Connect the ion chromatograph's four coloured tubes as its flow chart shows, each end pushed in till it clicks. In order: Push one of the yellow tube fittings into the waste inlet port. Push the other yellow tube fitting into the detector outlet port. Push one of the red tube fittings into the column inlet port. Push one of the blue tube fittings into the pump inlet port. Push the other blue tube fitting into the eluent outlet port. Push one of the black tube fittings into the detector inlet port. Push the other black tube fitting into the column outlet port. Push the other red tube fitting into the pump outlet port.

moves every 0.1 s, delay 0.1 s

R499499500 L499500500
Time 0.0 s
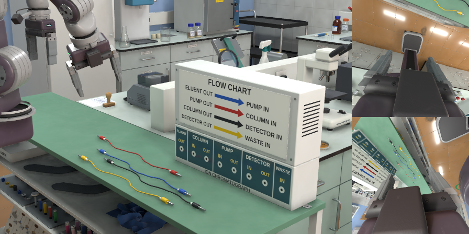C517 R450580574515591539411530466094e387488559 L394580655500600500573500432094e341489629

B504499499
B513495496
B525489492
B537484488
L508501503 B547480485
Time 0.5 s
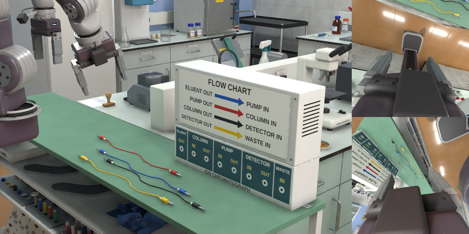C517 R458580576517591539410530468094e396488562 L403580658500600500571500430094e352489634

B553478484
B557476483
B557476482
R498499499 B553477483
B547480485
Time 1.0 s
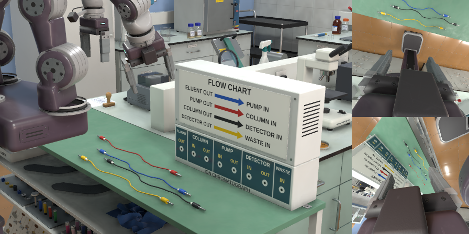C517 R487580582518591538408529473094e419488571 L437581667500600500567500426094e378489644

B539484488
B528488491
B515494495
hold
hold
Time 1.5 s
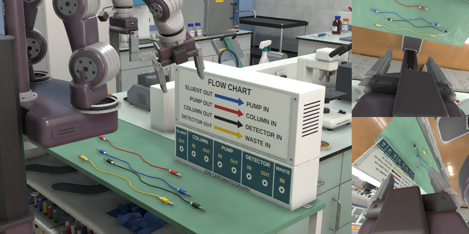C517 R503581584519591537407529476094e436488576 L456581670499600500565500424094e399488650

hold
hold
hold
hold
hold
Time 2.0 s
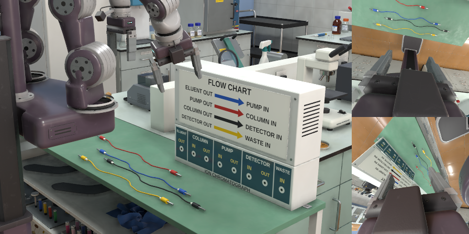C517 R502580584519591537407529476094e437488576 L455580670500600500565500424094e399489651

hold
hold
R499501500 L499501500
R500505500e500506500 L500505500e500506500
R500511500e499513500 L500511500e499512500
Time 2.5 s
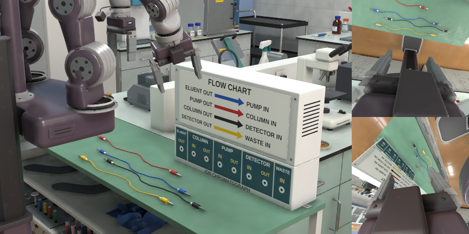C517 R501581584519591537408530476094e437488576 L454581670500600500565500424094e399489651

R500517500e499518500 L500517500e499518500
R499521500e501520500 L499522500e501521500
R499526501e504521499 L499526500e503522501
R499524500e503521499 L499524500e502521501
R500521500e500521500 L499521500e500521500
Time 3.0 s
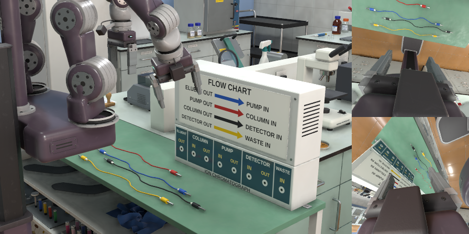C517 R502593584519591537407529476094e438497575 L454593670500600500565500424094e400498651

R500519500e499521500 L499519501e499521500
R499520500e499521500 L499520501e500521500
R499520500e500521500 L500520500e500521500
R499520500e500521500 L500521500e500521500
R499520500e500521500 L499520500e500521500
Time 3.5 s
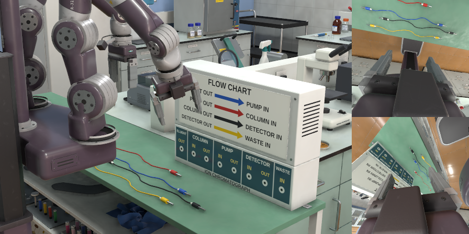C517 R502604584519591537407530476094e438508575 L454604670500600500565500424094e400509651

R499520500e500521500 L499520500e500520500
R500519500e500520500 L499519500e500520500
R500519500e500520500 L500519500e500520500
R499520500e500520500 L500520500e500521500
R499519500e499521500 L499520500e500521500
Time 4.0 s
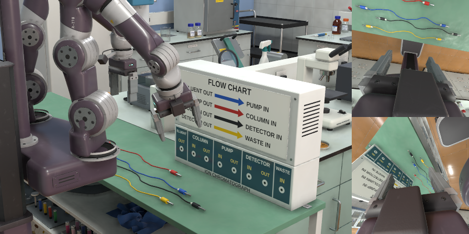C517 R502616584519591537407529476094e438521575 L454616670500600500565500424094e400523651

R499518500e498521500 L499518500e499520500
R499515500e497521501 L499515500e498520499
R500510500e496516501 L499510500e498516499
L499504500
hold
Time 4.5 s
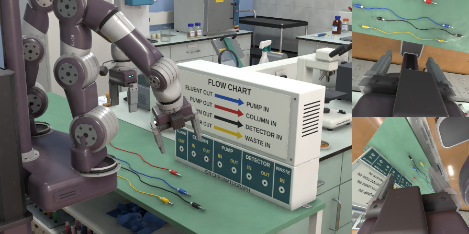C517 R502623583519591537407529476094e437530576 L454623670500600500565500424094e399531651

hold
hold
hold
L501501502501500499460
R500500501500500500460 L502503504504501499460
R502501504500499498460 L504507508508502497460
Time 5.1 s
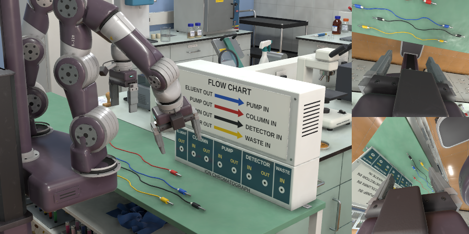C517 R502623583519591537407529476094e437530576 L455623670500600501565500424085e399531651

R506503509501499496460 L508511512512504495475
R515508521502497492476 L510513514514506494500
R523513532502496488500 L512513515515507494500
R525518540501497487500 L513514516514509493500
R521522542499498488500 L513514515513511492500
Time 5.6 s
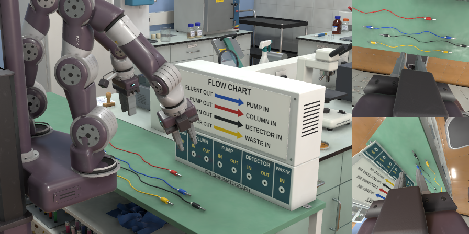C517 R508626592528588540412540473030e441530574 L459629677509597522559512420030e401532650

R515525542496499490500 L512514515512512492500
R508528541493500492500 L512514514510513492500
R501531540490500494500 L512515513508514492500
R494533537487500497500 L512515513506516493500
R488534532484500498500 L513514512504517493500
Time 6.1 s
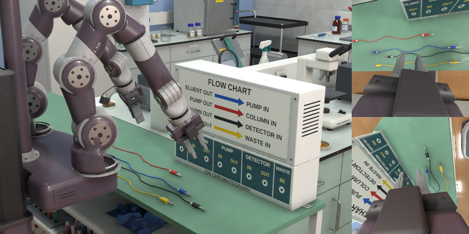C517 R516642615540586531420550467030e455537579 L467637685529588537542523412030e406535652

R485533529482500498500 L513515511503517493500
R483530524482499499500 L511515510501517493500
R480527519482498500500 L511514510499517494500
R479524514482498501500 L510514509497517494500
R478523510482498501500 L510513508496517494500
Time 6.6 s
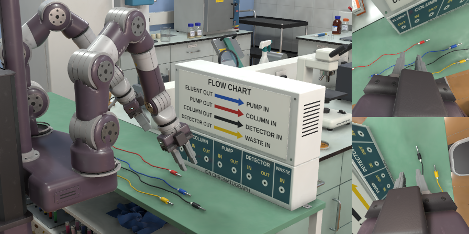C517 R508659630542591502421537452030e465546602 L474646692549583528516523404030e405546656

R478521507482498501500 L510512508495516494500
R478518505482498501500e498512524 L510511508493516495500e513514524
R478516503482497501500 L510511507492516495500e517512529
R478515501481497500500e490524537 L510511506491515495500e509508517
R479513500482498500500e495513522 L508510506491514496500e515516529
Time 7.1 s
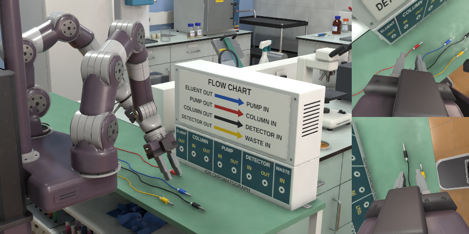C517 R495671634541586469423514438030e462560628 L481654696561579499485510402030e411558669

R480511499484498501500 L506510505491512496500e516514530
R486507498488499501500 L504507503493508497500e510511521
R492503498494500500500 L502502501497504499500
R497501498498500500500 L500500499499502500500
hold
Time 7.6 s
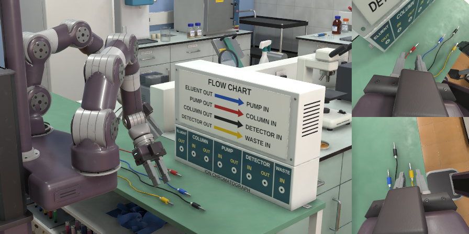C517 R488675634541578452424500435030e458568635 L483658699563575480469500405030e416562678

hold
hold
hold
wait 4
R500499498 L500499498
L500498498
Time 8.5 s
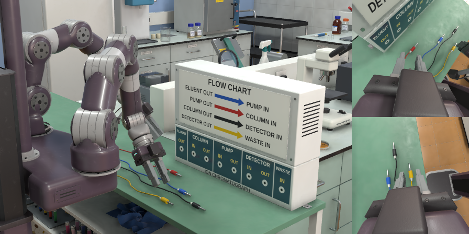C517 R488676634541578452424500435030e458568635 L484658699562575479469500405030e416562679

R499499498
hold
hold
R501502499
R501505500
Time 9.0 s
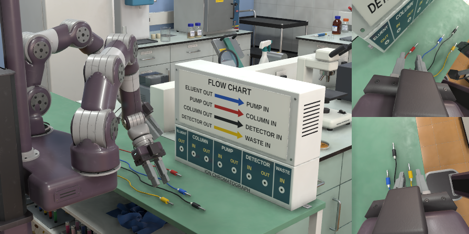C517 R488676634541578452424500435030e458568635 L484657698563575479469500405030e416562678

R501512501
R502519501500501500500
R501522500
R500521499
R499514499
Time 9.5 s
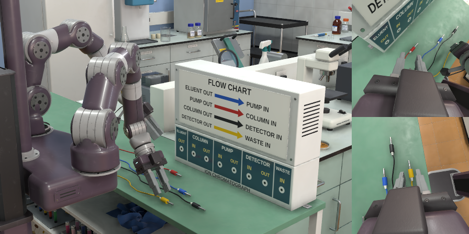C517 R488684634540577451423499436030e459575639 L484658698562575479469500405030e416562678

R499507499
R500502499
hold
Re500500504
R499500499500500500470
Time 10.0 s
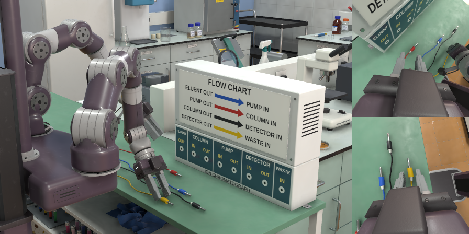C517 R488688634541578452424500435030e460578640 L484657698562575479469500405030e416562678

hold
hold
hold
hold
hold
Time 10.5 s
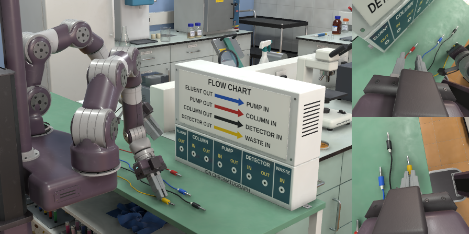C517 R488688634541577451424500435005e459578641 L484657698563575479469500405030e416562678

R500499499500500500525
hold
hold
hold
R500498499
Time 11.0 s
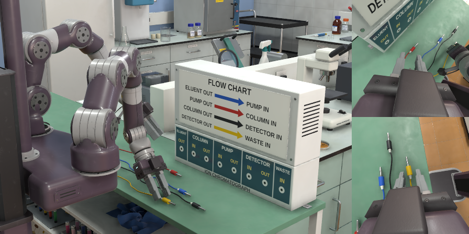C517 R488688634540577451424499435030e459578641 L484657698562575479469500405030e416562678

R499494500
R498487501
R497476504
R495470505
R496475503
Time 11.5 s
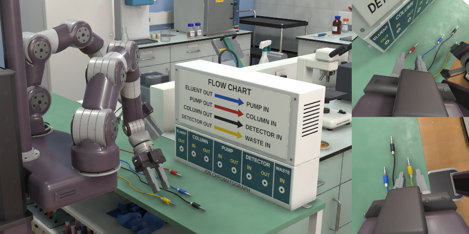C517 R487680636541578452424500435030e458573639 L484657698562575479469500405030e416562678

R498485501
R499493500
hold
hold
hold
R500499499
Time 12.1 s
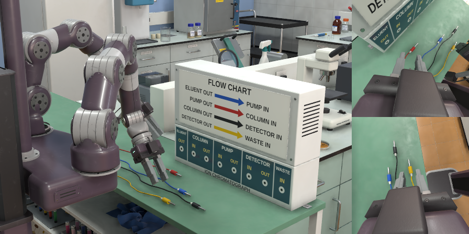C517 R486675637541577451424499435030e457568636 L484657698562575479469500405030e416562678

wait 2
R500500499
R500502498
R502505497501499500500
R504513496501498500500
R506520494500497500500
R506524494
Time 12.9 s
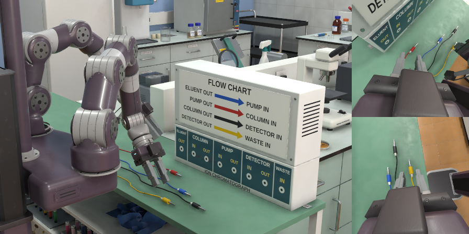C517 R487678636541578452425500434030e458570637 L484657698563575479469500405030e416562678

R504523494
R502516496
R501508497
R500503498
hold
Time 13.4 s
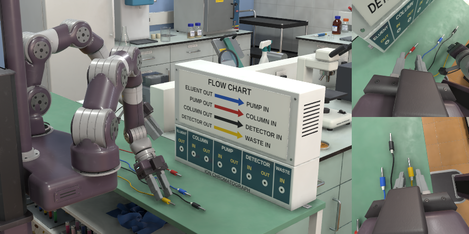C517 R490688634542577453426499433030e460578640 L484657698562575479469500405030e416562678

hold
R500499499501500500470
hold
hold
hold
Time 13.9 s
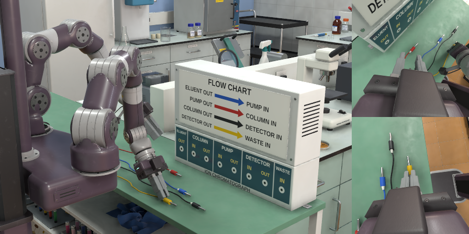C517 R490688634542578453426500433006e460578640 L483657698563575479469500405030e416562678

hold
hold
R500500499500500500525
hold
hold
hold
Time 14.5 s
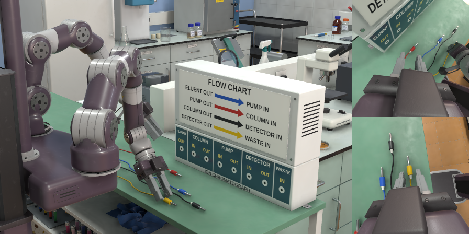C517 R490688634542578453426500433030e460578640 L484658698562575479469500405030e416562678

hold
R499494500
R498487501
R496476503
R495469504
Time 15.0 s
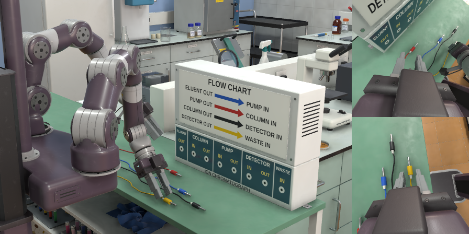C517 R489685634542578453426500433030e459576639 L484657698562575479469500405030e416562678

R496474503
R498484502
R499492500
hold
hold
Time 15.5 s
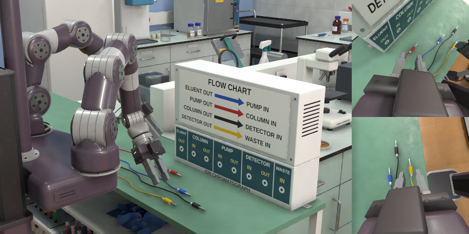C517 R488675636542578453426500433030e457567636 L484657698562575479469500405030e416562678

hold
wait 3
R501502499
R502506498500501500500
R503513496
R505520495500502500500
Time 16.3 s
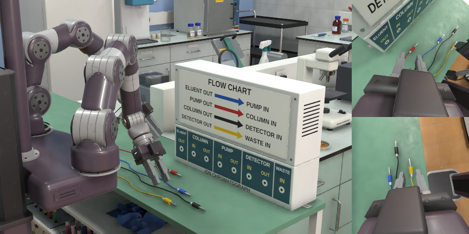C517 R488676636542578453425500434030e458568636 L484657698563575479469500405030e416562678

R505524494
R504523494
R502516496
R501508497
hold
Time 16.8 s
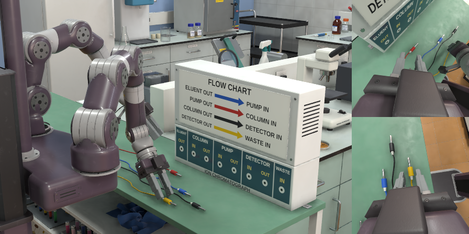C517 R490687634541577452424500435030e461578640 L484658698562575479469500405030e416562678

R500500499
hold
R500499499500500500470
hold
hold
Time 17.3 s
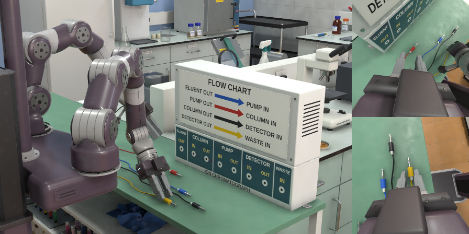C517 R491688634541577452424500435008e461578640 L484657698562575479469500405030e416562678

hold
hold
R500500499
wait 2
R500500499501500500525
hold
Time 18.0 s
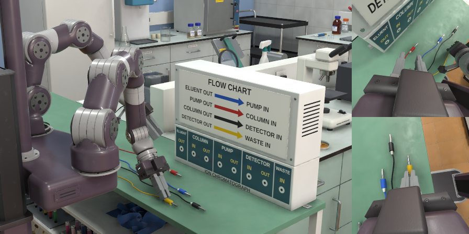C517 R491688634541577452424500435005e461578640 L484657698563575479469500405030e416562678

hold
hold
R499497500
R498492500
R497483502
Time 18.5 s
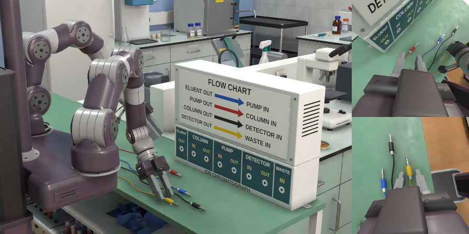C517 R491688634541578452424500435030e461578640 L484657698562575479469500405030e416562678

R496472504
R496470504
R497478502
R498488501
hold
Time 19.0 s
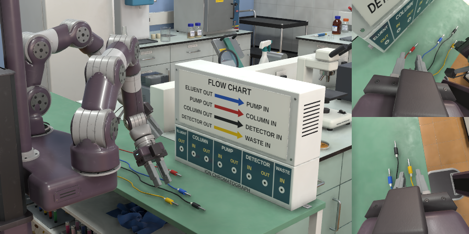C517 R489676636541578453424500435030e459568636 L484657698563575479469500405030e416562678

hold
hold
hold
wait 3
R501501499
R502505498500499500500
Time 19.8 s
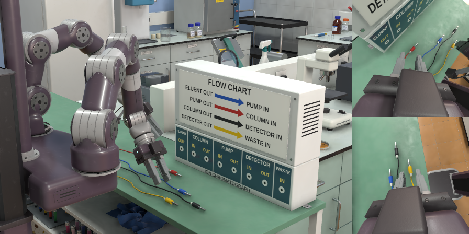C517 R489675636541578452424500435030e458568636 L484657698562575479469500405030e416562678

R504513496500498500500
R506520495500498500500
R506524494
R505523494500499500500
R503515496
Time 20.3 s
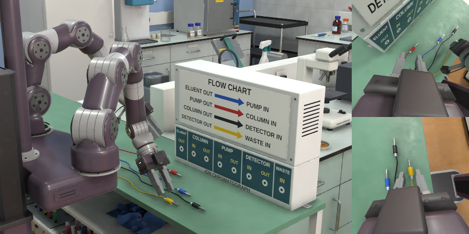C517 R492686634542577452426499433030e461576639 L484657698562575479469500405030e416562678

R501507497
R500503498
hold
hold
R499499499501500500470
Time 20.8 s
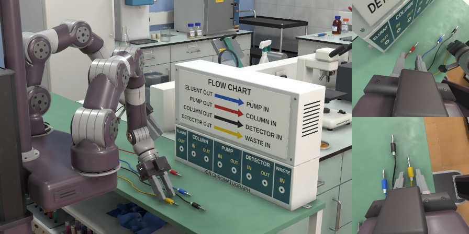C517 R492688633542577453426500433030e462578640 L484657698562575479469500405030e416562678

hold
hold
hold
hold
hold
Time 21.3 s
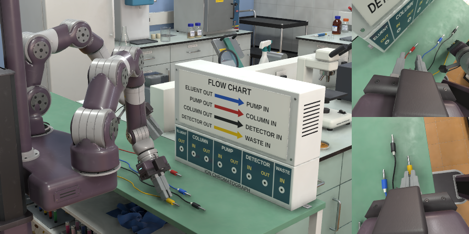C517 R492688634542578453426500433005e462578640 L484657698563575479469500405030e416562678

R500500499500500500525
hold
hold
hold
R500496499
R499492500
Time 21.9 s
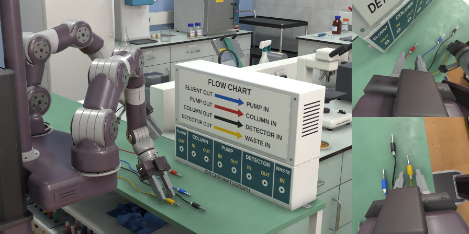C517 R492688633542578453426500433030e462578640 L484657698562575479469500405030e416562678

R497483502
R495472504
R495470504
R497478503
R499488501
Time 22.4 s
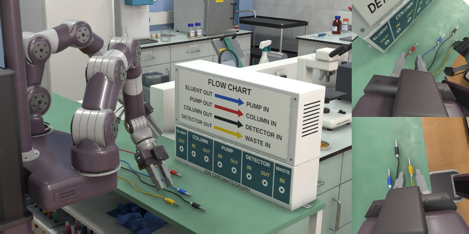C517 R490678635542578454426500433030e459569636 L484657698563575479469500405030e416562678

R500495500
hold
hold
hold
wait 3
R500502498
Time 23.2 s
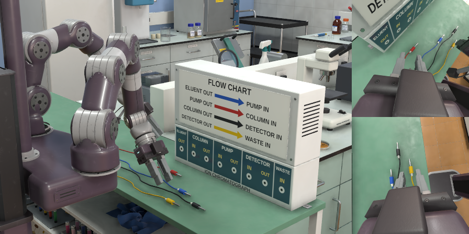C517 R490675636542578453426500433030e459567635 L484657698562575479469500405030e416562678

R501505497
R503513496
R505520495
R505524493
R504523494
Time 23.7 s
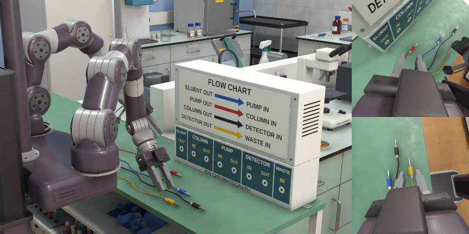C517 R492682634542578453426500433030e461572637 L484657698562575479469500405030e416562678

R502516495
R501508497
hold
R500500499
hold
R500499499500500500470
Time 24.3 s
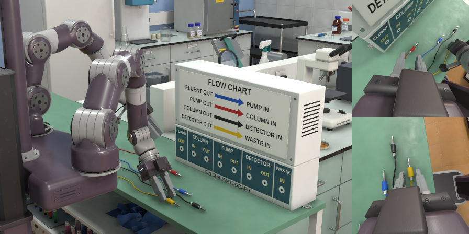C517 R493688633542578453426500433030e462578640 L484657698563575479469500405030e416562678

R500499499
hold
hold
hold
hold
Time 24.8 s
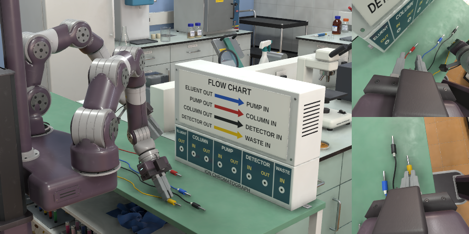C517 R493688633542578453426500433005e462578640 L484657698563575479469500405030e416562678

R500500499500500500525
hold
hold
hold
R499496499
R498492500
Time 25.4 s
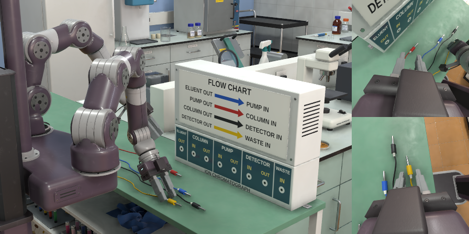C517 R493688633542578453426500433030e462578640 L484657698562575479469500405030e416562678

R497483502
R496472504
R496470505
R496478503
R498488501
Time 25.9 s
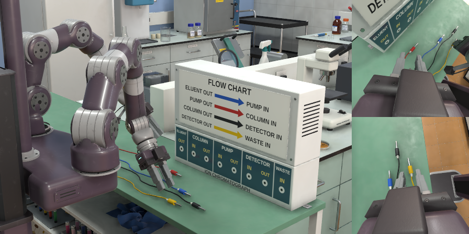C517 R491676635542578454426500433030e460568636 L484657698563575479469500405030e416562678

hold
hold
hold
hold
hold
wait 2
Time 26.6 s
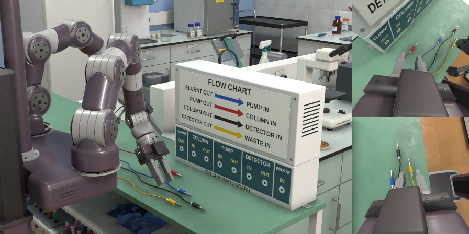C517 R491675635542578453426500433030e460567635 L484657698562575479469500405030e416562678

R501502498
R502505497500498500500
R504513494501496500500
R505520492501496500500
R505524493
R505523494
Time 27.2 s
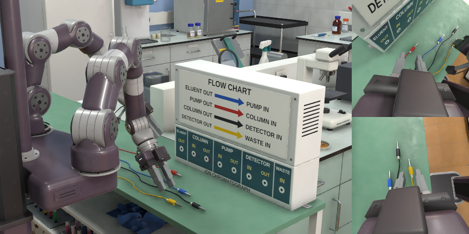C517 R493680633544578455429500430030e461571637 L484657698563575479469500405030e416562678

R503516495500499500500
R501508498
R500503498
hold
hold
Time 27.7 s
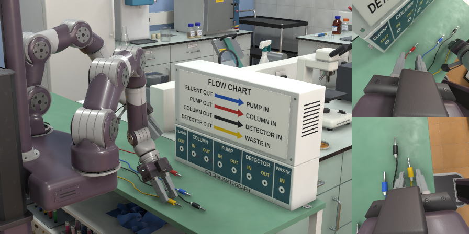C517 R494688632545578455429500429030e463578639 L484657698563575479469500405030e416562678

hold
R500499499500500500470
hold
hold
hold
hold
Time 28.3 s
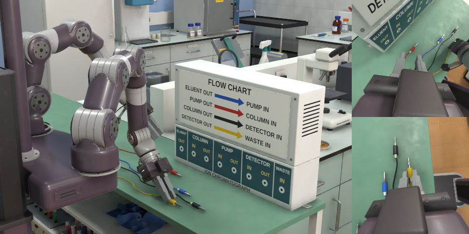C517 R494688632544578455429500429013e463577639 L484657698562575479469500405030e416562678

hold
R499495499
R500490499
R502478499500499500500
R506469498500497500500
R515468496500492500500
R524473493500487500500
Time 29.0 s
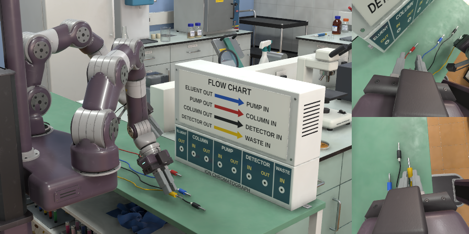C517 R495680631545578457431500427014e463570635 L484657698562575479469500405030e416562678

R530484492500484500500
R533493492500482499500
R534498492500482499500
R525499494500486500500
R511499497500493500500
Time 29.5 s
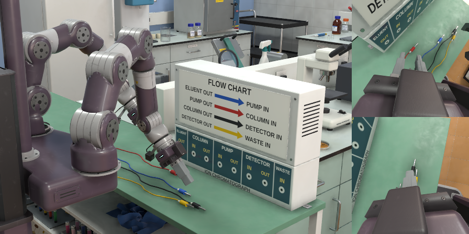C517 R512672628556578472455500411000e470562625 L484657698562575479469500405030e416562678

hold
hold
R499499499500501500523
R498500499500503499500
R495501498499507498500
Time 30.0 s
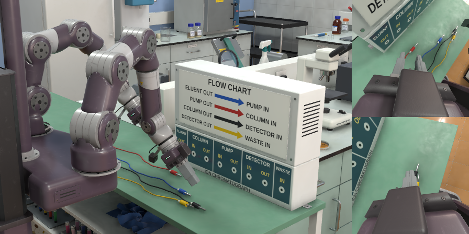C517 R514672627557578475460500408013e471561623 L484657698562575479469500405030e416562678

R493502497499511497500
R491503497498514497500
R490506498498515497500
R490515499498513497500
R491522500499509498500
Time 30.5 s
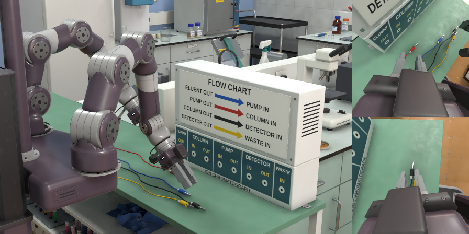C517 R511674626554575461442500419023e470566629 L484657698562575479469500405030e416562678

R493525501500505499500
R494525502
R496518501500500500500
R498509500
hold
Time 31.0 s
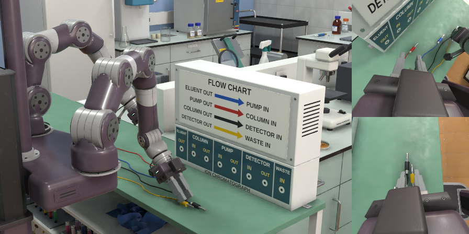C517 R507686627552573455435500424023e470578636 L484657698562575479469500405030e416562678

hold
hold
hold
R500500499500500500477
hold
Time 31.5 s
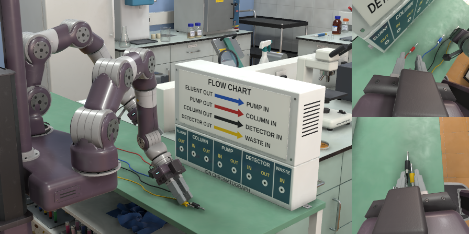C517 R507687627552573455435500424023e470579637 L484657698562575479469500405030e416562678

hold
hold
hold
hold
R500494499
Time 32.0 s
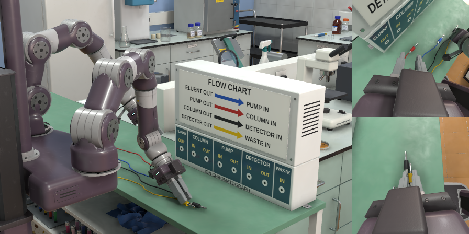C517 R507687627552573455435500424013e470579637 L484657698562575479469500405030e416562678

R500488499
R502477499500499500500
R506468498500496500500
R515468496500491500500
R524475494500486500500
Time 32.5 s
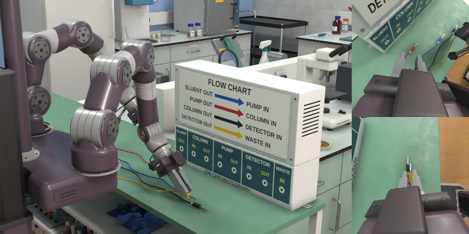C517 R509678627553573457437500422013e469570633 L484657698562575479469500405030e416562678

R529486493500483500500
R530494493500482499500
R529498493500481499500
R529499494500480500500
R528500494500481500500
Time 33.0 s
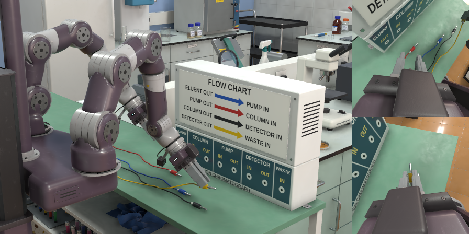C517 R524671624563573475464500407013e476563622 L484657698562575479469500405030e416562678

R528500494501481500500
R528500494501481500500
R528500494501481500500
R528499495501481500500
R528499495501480500500
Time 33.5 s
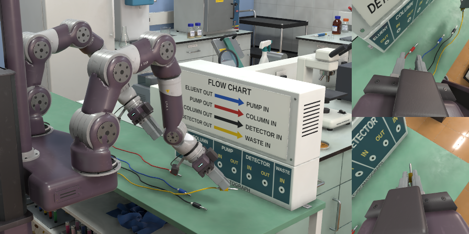C517 R540671621568573499498500400013e485563609 L484657698562575479469500405030e416562678

R527499495501480500500
R526500494501481500500
R527500494501481500500
R527500494501481500500
R527499494501481500500
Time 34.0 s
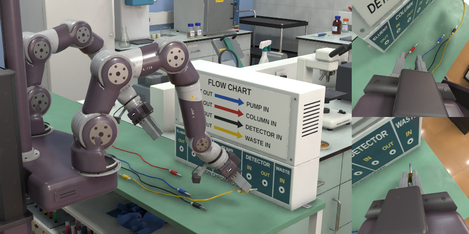C517 R555671618564573523534500406013e494565594 L484657698562575479469500405030e416562678

R526499494501481500500
R524502495500483500500
R522504496500486500500
R515505498500491500500
R507504500500495500500
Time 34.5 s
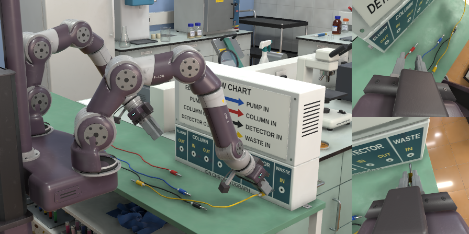C517 R569672615553573542562500422013e506569584 L484657698562575479469500405030e416562678

hold
R499499500
R499499500
hold
hold
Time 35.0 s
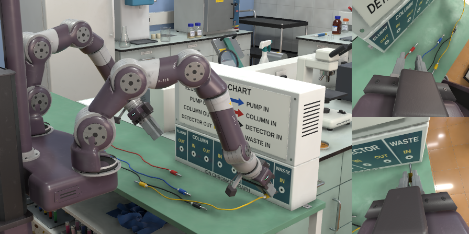C517 R571673615551573544565500424013e508571584 L484657698562575479469500405030e416562678

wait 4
R498498501
hold
hold
hold
R502498503501498499500
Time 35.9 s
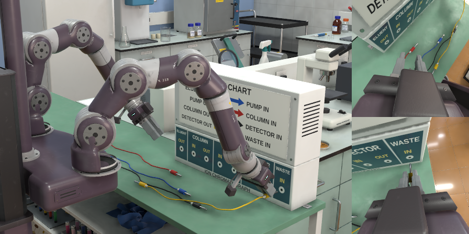C517 R571673615551573544565500424013e508571584 L484657698562575479469500405030e416562678

R505497505501496499500
R506497505500497500500
R505499505
R506498506
R505498506
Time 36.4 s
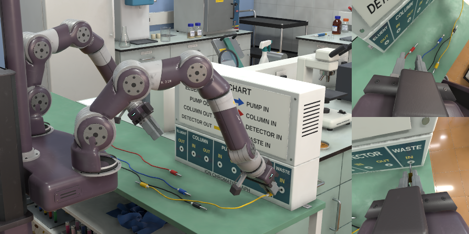C517 R574673618550573546568500427013e509572584 L484657698562575479469500405030e416562678

R505498505
R507498507
R507498509
R505499508
R505498508
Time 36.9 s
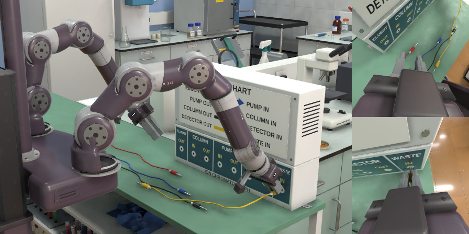C517 R577673620550574545567500426013e511573586 L484657698562575479469500405030e416562678

R505498507
R503497506
R503497506
hold
hold
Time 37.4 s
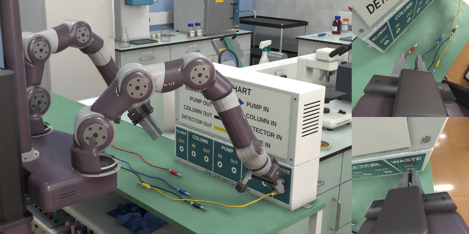C517 R578673620549574545568500426013e511574587 L484657698562575479469500405030e416562678

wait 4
R503497507
hold
hold
R500497504
R498497503502499498510
R498497502
hold
hold
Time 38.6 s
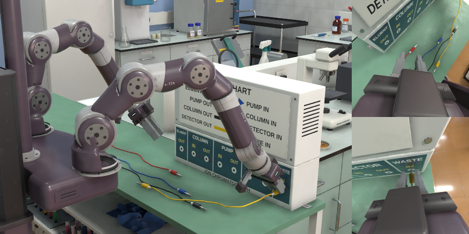C517 R578673621550573546568499427023e511573587 L484658698562575479469500405030e416562679

R498499499
R496503496500502500500
R494506493500504500500
R496504494500503500500
hold
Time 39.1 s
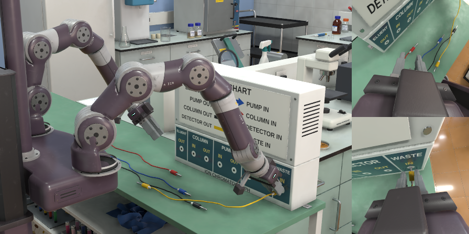C517 R577675619552573545566500425023e510574586 L484657698562575479469500405030e416562678

R499499500
hold
R499499500500500500477
hold
hold
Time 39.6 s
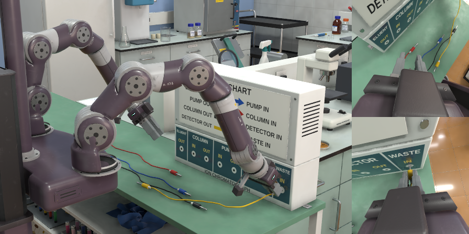C517 R577675619552573545565500424013e510574586 L484657698562575479469500405030e416562678

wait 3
R498498499
R498498499499499501500
R501498501
R503498504
R505498506
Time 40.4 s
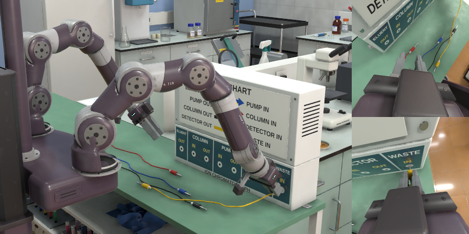C517 R577675619551574544566500425013e511574586 L484657698562575479469500405030e416562678

R507499507
R508499508
R509498508
R509498509
R507498507
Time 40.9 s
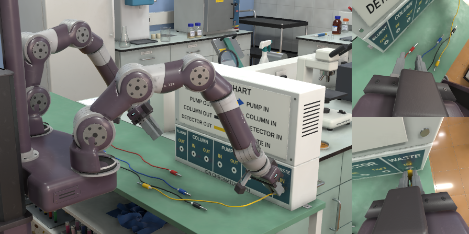C517 R579675620550575543566500424014e512575587 L484657698563575479469500405030e416562678

R505498505
R505498506
R506498506
hold
R502498503
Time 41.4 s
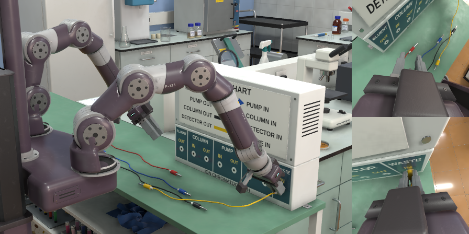C517 R579675621550575543565500424014e512575588 L483657698563575479469500405030e416562678

R498498500
hold
R498498500
R498498500
hold
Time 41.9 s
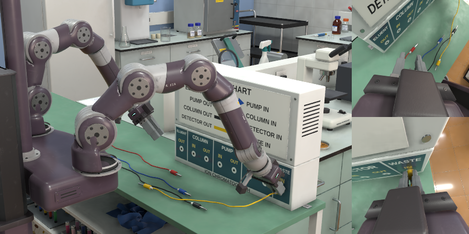C517 R579675621551574544566500424014e512575587 L484657698562575479469500405030e416562678

R498498500501499499517
hold
R498498500500500500500
hold
R498499500
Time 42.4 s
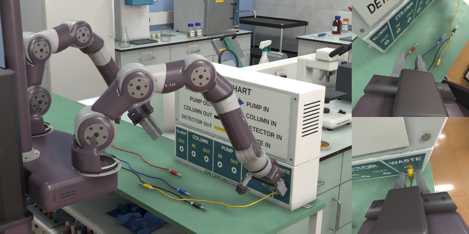C517 R579674621551574544566500425031e511575587 L484657698562575479469500405030e416562678

R497496498
R493491496
R486484493500498500500
R478481493500496500500
R471485500500490500500
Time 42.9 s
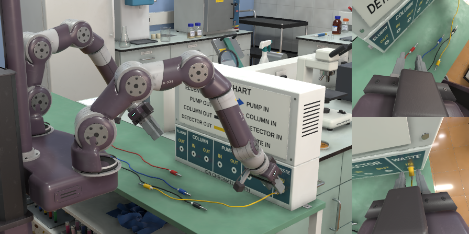C517 R576671619550574545567500425031e509571586 L484657698562575479469500405030e416562678

R467491508500485501500
R464496514500482501500
R463499517500481501500
R462500517500481501500
R462499517500480501500
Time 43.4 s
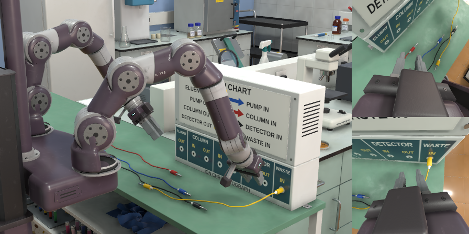C517 R559667623537574556583500445031e505564585 L484657698562575479469500405030e416562678

R462498517500480501500
R462499516500480500500
R462500516500480500500
R462499516499480501500
R462499516499481501500
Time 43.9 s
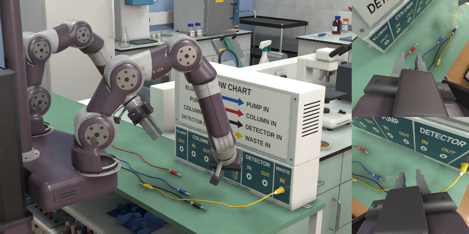C517 R539667632515575564598499478031e502562588 L484657698562575479469500405030e416562678

R462499515500481501500
R462499515500480500500
R462499515500480500500
R461499514499480500500
R462499514499480500500
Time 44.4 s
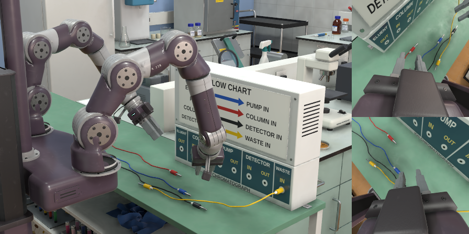C517 R519667641492576564599499513031e499560594 L484657698562575479469500405030e416562678

R463499514500480500500
R463500513500481501500
R462499513499481501500
R463499513499480500500
R464501513500480500500
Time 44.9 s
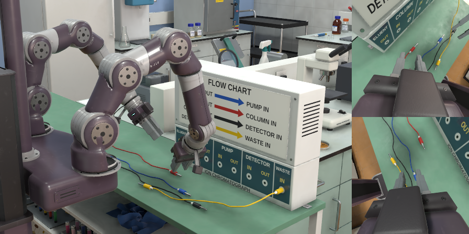C517 R500667648470577556588500547031e494559602 L484657698562575479469500405030e416562678

R464504512500481500500
R465511511500482500500
R469517510500484500500
R478515507500488500500
R488509504500493500500
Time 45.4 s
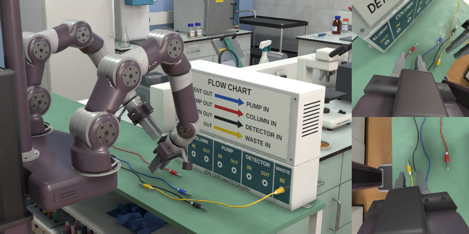C517 R481672655454578542567500574031e490563614 L484657698562575479469500405030e416562678

R495504501
R498501499
hold
hold
hold
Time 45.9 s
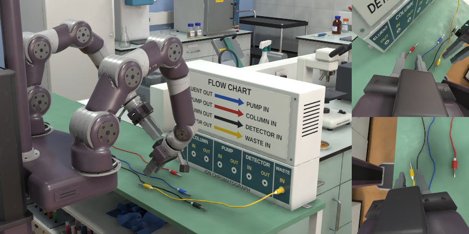C517 R478675656451578539562500578031e489565617 L484657698562575479469500405030e416562678

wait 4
R500500499
hold
hold
hold
R499501499500500500493
R498505500
R496514501500501499500
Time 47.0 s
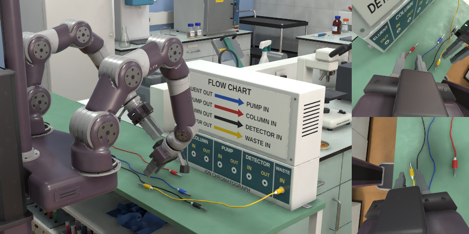C517 R478675656451578539562500578023e490566617 L484657698562575479469500405030e416562678

R495522501
R495525501501501500500
R495523502
R496516502
R498508500
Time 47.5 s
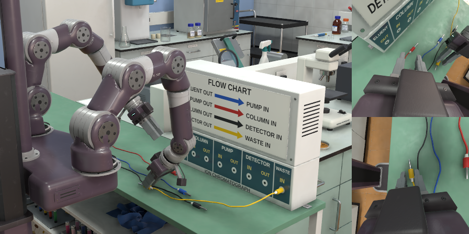C517 R476687658451578539563500578024e492575621 L484657698562575479469500405030e416562678

R499503499
hold
hold
hold
R499500500499500500477
hold
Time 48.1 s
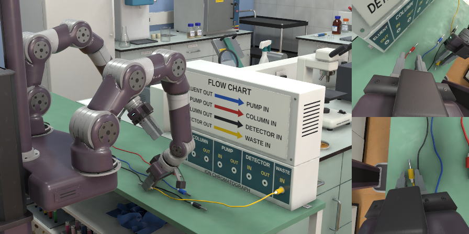C517 R476689658452578540563500578024e492577622 L484657698562575479469500405030e416562678

R499500499500500500500
hold
hold
hold
R499495499 L501499499500502500500
R500488499 L502499497500504500500
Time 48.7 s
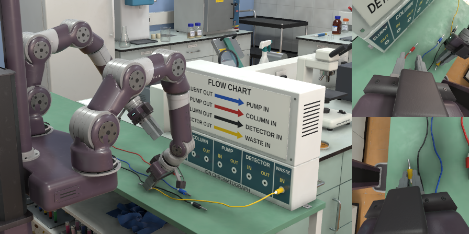C517 R476689658452578540563500578013e492577622 L484657698562575479469500405030e416562678

R503476499500502500500 L505499495500508500500
R507466497500505500500 L509500493500513500500
R515467494500510500500 L511504492500516499500
R523475493500514500500 L511510492500517499500
R529486491500517501500 L511520492500518500500
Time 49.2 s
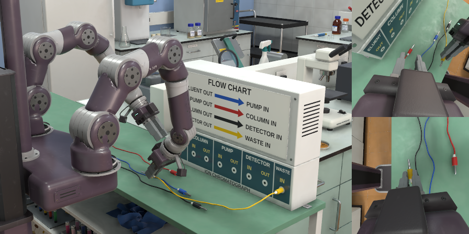C517 R479676657456578544570499572013e489566616 L488658696557575468452500413030e420565682

R531494490500519501500 L510527491500518500500
R531499489500519500500 L509529492500516499500
R531499489500519499500 L508526492500514499500
R531499489500519499500 L505518494500510499500
R531499489499519500500 L502509497500505499500
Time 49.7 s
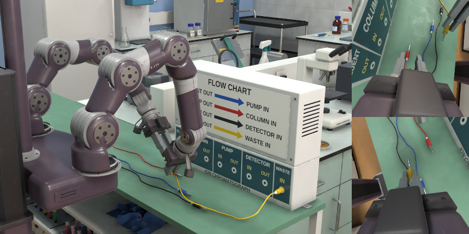C517 R496672651472578556590500544013e494562606 L494672692544575451426499432030e431580688

R531499489499519500500 L501503499500502500500
R532499489500519499500
R532500489500519499500
R532500488500520499500
R531499488500520499500
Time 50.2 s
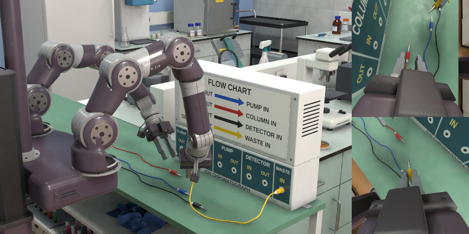C517 R514672645494578562600500510013e497562599 L495675691541575449423499436030e433583689

R531499487499519500500
R532499488499519500500
R532499487500520499500
R531499487500520499500
R532499487499519499500
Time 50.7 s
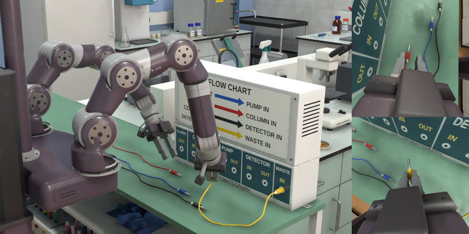C517 R531672639516578561596500473013e499563594 L495675691542575449423499436030e433583689

R531500487499519500500
R531499487500519500500
R531499486500520499500
R531499486499519499500
R529501488499518499500
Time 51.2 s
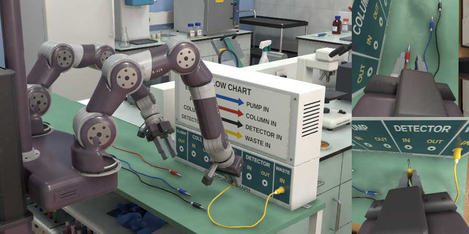C517 R549672631537578551581501441013e501565592 L495675691542575449423499436030e433583689

R526504491499515499500
R517505496499510500500
R508503499500505500500
R502501500
hold
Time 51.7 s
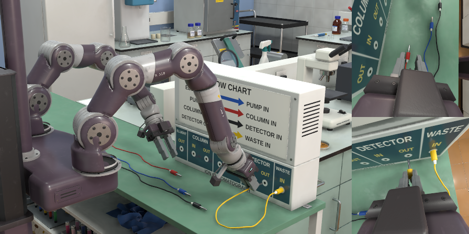C517 R560675627547578541565501424013e503568593 L495675691542575449423499436030e433583689

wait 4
R499499500
hold
hold
R499499500
hold
L498499500
R499499501
hold
hold
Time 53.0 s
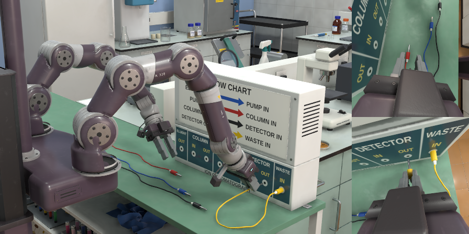C517 R561675628547578541565500424013e503569593 L495675691542575449423499436030e433583689

L499499500
hold
R501499501500500499500
R503499504501501499500
R505499506501501499500
R506498506
R506498505
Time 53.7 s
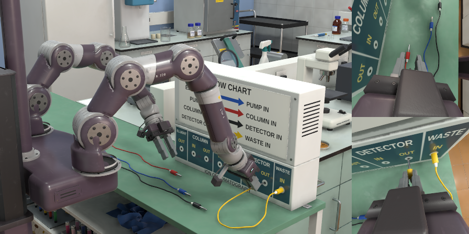C517 R562675629548577541565500424013e503569594 L494675691542575449423499436030e433583689

R507498507
R507499507
R507499508
R508499509
R508498508
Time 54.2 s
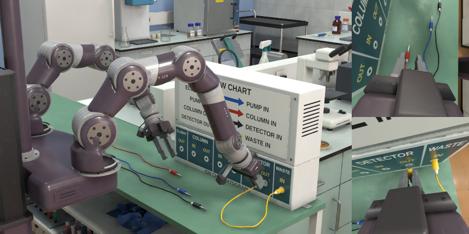C517 R566675632548578541564500423013e505571596 L494675691542575449423499436030e433583689

R509498509
R510497510
R507498508
R505498506
hold
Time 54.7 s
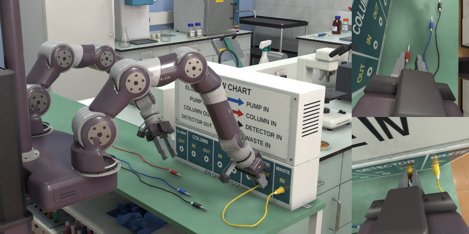C517 R568675634548578540564500423013e506572597 L494675691542575449423499436030e433584689

hold
R502498503
R499498501
R498498501
hold
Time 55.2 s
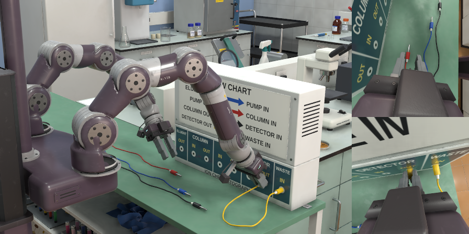C517 R568675634548578540564500423013e506572597 L495675691541575449423499436030e433584689

hold
R498498500500500500500 L498499500
hold
hold
hold
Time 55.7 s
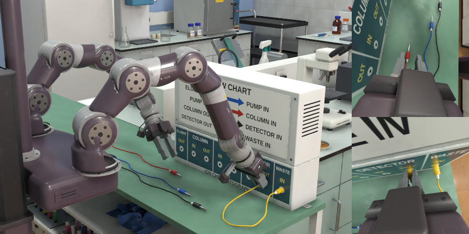C517 R568675634548578540564500423013e505572597 L495675691542575449423499436030e433583689

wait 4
R498499499500500500517 L500501500
L501505499
L503514499
L505521498501499499500
R500499500 L505525497
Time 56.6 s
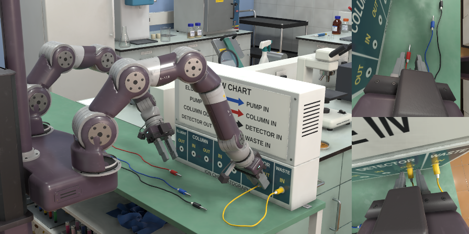C517 R568675634548578540564500423030e505571597 L495678691541575449423499436030e434586689

L504523496
L502516496500500500500
L500508498
hold
L499501500
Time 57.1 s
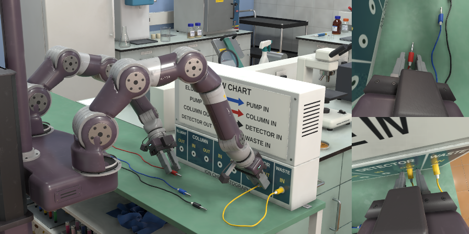C517 R568675634548578540564500423030e505571597 L498688690542575449423500436029e437594690

hold
L499501500500500500470
hold
hold
hold
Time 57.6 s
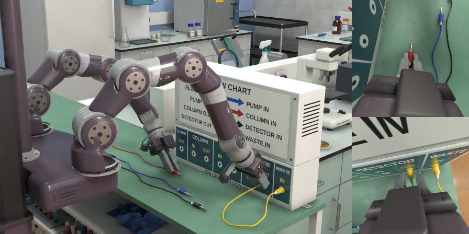C517 R568675634548578540564500423030e505572597 L498688690542575449423500436013e437594690

hold
hold
R496495499 L498496499
R493491496501499499500 L498490499
R487483491502500499500 L499476499500498500500
R481478486502503498500 L499465498500496500500
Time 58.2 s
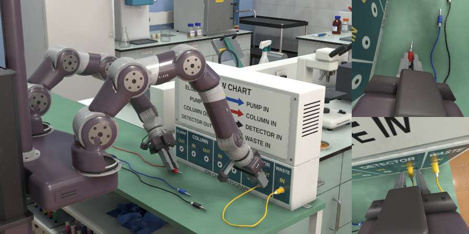C517 R566673632549577541564500423030e504570596 L498685690542575450424500436013e437593690

R476479484503508496500 L499465498500491500500
R474483485503513495500 L499473498499486500500
R476488486503516494500 L500485499499483499500
R479491487502517495500 L501494500499481499500
R485494489501518497500 L502498500500481499500
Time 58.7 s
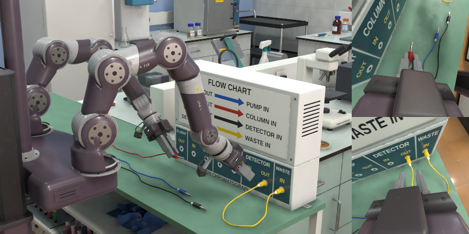C517 R554664625562570534547501412030e492561593 L498672689554574461441500419013e431578685

R489495491500519499500 L502499500500481500500
R492496493499519501500 L502499500500481500500
R492497494499519501500 L501498500500481499500
R492497494499520501500 L501498500500481498500e491498482
R492497494499520501500 L500498501501481499500
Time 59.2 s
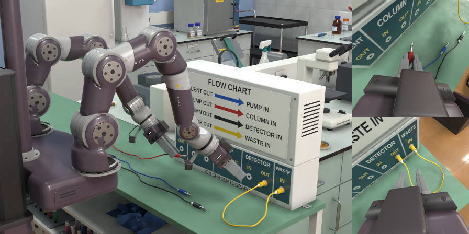C517 R548661620571570508511501401030e484558600 L499672689567573484477500403013e427574676

R492496494499519502500 L500498501501481499500
R492496494500519502500 L500498501500481499500
R491497494500519501500 L500498501500481499500
R491497494500519501500 L500498502501481499500
R491496494500519501500 L500498502501481499500
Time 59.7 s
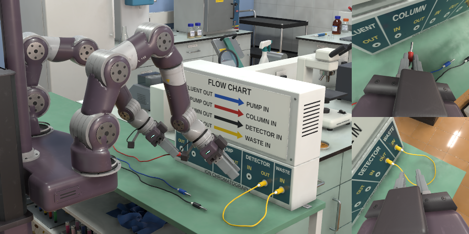C517 R544660617567572484476501403030e483556608 L499671690569572509512500401013e421575665

R491497495500519501500 L500498502501481499500e488511480
R492497495500516501500 L500498503501483500500
R493497496500513501500e501500504 L501499503500485501500e502503491
R493497496500513501500e502500507 L502500502500487501500e505499497
R492498496500515501500 L503502503500485502500
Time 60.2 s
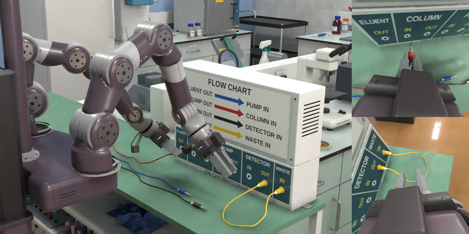C517 R540658615559574467451501413030e482556611 L500671690564572526538500408013e418579659

R491497496500517501500 L504502505500482503500
R491497495501518501500 L504505506499482503500
R491497495501516501500 L505507505499484503500
R493497496500512500500e502501501 L504506504500489502500e525499500
R495497498500507500500 L502504503
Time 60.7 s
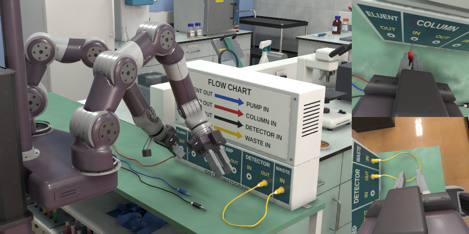C517 R536658613545576453427501431030e484556614 L504674692551575542563500422013e434574658

L500502501500498499500
R498499500500501500500
L499499499500500500500
hold
hold
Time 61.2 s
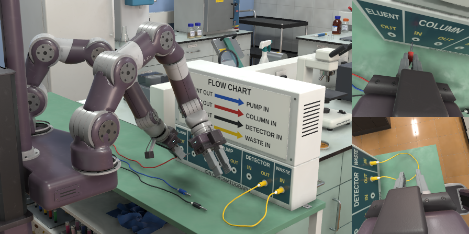C517 R535657613543576451424501435030e484557614 L504675693550575543565500424013e437575658

hold
hold
L504500500
L509501500500501500500
L509501502
L507499504
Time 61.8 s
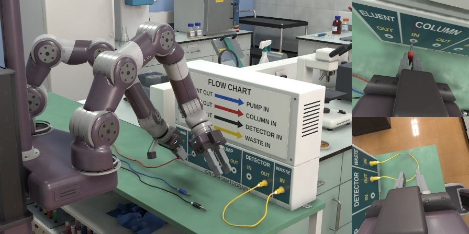C517 R535657613543576451424501435030e484557614 L507675693550575543564501424013e439576659

L506498506
L507499507
L507499506
L507499507
L508499508
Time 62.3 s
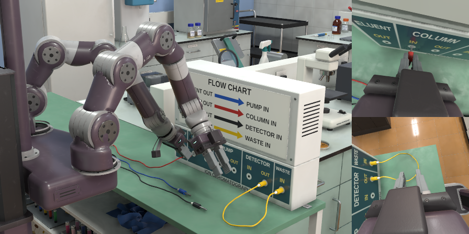C517 R535657613543576451424501435030e484557615 L511675696550576542564500423013e442577661

L508499508501500499500
L510499509
R501500501 L511499510
L512499511
hold
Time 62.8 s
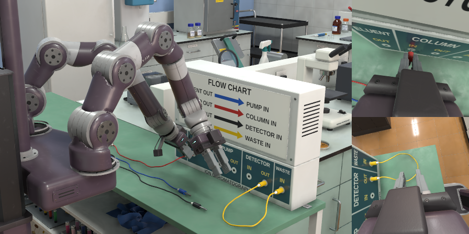C517 R535657612543576451424501435030e484557615 L512675697550576542564500423013e443577662

L505499505
L505499505
L502499503
L499499500
hold
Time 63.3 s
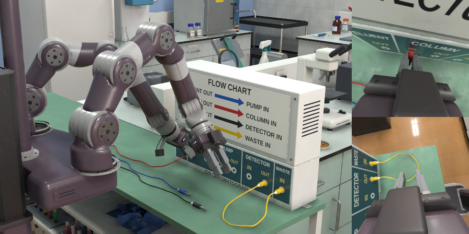C517 R536657613543576451424501435030e484557615 L513675698550576542564501423013e443578662

hold
L499499500
hold
L499499500500500499517
hold
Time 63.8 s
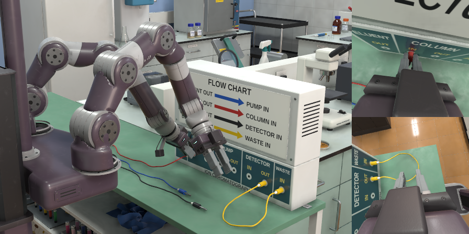C517 R536657613543576451424501435030e484557614 L513675698550575543564500423013e443578662

hold
hold
L498499499
L496496497
L493491495
L485484494500498501500
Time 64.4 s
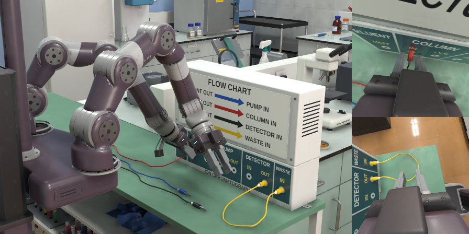C517 R536657613543576451424501435030e484557614 L512674697551575543564500423030e441576661

L476478496500495501500
R496499502 L466479506500490500500
R493499507 L457484517500485500500
R485499517 L452488524500482501500
R477499527 L451489527500481501500
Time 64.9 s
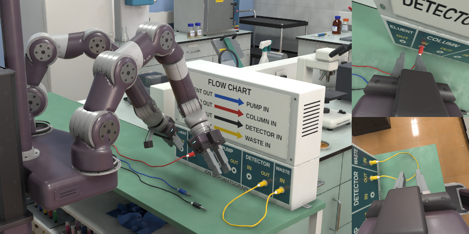C517 R534657614543576451424501435030e483557615 L498665699545575549574500433030e434566660

R472501532 L450489528500480501500
R469504535500501500500 L450489527500480501500
R469511535 L451489526500480501500
R470518533 L450489526500479501500e483490508
R472523532 L450490526499479501500
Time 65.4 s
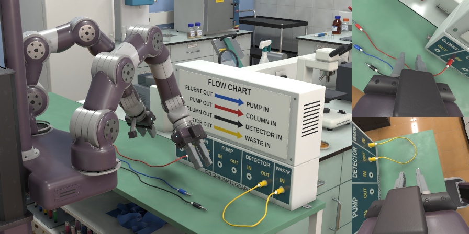C517 R520660631543575450424501435030e475560626 L472660713525576560592500462030e425558663

R472524531 L450489525499480501500
R474524529 L452489525500481501500
R476523527 L456490523500482501500
R483517519 L469493516500487501500
R490509509 L482496509500492501500
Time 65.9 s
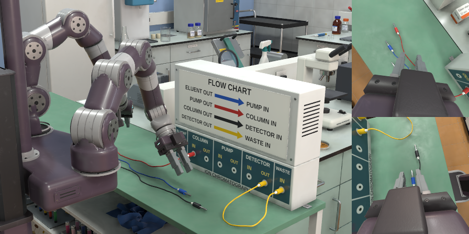C517 R505672648543575450424500435030e467574639 L447655727503577564600500496030e416552668

R496504503 L492498503
L497498500501498500500
hold
hold
hold
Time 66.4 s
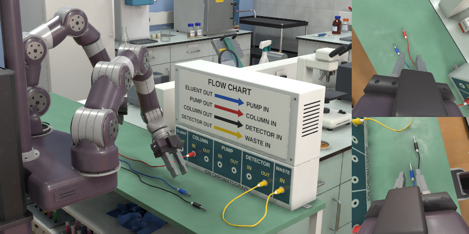C517 R503675651542576450424500435030e466576641 L442654730498577564600500503030e414552669

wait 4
R501499498 L500499499
hold
hold
L500499498
hold
R499500499500501500493
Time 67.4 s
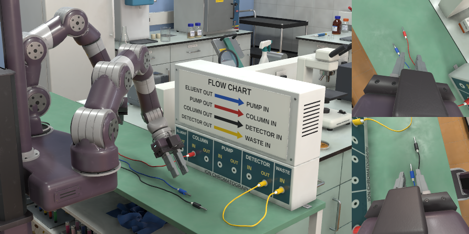C517 R503675651542576450424500435030e466576640 L442654730498577564600500504030e415552669

R500502499 L500499499
R501506498
R502514497
R502521497500499500500
R502525497
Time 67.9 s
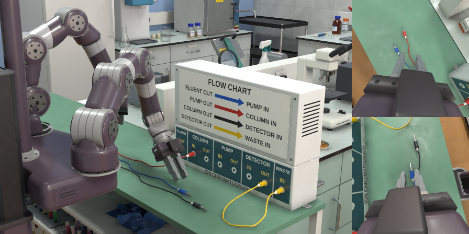C517 R504679650542576450423500436023e467579641 L442654730498577564600500504030e415552669

R502524496
R501517497
R500508498
hold
hold
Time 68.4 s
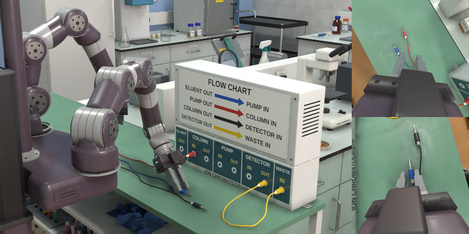C517 R505688650542575450424500435023e468587644 L442654730498577564600500503030e415552669

R500500499
R500500499500500500477
hold
hold
hold
hold
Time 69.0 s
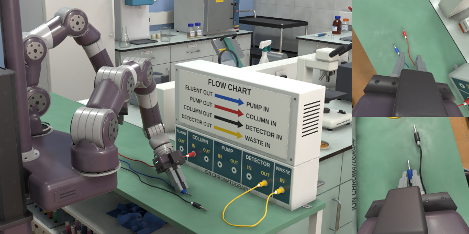C517 R505688650543575450424500435014e468587644 L442654730498577564600500504030e415552669

hold
R499496498
R500489498
R501476500500499500500
R502466501500496500500
R505466502500491500500
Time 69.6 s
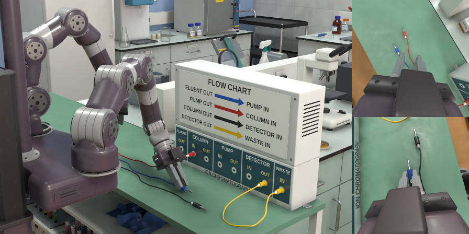C517 R505684650543576451424500435014e468583642 L443654730498577564600500504030e415552669

R508473503499486500500
R510484505499483500500 L500499498500499500500
R511494505500481500500 L501499497500496500500
R511499505500481500500 L502499495500491500500
R510500506500481500500 L503499492501486500500
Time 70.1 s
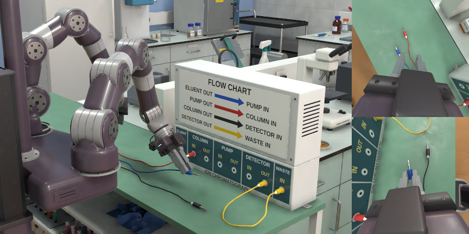C517 R509672652554576463444500417014e466572637 L443654729496577564600500506030e416552669

R510499506501481500500 L503499490501483501500
R510499506501481500500 L504500489500482501500
R509499506500481500500 L504504489500482500500
R509499506500481500500 L504510489500482500500
R508499506501481500500 L503519489501481500500
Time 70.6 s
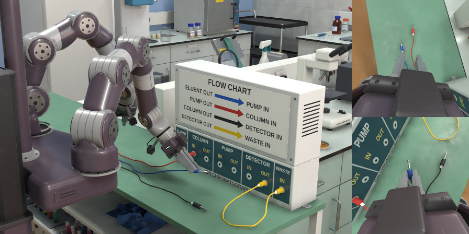C517 R515672656564575485477500403014e466568634 L445655725477577560593500536030e425554670

R508499506501481500500 L504526489501482500500
R509500506500481500500 L503529490500483500500
R508500506500481500500 L503528490500484500500
R508499506500481500500 L502520493500489500500
R507499506501481500500 L501510496500495499500
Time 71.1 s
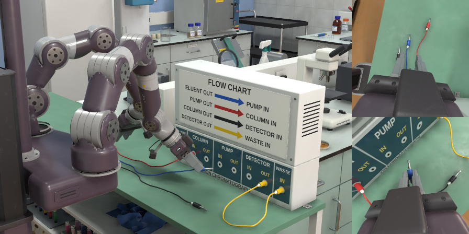C517 R520672660565575508513500401014e469567629 L447668720458577548576501565030e437568673

R506499506501481501500 L500503497500498499500
R506499506500481501500 L499500498
R507499507500481500500
R507499507501481500500
R507501507501483500500e513503489
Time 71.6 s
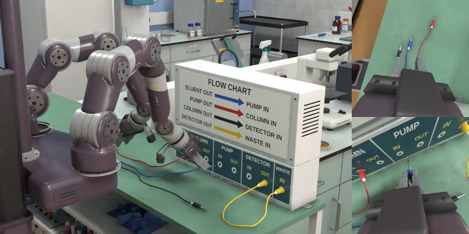C517 R524672663558575530547500412014e475566621 L448671719456577546572500569030e439570674

R507504507501485500500e515505494
R505505505500490500500e512507498
R503504502500495500500e506506500
R501502501e503504500
Re501502501
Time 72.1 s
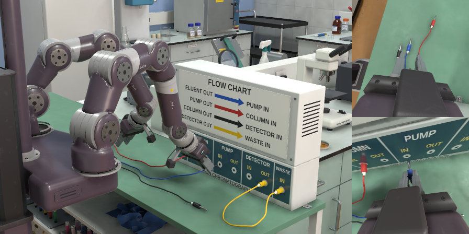C517 R527675666550575543565500424014e480569618 L448671719456577546572500569030e439570674

hold
hold
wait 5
R499498500
hold
hold
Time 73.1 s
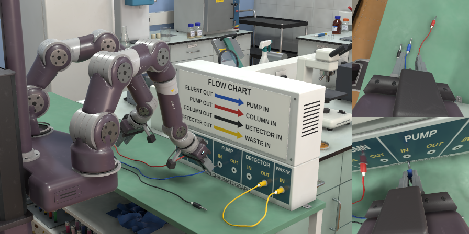C517 R527675666550575543565500424014e480569619 L448671719456577546572500569030e439570674

hold
R501499503
R503498506500501500500
R505498507
R505499506
R506499505
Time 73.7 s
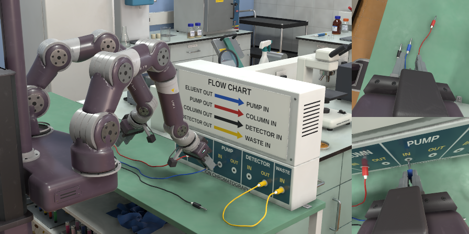C517 R529674669550575542565500424014e481569620 L448671719456577546572500569030e439570674

R507498506
R506498506
R507499506
R509499508
R510498509
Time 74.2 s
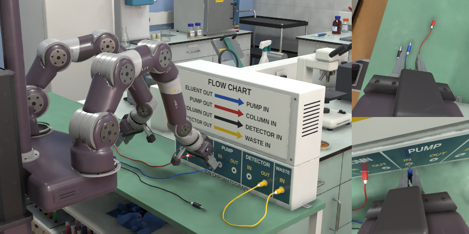C517 R532674671550576542565500424014e482571621 L447671718456577546572500569030e439570674

R509498508
R509498508
R510498509
R507497507
R504497504
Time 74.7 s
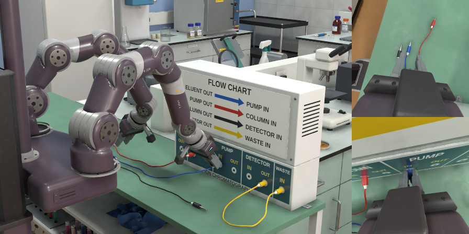C517 R535675674549577541565500424014e484572622 L448671719456577546572500569030e439571674

hold
R501497501
R498497499
R497497498
hold
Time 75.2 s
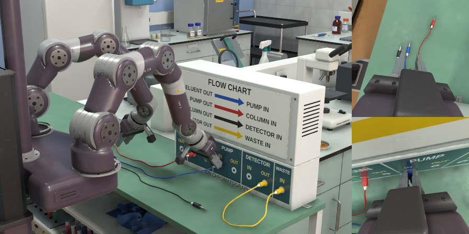C517 R535675674550576542565500424014e483572621 L448671719456577546572500569030e439570674

hold
R498498499
R498498499500500500500
hold
hold
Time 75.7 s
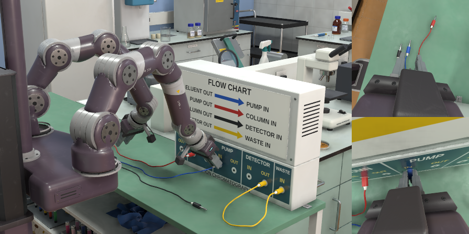C517 R535675674550576542565500424014e483572622 L448671719456577546572500569030e439570674

R498498498500500500517 L496503502500501500500
L492508504500502500500
L487519508500504499500
L485529511500506499500
R500500500 L487532511
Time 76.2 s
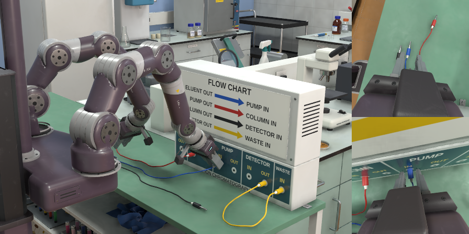C517 R534674673550576542565500424031e483571621 L445676721457577547575500567030e439573676

L492528508
L495518504
L497509500500501499500
L499503499
hold
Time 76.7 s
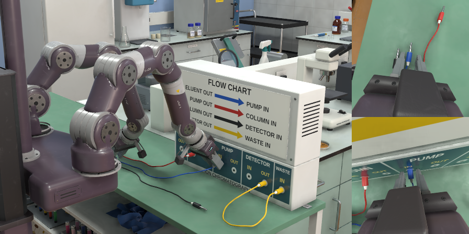C517 R534675673550576542565500424031e483571621 L441688725459577549577500564030e440582680

L500500500500500500470
hold
hold
hold
hold
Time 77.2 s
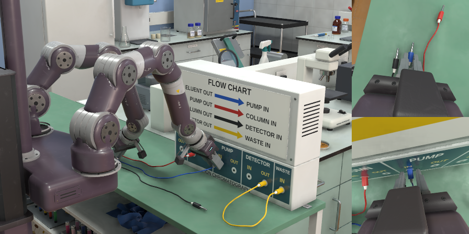C517 R534674673550576542565500424031e483572621 L441688725460577549577500564013e440582680

hold
R497496498 L498496499
R493491495501500499500 L499489499
R489485490501501499500 L501476499500502500500
R486482485500503500500 L504467498500504500500
R487484482500508500500 L510468496500509500500
R490490482500513500500 L516475495500514501500
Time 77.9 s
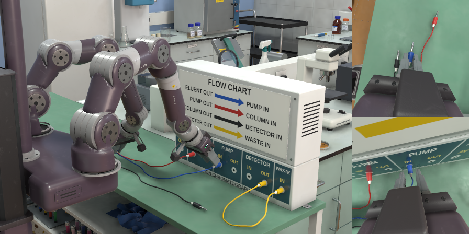C517 R530669669551575542563500422031e480566619 L442680724462578550579500561013e437574678

R493496481499516501500 L520486494500516501500
R495499481499518501500 L522494493500518500500
R495500481499519500500 L522498493500519499500
R494500481499519500500 L521499493500519499500
R494500480499518500500 L521499492500519500500
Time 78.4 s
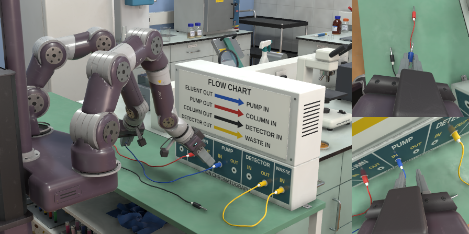C517 R527667660560576525538501408031e475561620 L452673721478577560594500534013e436568671

R494500481499518500500 L521500492500518500500
R494500481500519500500 L522499492500518500500
R493500481500519500500 L522499491499519499500
R493499481499518500500 L522499491499519499500
R493499481499518500500 L522499491500519499500
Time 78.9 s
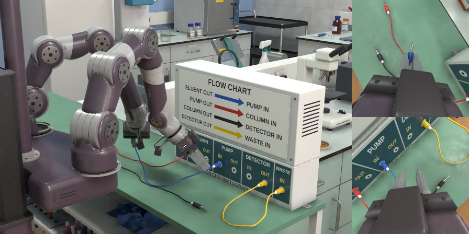C517 R523667650565576504505501400031e472560623 L464673717500577564600500500013e436567667

R493500481500519500500 L522499491500519500500
R493500481500519501500 L522499491499519500500
R493499482500518501500 L522499490499519500500
R492499481499518500500 L521499490500519499500
R492499481500518500500 L521499490500519499500
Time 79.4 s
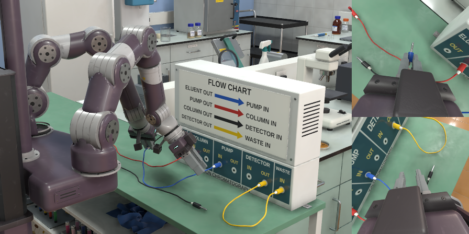C517 R520667640561577482471501404031e471560625 L476673712522577559594501465013e434567665

R492500482500518500500e502501502 L521499489499519499500e493504499
R492502482500518500500e502502503 L521499489499518500500e493505499
R492506482500518500500 L521499490500518500500
R492512483500517500500 L521501492500517499500
R493517485500515500500 L519504494499515499500
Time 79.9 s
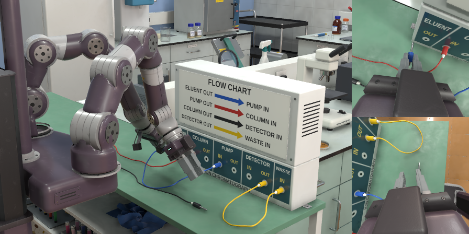C517 R516668630551578463441501419031e472561627 L488673706541577549576501435013e432569665

R495515489500511500500 L512505497499509499500
R497509494500506500500 L506503499500504499500
R498503497 L502501499
hold
R499499499 L499499499500500500500
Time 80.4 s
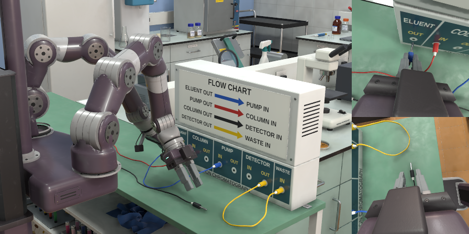C517 R514675626544578455428501431031e475567629 L494675705548577542565500424013e431573666

hold
hold
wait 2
L503499502
L506499504
L507499505501500499500
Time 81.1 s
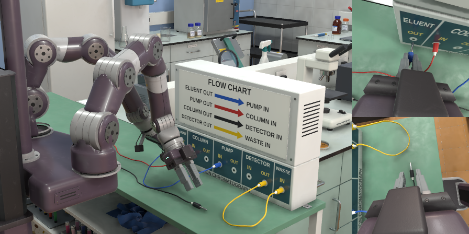C517 R514675626544578455428501431031e475567629 L495675705548577542565500424013e432573666

L506500505
L506499505
L507499506500500500500
L507498506
L508498507
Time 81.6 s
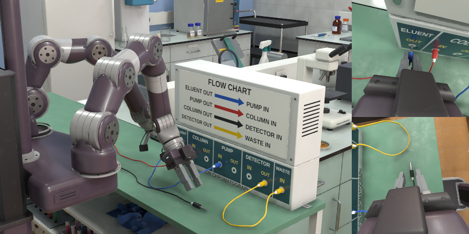C517 R514675626544578455428501431031e475567629 L498675708548577542565500424013e434574668

L510498509
L509499508
L510498509
L512498510
L512498510
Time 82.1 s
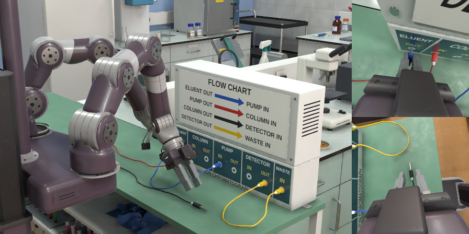C517 R513675625544578455428501431031e475567629 L500675709547578541565500424013e436575669

L512498511
L512499511
L505499505
L501499502
L499499499
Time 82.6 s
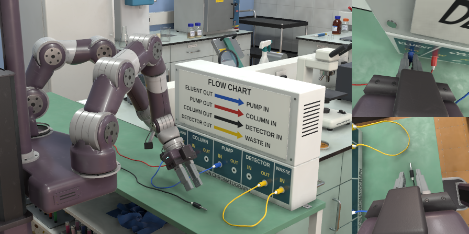C517 R514675626544578455428501431031e475567629 L502675711548578541565500424013e437575670

L498499498
hold
hold
R499502499 L498499499500500500517
R500506499500501500500
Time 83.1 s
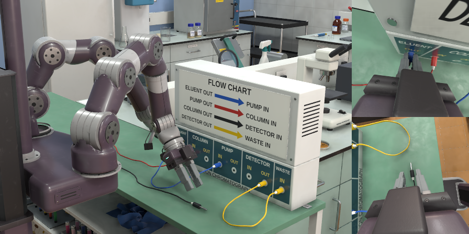C517 R514675626544578455428501431031e475567629 L502675711548577542565500424013e436575670

R501514498
R501522497
R502525496
R502524496
R501516498
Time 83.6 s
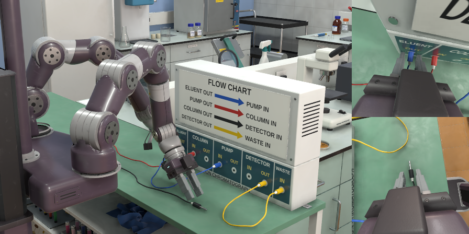C517 R515684625543577454427500431031e478574632 L501675711548577542565500424030e436575669

R500508499
R499503499
L499499499
hold
R499501499500500501500
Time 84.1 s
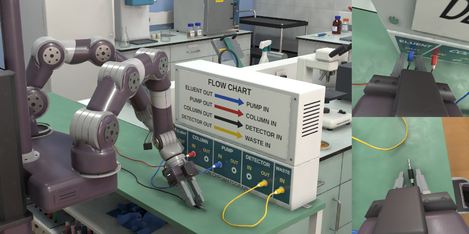C517 R515689624544577454427501431031e479578634 L501675711548577542565500424030e436575669

R499501499500500501470
hold
hold
hold
hold
hold
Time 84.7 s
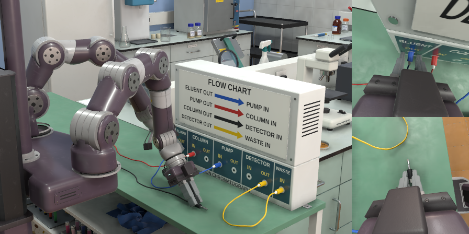C517 R515689625544578455427501431013e479578634 L501675711548577542565500424030e436575669

R499497498 L497496498
R499491498 L494492495
R500477499500499500500 L488485493500498500500
R502466500500497500500 L482480494500496500500
R506465502500491500500 L475482503500492500500
R510472503499486499500 L470487513500487500500
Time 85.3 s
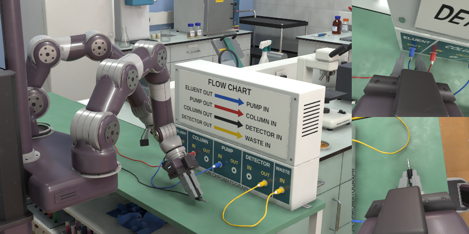C517 R516678625545578457430501428013e477567628 L495668709547577544568500427030e431567667

R513483504499484499500 L468491522501483500500
R514493505499482499500 L468494526501482500500
R514497505499481499500 L468495527500481501500
R513498505500481499500 L467494527500481501500
R512498505501482499500 L466495526501481500500
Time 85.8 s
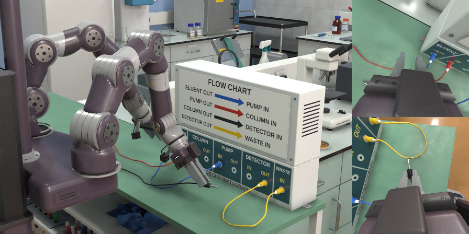C517 R523672627557577470454500411013e477563624 L481665720534577555586500448030e428563670

R511499505500482499500 L466494526501481500500
R512499505500481499500 L466494526501481501500
R512499505500481499500 L467495526501481501500
R512498505501481500500 L467495526501481501500
R512498506501482500500 L466494525500481500500
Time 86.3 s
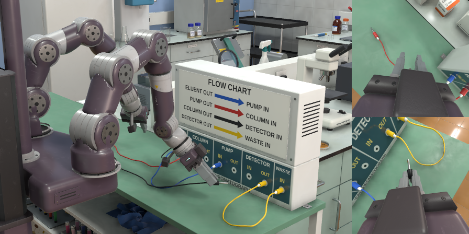C517 R530672630565576491487500401013e479563619 L463662734513576563598500480030e426560675

R511498506500482499500 L466494525500481500500
R511498506500481499500 L466494525501481500500
R511498506501481499500 L467494524501481501500
R510499505501481499500 L467494523501481501500
R510498505501481499500 L469494522500482501500
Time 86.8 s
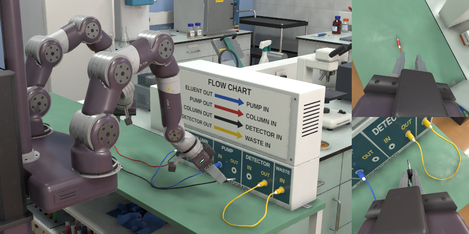C517 R536671633565575514522500402013e484562611 L446659748491576564599500514030e423559683

R511498506501481500500 L472495521500484500500
R513500508501482501500 L480496515501489500500
R515501509500482502500 L488497508501494500500
R517505510499483503500 L495498502
R517508510498486503500 L498499500500499501500
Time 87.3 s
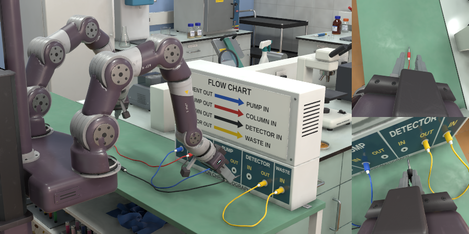C517 R543671637556575536554500416013e490564603 L434657757476576560593500537030e420560689

R513507507499492502500
R507505504500497501500
R502502501500499500500
hold
hold
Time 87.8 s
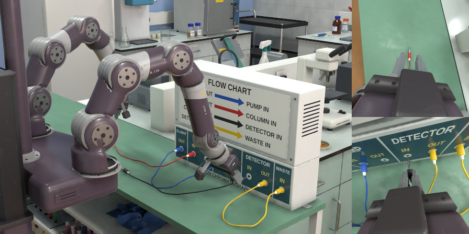C517 R549675640548578541565500424012e496568602 L434657758475576560593501538030e420560689

hold
hold
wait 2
R502499502
R504499504501500499500
R505499505
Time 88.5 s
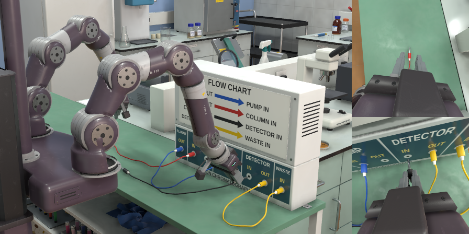C517 R550675641548577541565500424012e496568602 L434657758475576560593500538030e420560689

R506498505
R507498506
R507499506
R506499506
R507498506
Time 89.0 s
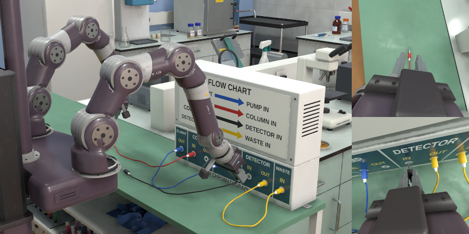C517 R553675644548577541565500424013e497569604 L434657757475576560593500538030e420560689

R509498508
R508499507
R509498508
R510498509
R511498510
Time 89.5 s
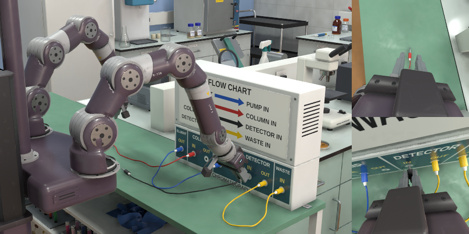C517 R555675645547578540565500424013e498570605 L433657757475576560593500538030e421560689

R511498510
R506499506
R504499504
R501499501
R498499499
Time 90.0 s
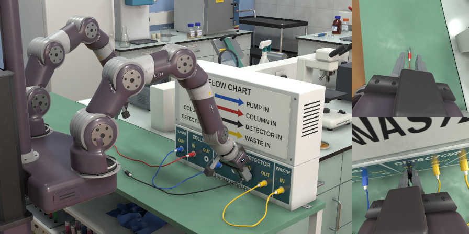C517 R557675647548578541565500424013e499571606 L433657757475576560593500538030e421560689

R497499498
hold
hold
R497499499500500500517
L499499499
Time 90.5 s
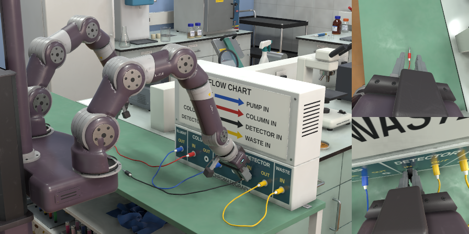C517 R557675647549577542565500424013e499571605 L434657758475576560593500538030e420560689

hold
hold
R499497498
R497494496
R490489494500499500500
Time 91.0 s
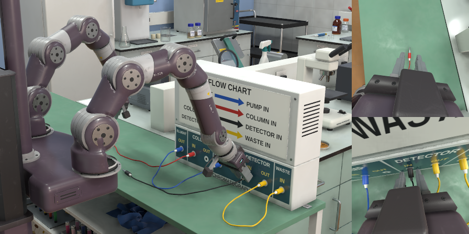C517 R556674646549577541565500424030e498570605 L434657758475576560593501538030e420560689

R482482492500497500500
R473482497500493500500
R465488506500488500500
R461494514500484501500
R459498518500482501500
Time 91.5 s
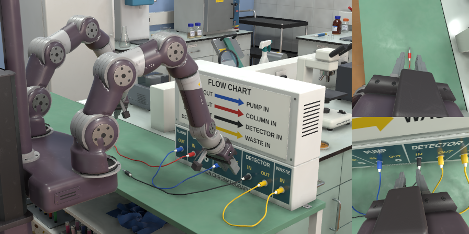C517 R543667646543577547574500433030e492562602 L434657757475576560593500538030e421560689

R458499520500481501500
R456499520500481501500
R456499519501480500500
R456499519501480500500
R457499519500480501500
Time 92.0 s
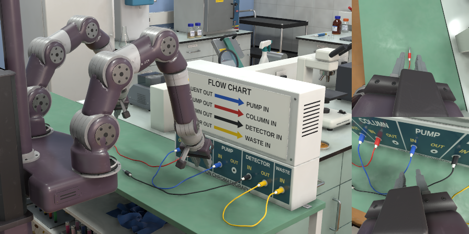C517 R520667657525577559592499462030e486559606 L434657758475576560593501538030e421560689

R457499519500480501500
R457500518500480501500
R456500518500481501500
R456499518500481501500
R456499517501480501500
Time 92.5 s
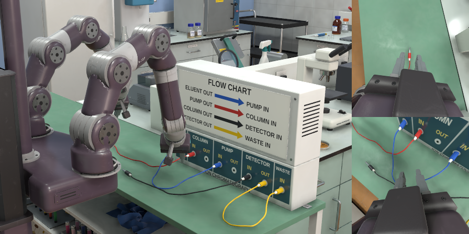C517 R498667667503578563600500496030e481558612 L434657758475576560593501538030e421560689

R456499517501480500500
R457499517500480500500
R457500516500480501500
R457503516500481501500
R458508516500481500500
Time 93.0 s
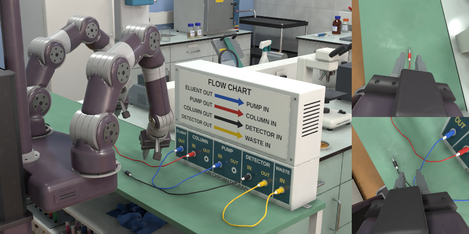C517 R475667677480578559595500532030e474558619 L434657758475576560593500538030e421560689

R460515515500482500500
R468517511500485501500
R480513506501490501500
R490507502501495500500
R496502500
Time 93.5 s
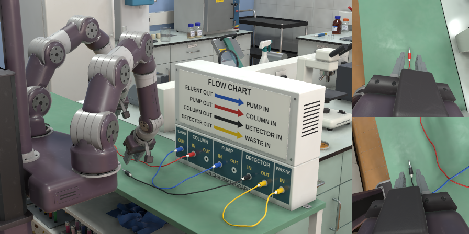C517 R459675683466578552584500555030e469565629 L434657758475576560593500538030e421560689

hold
hold
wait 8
R500502499
R499505500
R497513502500501500500
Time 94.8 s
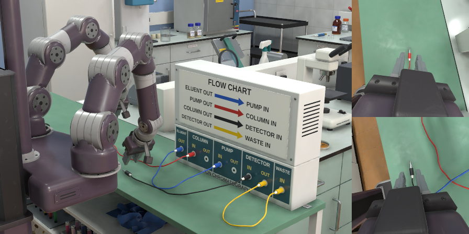C517 R458676683466578552583500555030e469567630 L434657758475576560593500538030e421560689

R496520504
R496523505
R497522505
R498516503
R499508501
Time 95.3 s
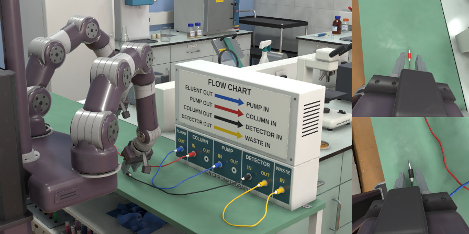C517 R456686686466578552584500555030e469575635 L434657758475576560593500538030e421560689

hold
hold
hold
R500499499500500500470
hold
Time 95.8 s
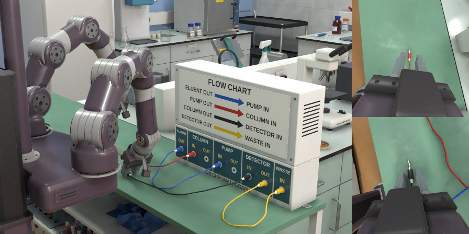C517 R456688686466578552584500554030e469578636 L434657758475576560593500538030e421560689

hold
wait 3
R500495499 L500501499
R500488498 L500504500501499500500
R502476498500502500500 L500510501501498500500
R505467498500505501500 L501517502500497500500
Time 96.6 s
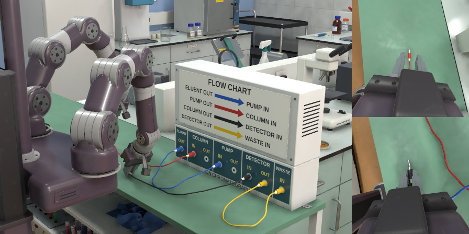C517 R456685686466578552584500554014e468573634 L434659758474576560592500539030e422562690

R513468498501509501500 L501523504500495499500
R520476496501514500500 L501525505500495500500
R524486495501518500500 L501524504501496500500
R525494495501519500500 L501520503501496500500
R525497495501519500500 L501513501
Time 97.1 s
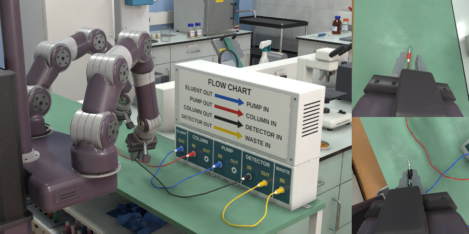C517 R464672685477577559593500536014e468564627 L434671761470576558589500546030e426572696

R526498494501519500500 L501506500
R527498493501519500500 L500501499500500499500
R526498493501519499500
R526498493501519499500
R527498493501520499500
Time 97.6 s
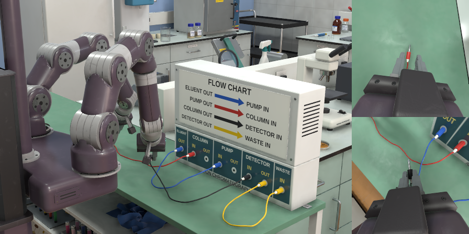C517 R478672682499576565600501501014e469563623 L435675762469576557588500548030e427575697

R527498493501520499500
R526498493501519499500
R527498493500519499500
R527499494500520499500
R528500496499520500500
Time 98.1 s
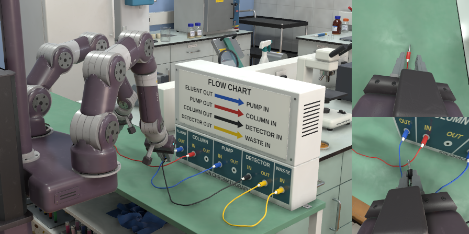C517 R493671679522575563594501466014e469563621 L435675761469576557588500548030e427575697

R529501498498519500500
R529502499498519500500
R529502500498519501500
R527504500498518501500
R524506501498515501500
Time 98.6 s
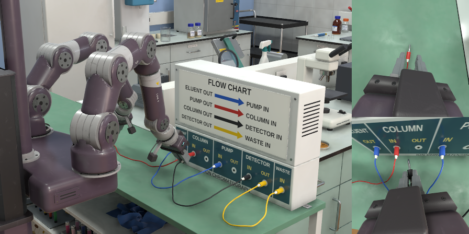C517 R508672678541577549576501435014e471565624 L435675762469576557588500548030e427575697

R516506501499510500500
R508504501
R503502500500501500500
hold
hold
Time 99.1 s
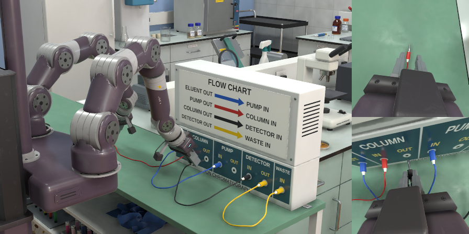C517 R516675679547578541566500424014e474568628 L435675762469576557588500548030e427575697

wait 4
R501499502
R503498505500501500500
R505499506
R506499505
R507499505
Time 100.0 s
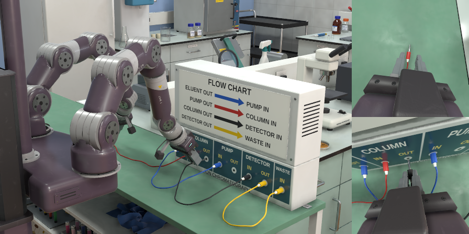C517 R517675682547578541565500424014e474569629 L435675762469576557588500548030e427575697

R506499505
R506498505
R507499505
R509499507
R509499507
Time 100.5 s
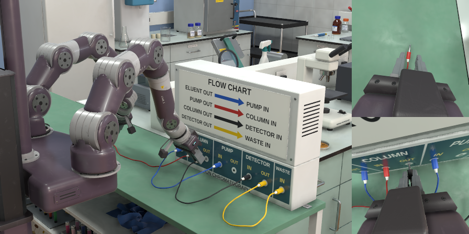C517 R521675684547578540565500424014e476570630 L434675761469576557588500548030e427575697

R509498507
R510498508
R510498508
R507498505
hold
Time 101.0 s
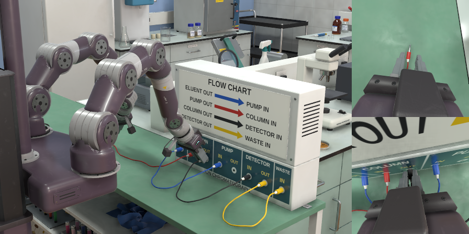C517 R523675687547579540565500424014e478571631 L434675761469576557588500548030e427576697

R504498503
R501498500
R498498498
R497498497
hold
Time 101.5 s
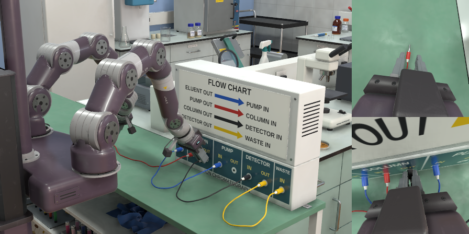C517 R523675687547578540565500424014e477571631 L435675762469576557588500548030e427575697

hold
hold
R498498498
R499499499
hold
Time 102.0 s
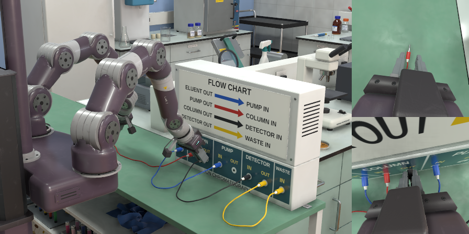C517 R523675687547578541565500424014e477571631 L435675762469576557588500548030e427575697

R500499499
R501499500
R502499501
R503499502
R504499503
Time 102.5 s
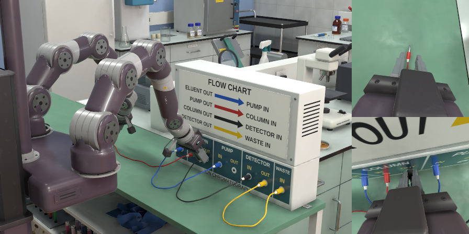C517 R523675687547578541565500424014e478572631 L434675761469576557588500548030e427575697

R505499504
R506499505
R507499505
hold
R504499503
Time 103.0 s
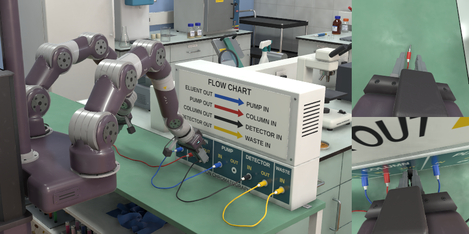C517 R523675687546579540565500424014e478572631 L434674761469576557588500548030e427576697

R501499500 L501500500
R500499500
hold
hold
hold
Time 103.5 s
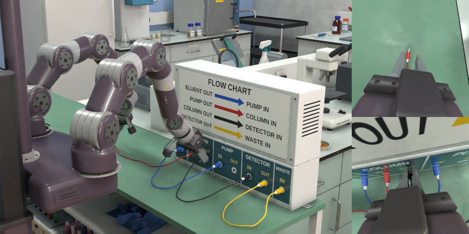C517 R523675687547578540565500424014e478571631 L435675762469576557588500548030e427576697

R500499500501500500517 L499501499
L498505500
L497513501
R500499499 L496519502
L495521503
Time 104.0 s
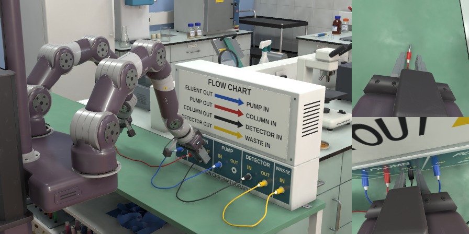C517 R523675687547578541565501424031e478572631 L434679762469576557588500548030e427578698

L496521504
L498515502
L499507500501500500500
L499502499
hold
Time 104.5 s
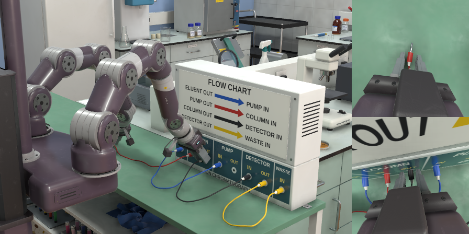C517 R524675687547578541565501424031e478572631 L432688764468576557587500548030e428586701

hold
L500498499500500500470
hold
L500499499
hold
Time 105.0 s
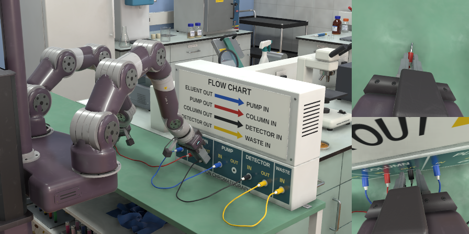C517 R524675687547578541565501424031e478572631 L432688764468576557587500548013e428586701

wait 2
R498496497 L500495499
R495492494 L500489498
R491484487500500499500 L501477494500501500500
R490478479 L505466489500503500500
R496478467502500498500 L513461480500506500500
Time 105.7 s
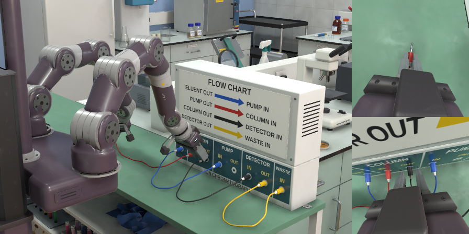C517 R521670683548578541565500424031e476568629 L433681763470576558588500547013e427582700

R505481458503500497500 L522463472500508500500
R511484453503500497500 L530471466500511501500
R515486451503501497500 L534481463500513501500
R516486451503501496500 L536490462499514500500
R517486452503500496500 L537496461499514500500
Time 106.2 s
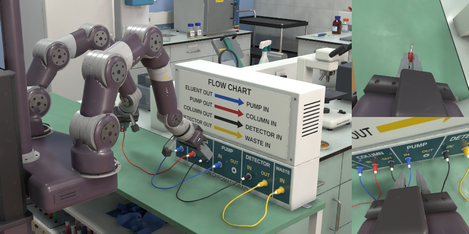C517 R526660658553572545565501424031e476557609 L449666744483576563596500526013e430565683

R520487453 L537500461500514500500
R524488454e507495482 L538500460500515500500e511501473
R527490456499501501500 L538500460499515500500
R530490457498501502500 L538500460499514499500
R532490458498501502500 L538500460499514499500
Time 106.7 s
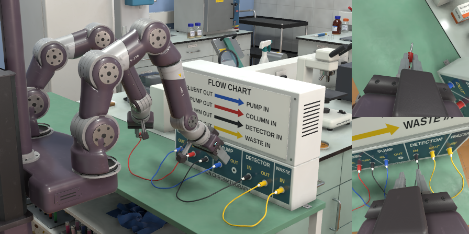C517 R540654634553571546565501424031e482551593 L470666723500576566600500501013e437565669

R533491458498501502500 L538500460500515500500
R533491458498500502500 L538500460500515500500
R532491459498500502500 L538501459499515500500
R530491461497501502500 L539500459499515500500
R527492465497501502500 L538500459499515500500
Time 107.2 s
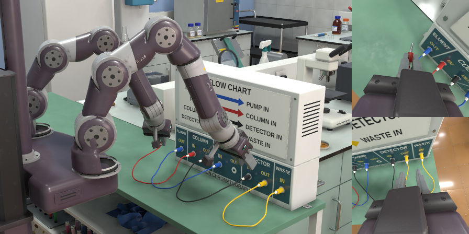C517 R555650614550575544565501424031e489549583 L489666703515576564597501476013e442566659

R519494475 L538500460499515499500
R510495486 L538500459500515499500
R504496495 L537500459500515499500
L537500459499515500500
L537500459499515500500
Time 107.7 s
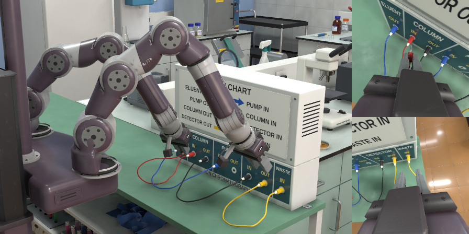C517 R563648604549576542565500424031e494549577 L509666681531576558587501452013e447569647

L538501459499515499500
L539504459499515499500
L539508461500514500500
L537514467500513499500
L533519474499511499500
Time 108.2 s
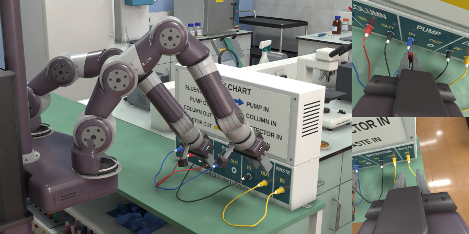C517 R563648604550576541564500424031e494549577 L530669659544576548572501431013e454577638

L522516484499508499500
L510509493
R498499500 L503503498
L500501499
hold
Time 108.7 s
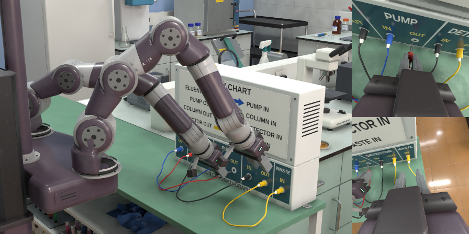C517 R563648604550576542564500424031e493549577 L539675654549576543566500425013e458587636

hold
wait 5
R498498502 L498498501
hold
L498499501
hold
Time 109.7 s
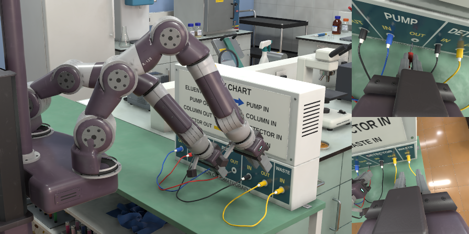C517 R563648605550576542564500424031e493549577 L539675654549576543566500425013e458587636

hold
L502496499500501500500
L505495499
L506496502
L506498505
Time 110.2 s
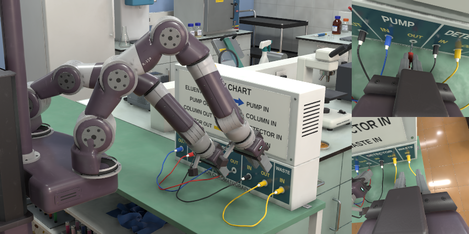C517 R563648605550576542564500424031e493549577 L540674654549576543565500424013e458587636

L505499506500501499500
L505499507
L505499506
L506499507
L508499508
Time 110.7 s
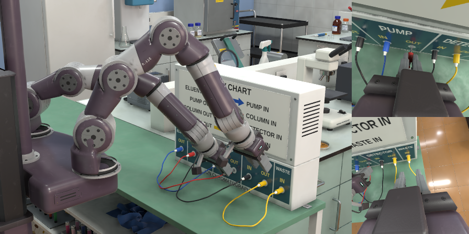C517 R563648604550576542564500424031e493549577 L543674656550576542564500423013e459589638

L507499508
L508499508
L509499509
L509499509
L506499507
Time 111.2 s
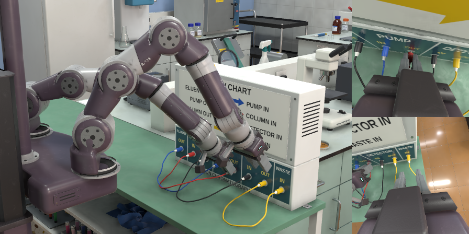C517 R563648604550576542564500424031e493549577 L546674658550576542564500423013e461591639

R499499501 L505499506501499499500
hold
L500499502
L497499500
L496499499
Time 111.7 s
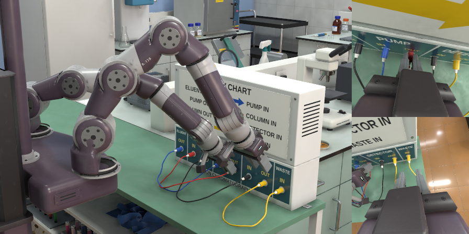C517 R563648605549576542564500424031e493549577 L546674659550576542564500424013e461592639

hold
R497498499500500500500
hold
hold
L498499500500500500500
hold
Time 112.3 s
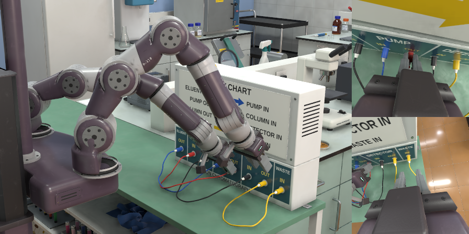C517 R563648605549577541565500424031e493548577 L546674659550575542564500424013e461591639

hold
hold
L499499500
hold
hold
hold
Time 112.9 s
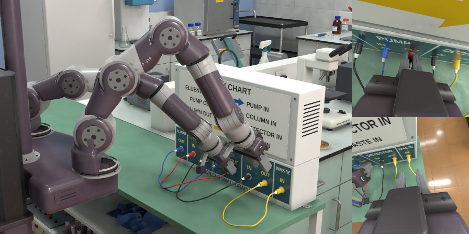C517 R563648605549576542565500424031e493549577 L546674659550575542564500424013e461591639

L498499500500500500517
hold
hold
hold
hold
L497497499
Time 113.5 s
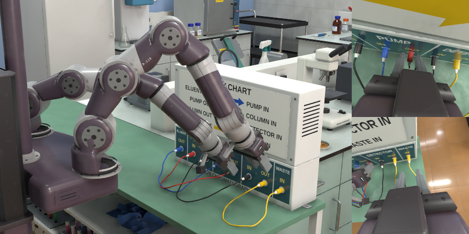C517 R563648604549576541564500424031e493549577 L546674659550575542564500424030e461591639

L495493497500500500530
L489485492
L482474487
L478465483
L476461480
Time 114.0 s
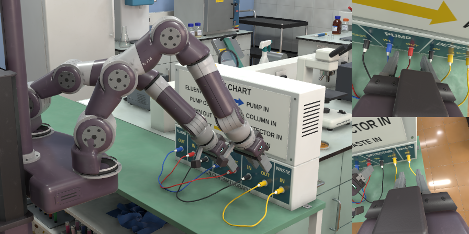C517 R563648605549577542565500424031e493549577 L540664653550575542564500423060e456579636

L476462481
L477464482
L482473486
L489483492
L494492496
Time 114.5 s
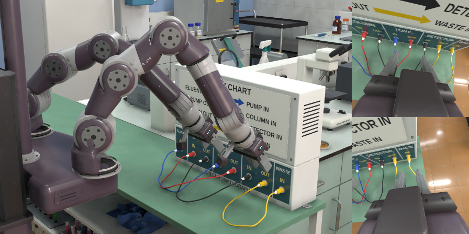C517 R563648604549576542565500424031e493549577 L531649645550575542564500423060e447565632

hold
hold
hold
hold
hold
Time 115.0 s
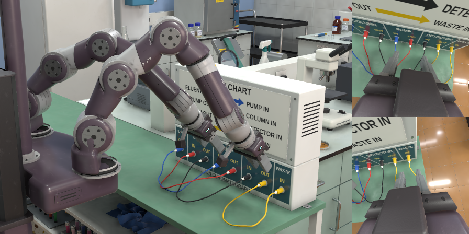C517 R563648605549576541565500424031e493549577 L530648645550576542564500424060e446564632

hold
hold
hold
hold
hold
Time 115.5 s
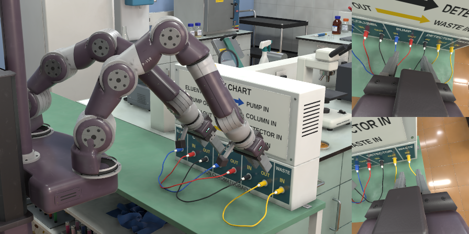C517 R563648605549576541564500424031e493549577 L530648645550576542564500424060e446564632

done
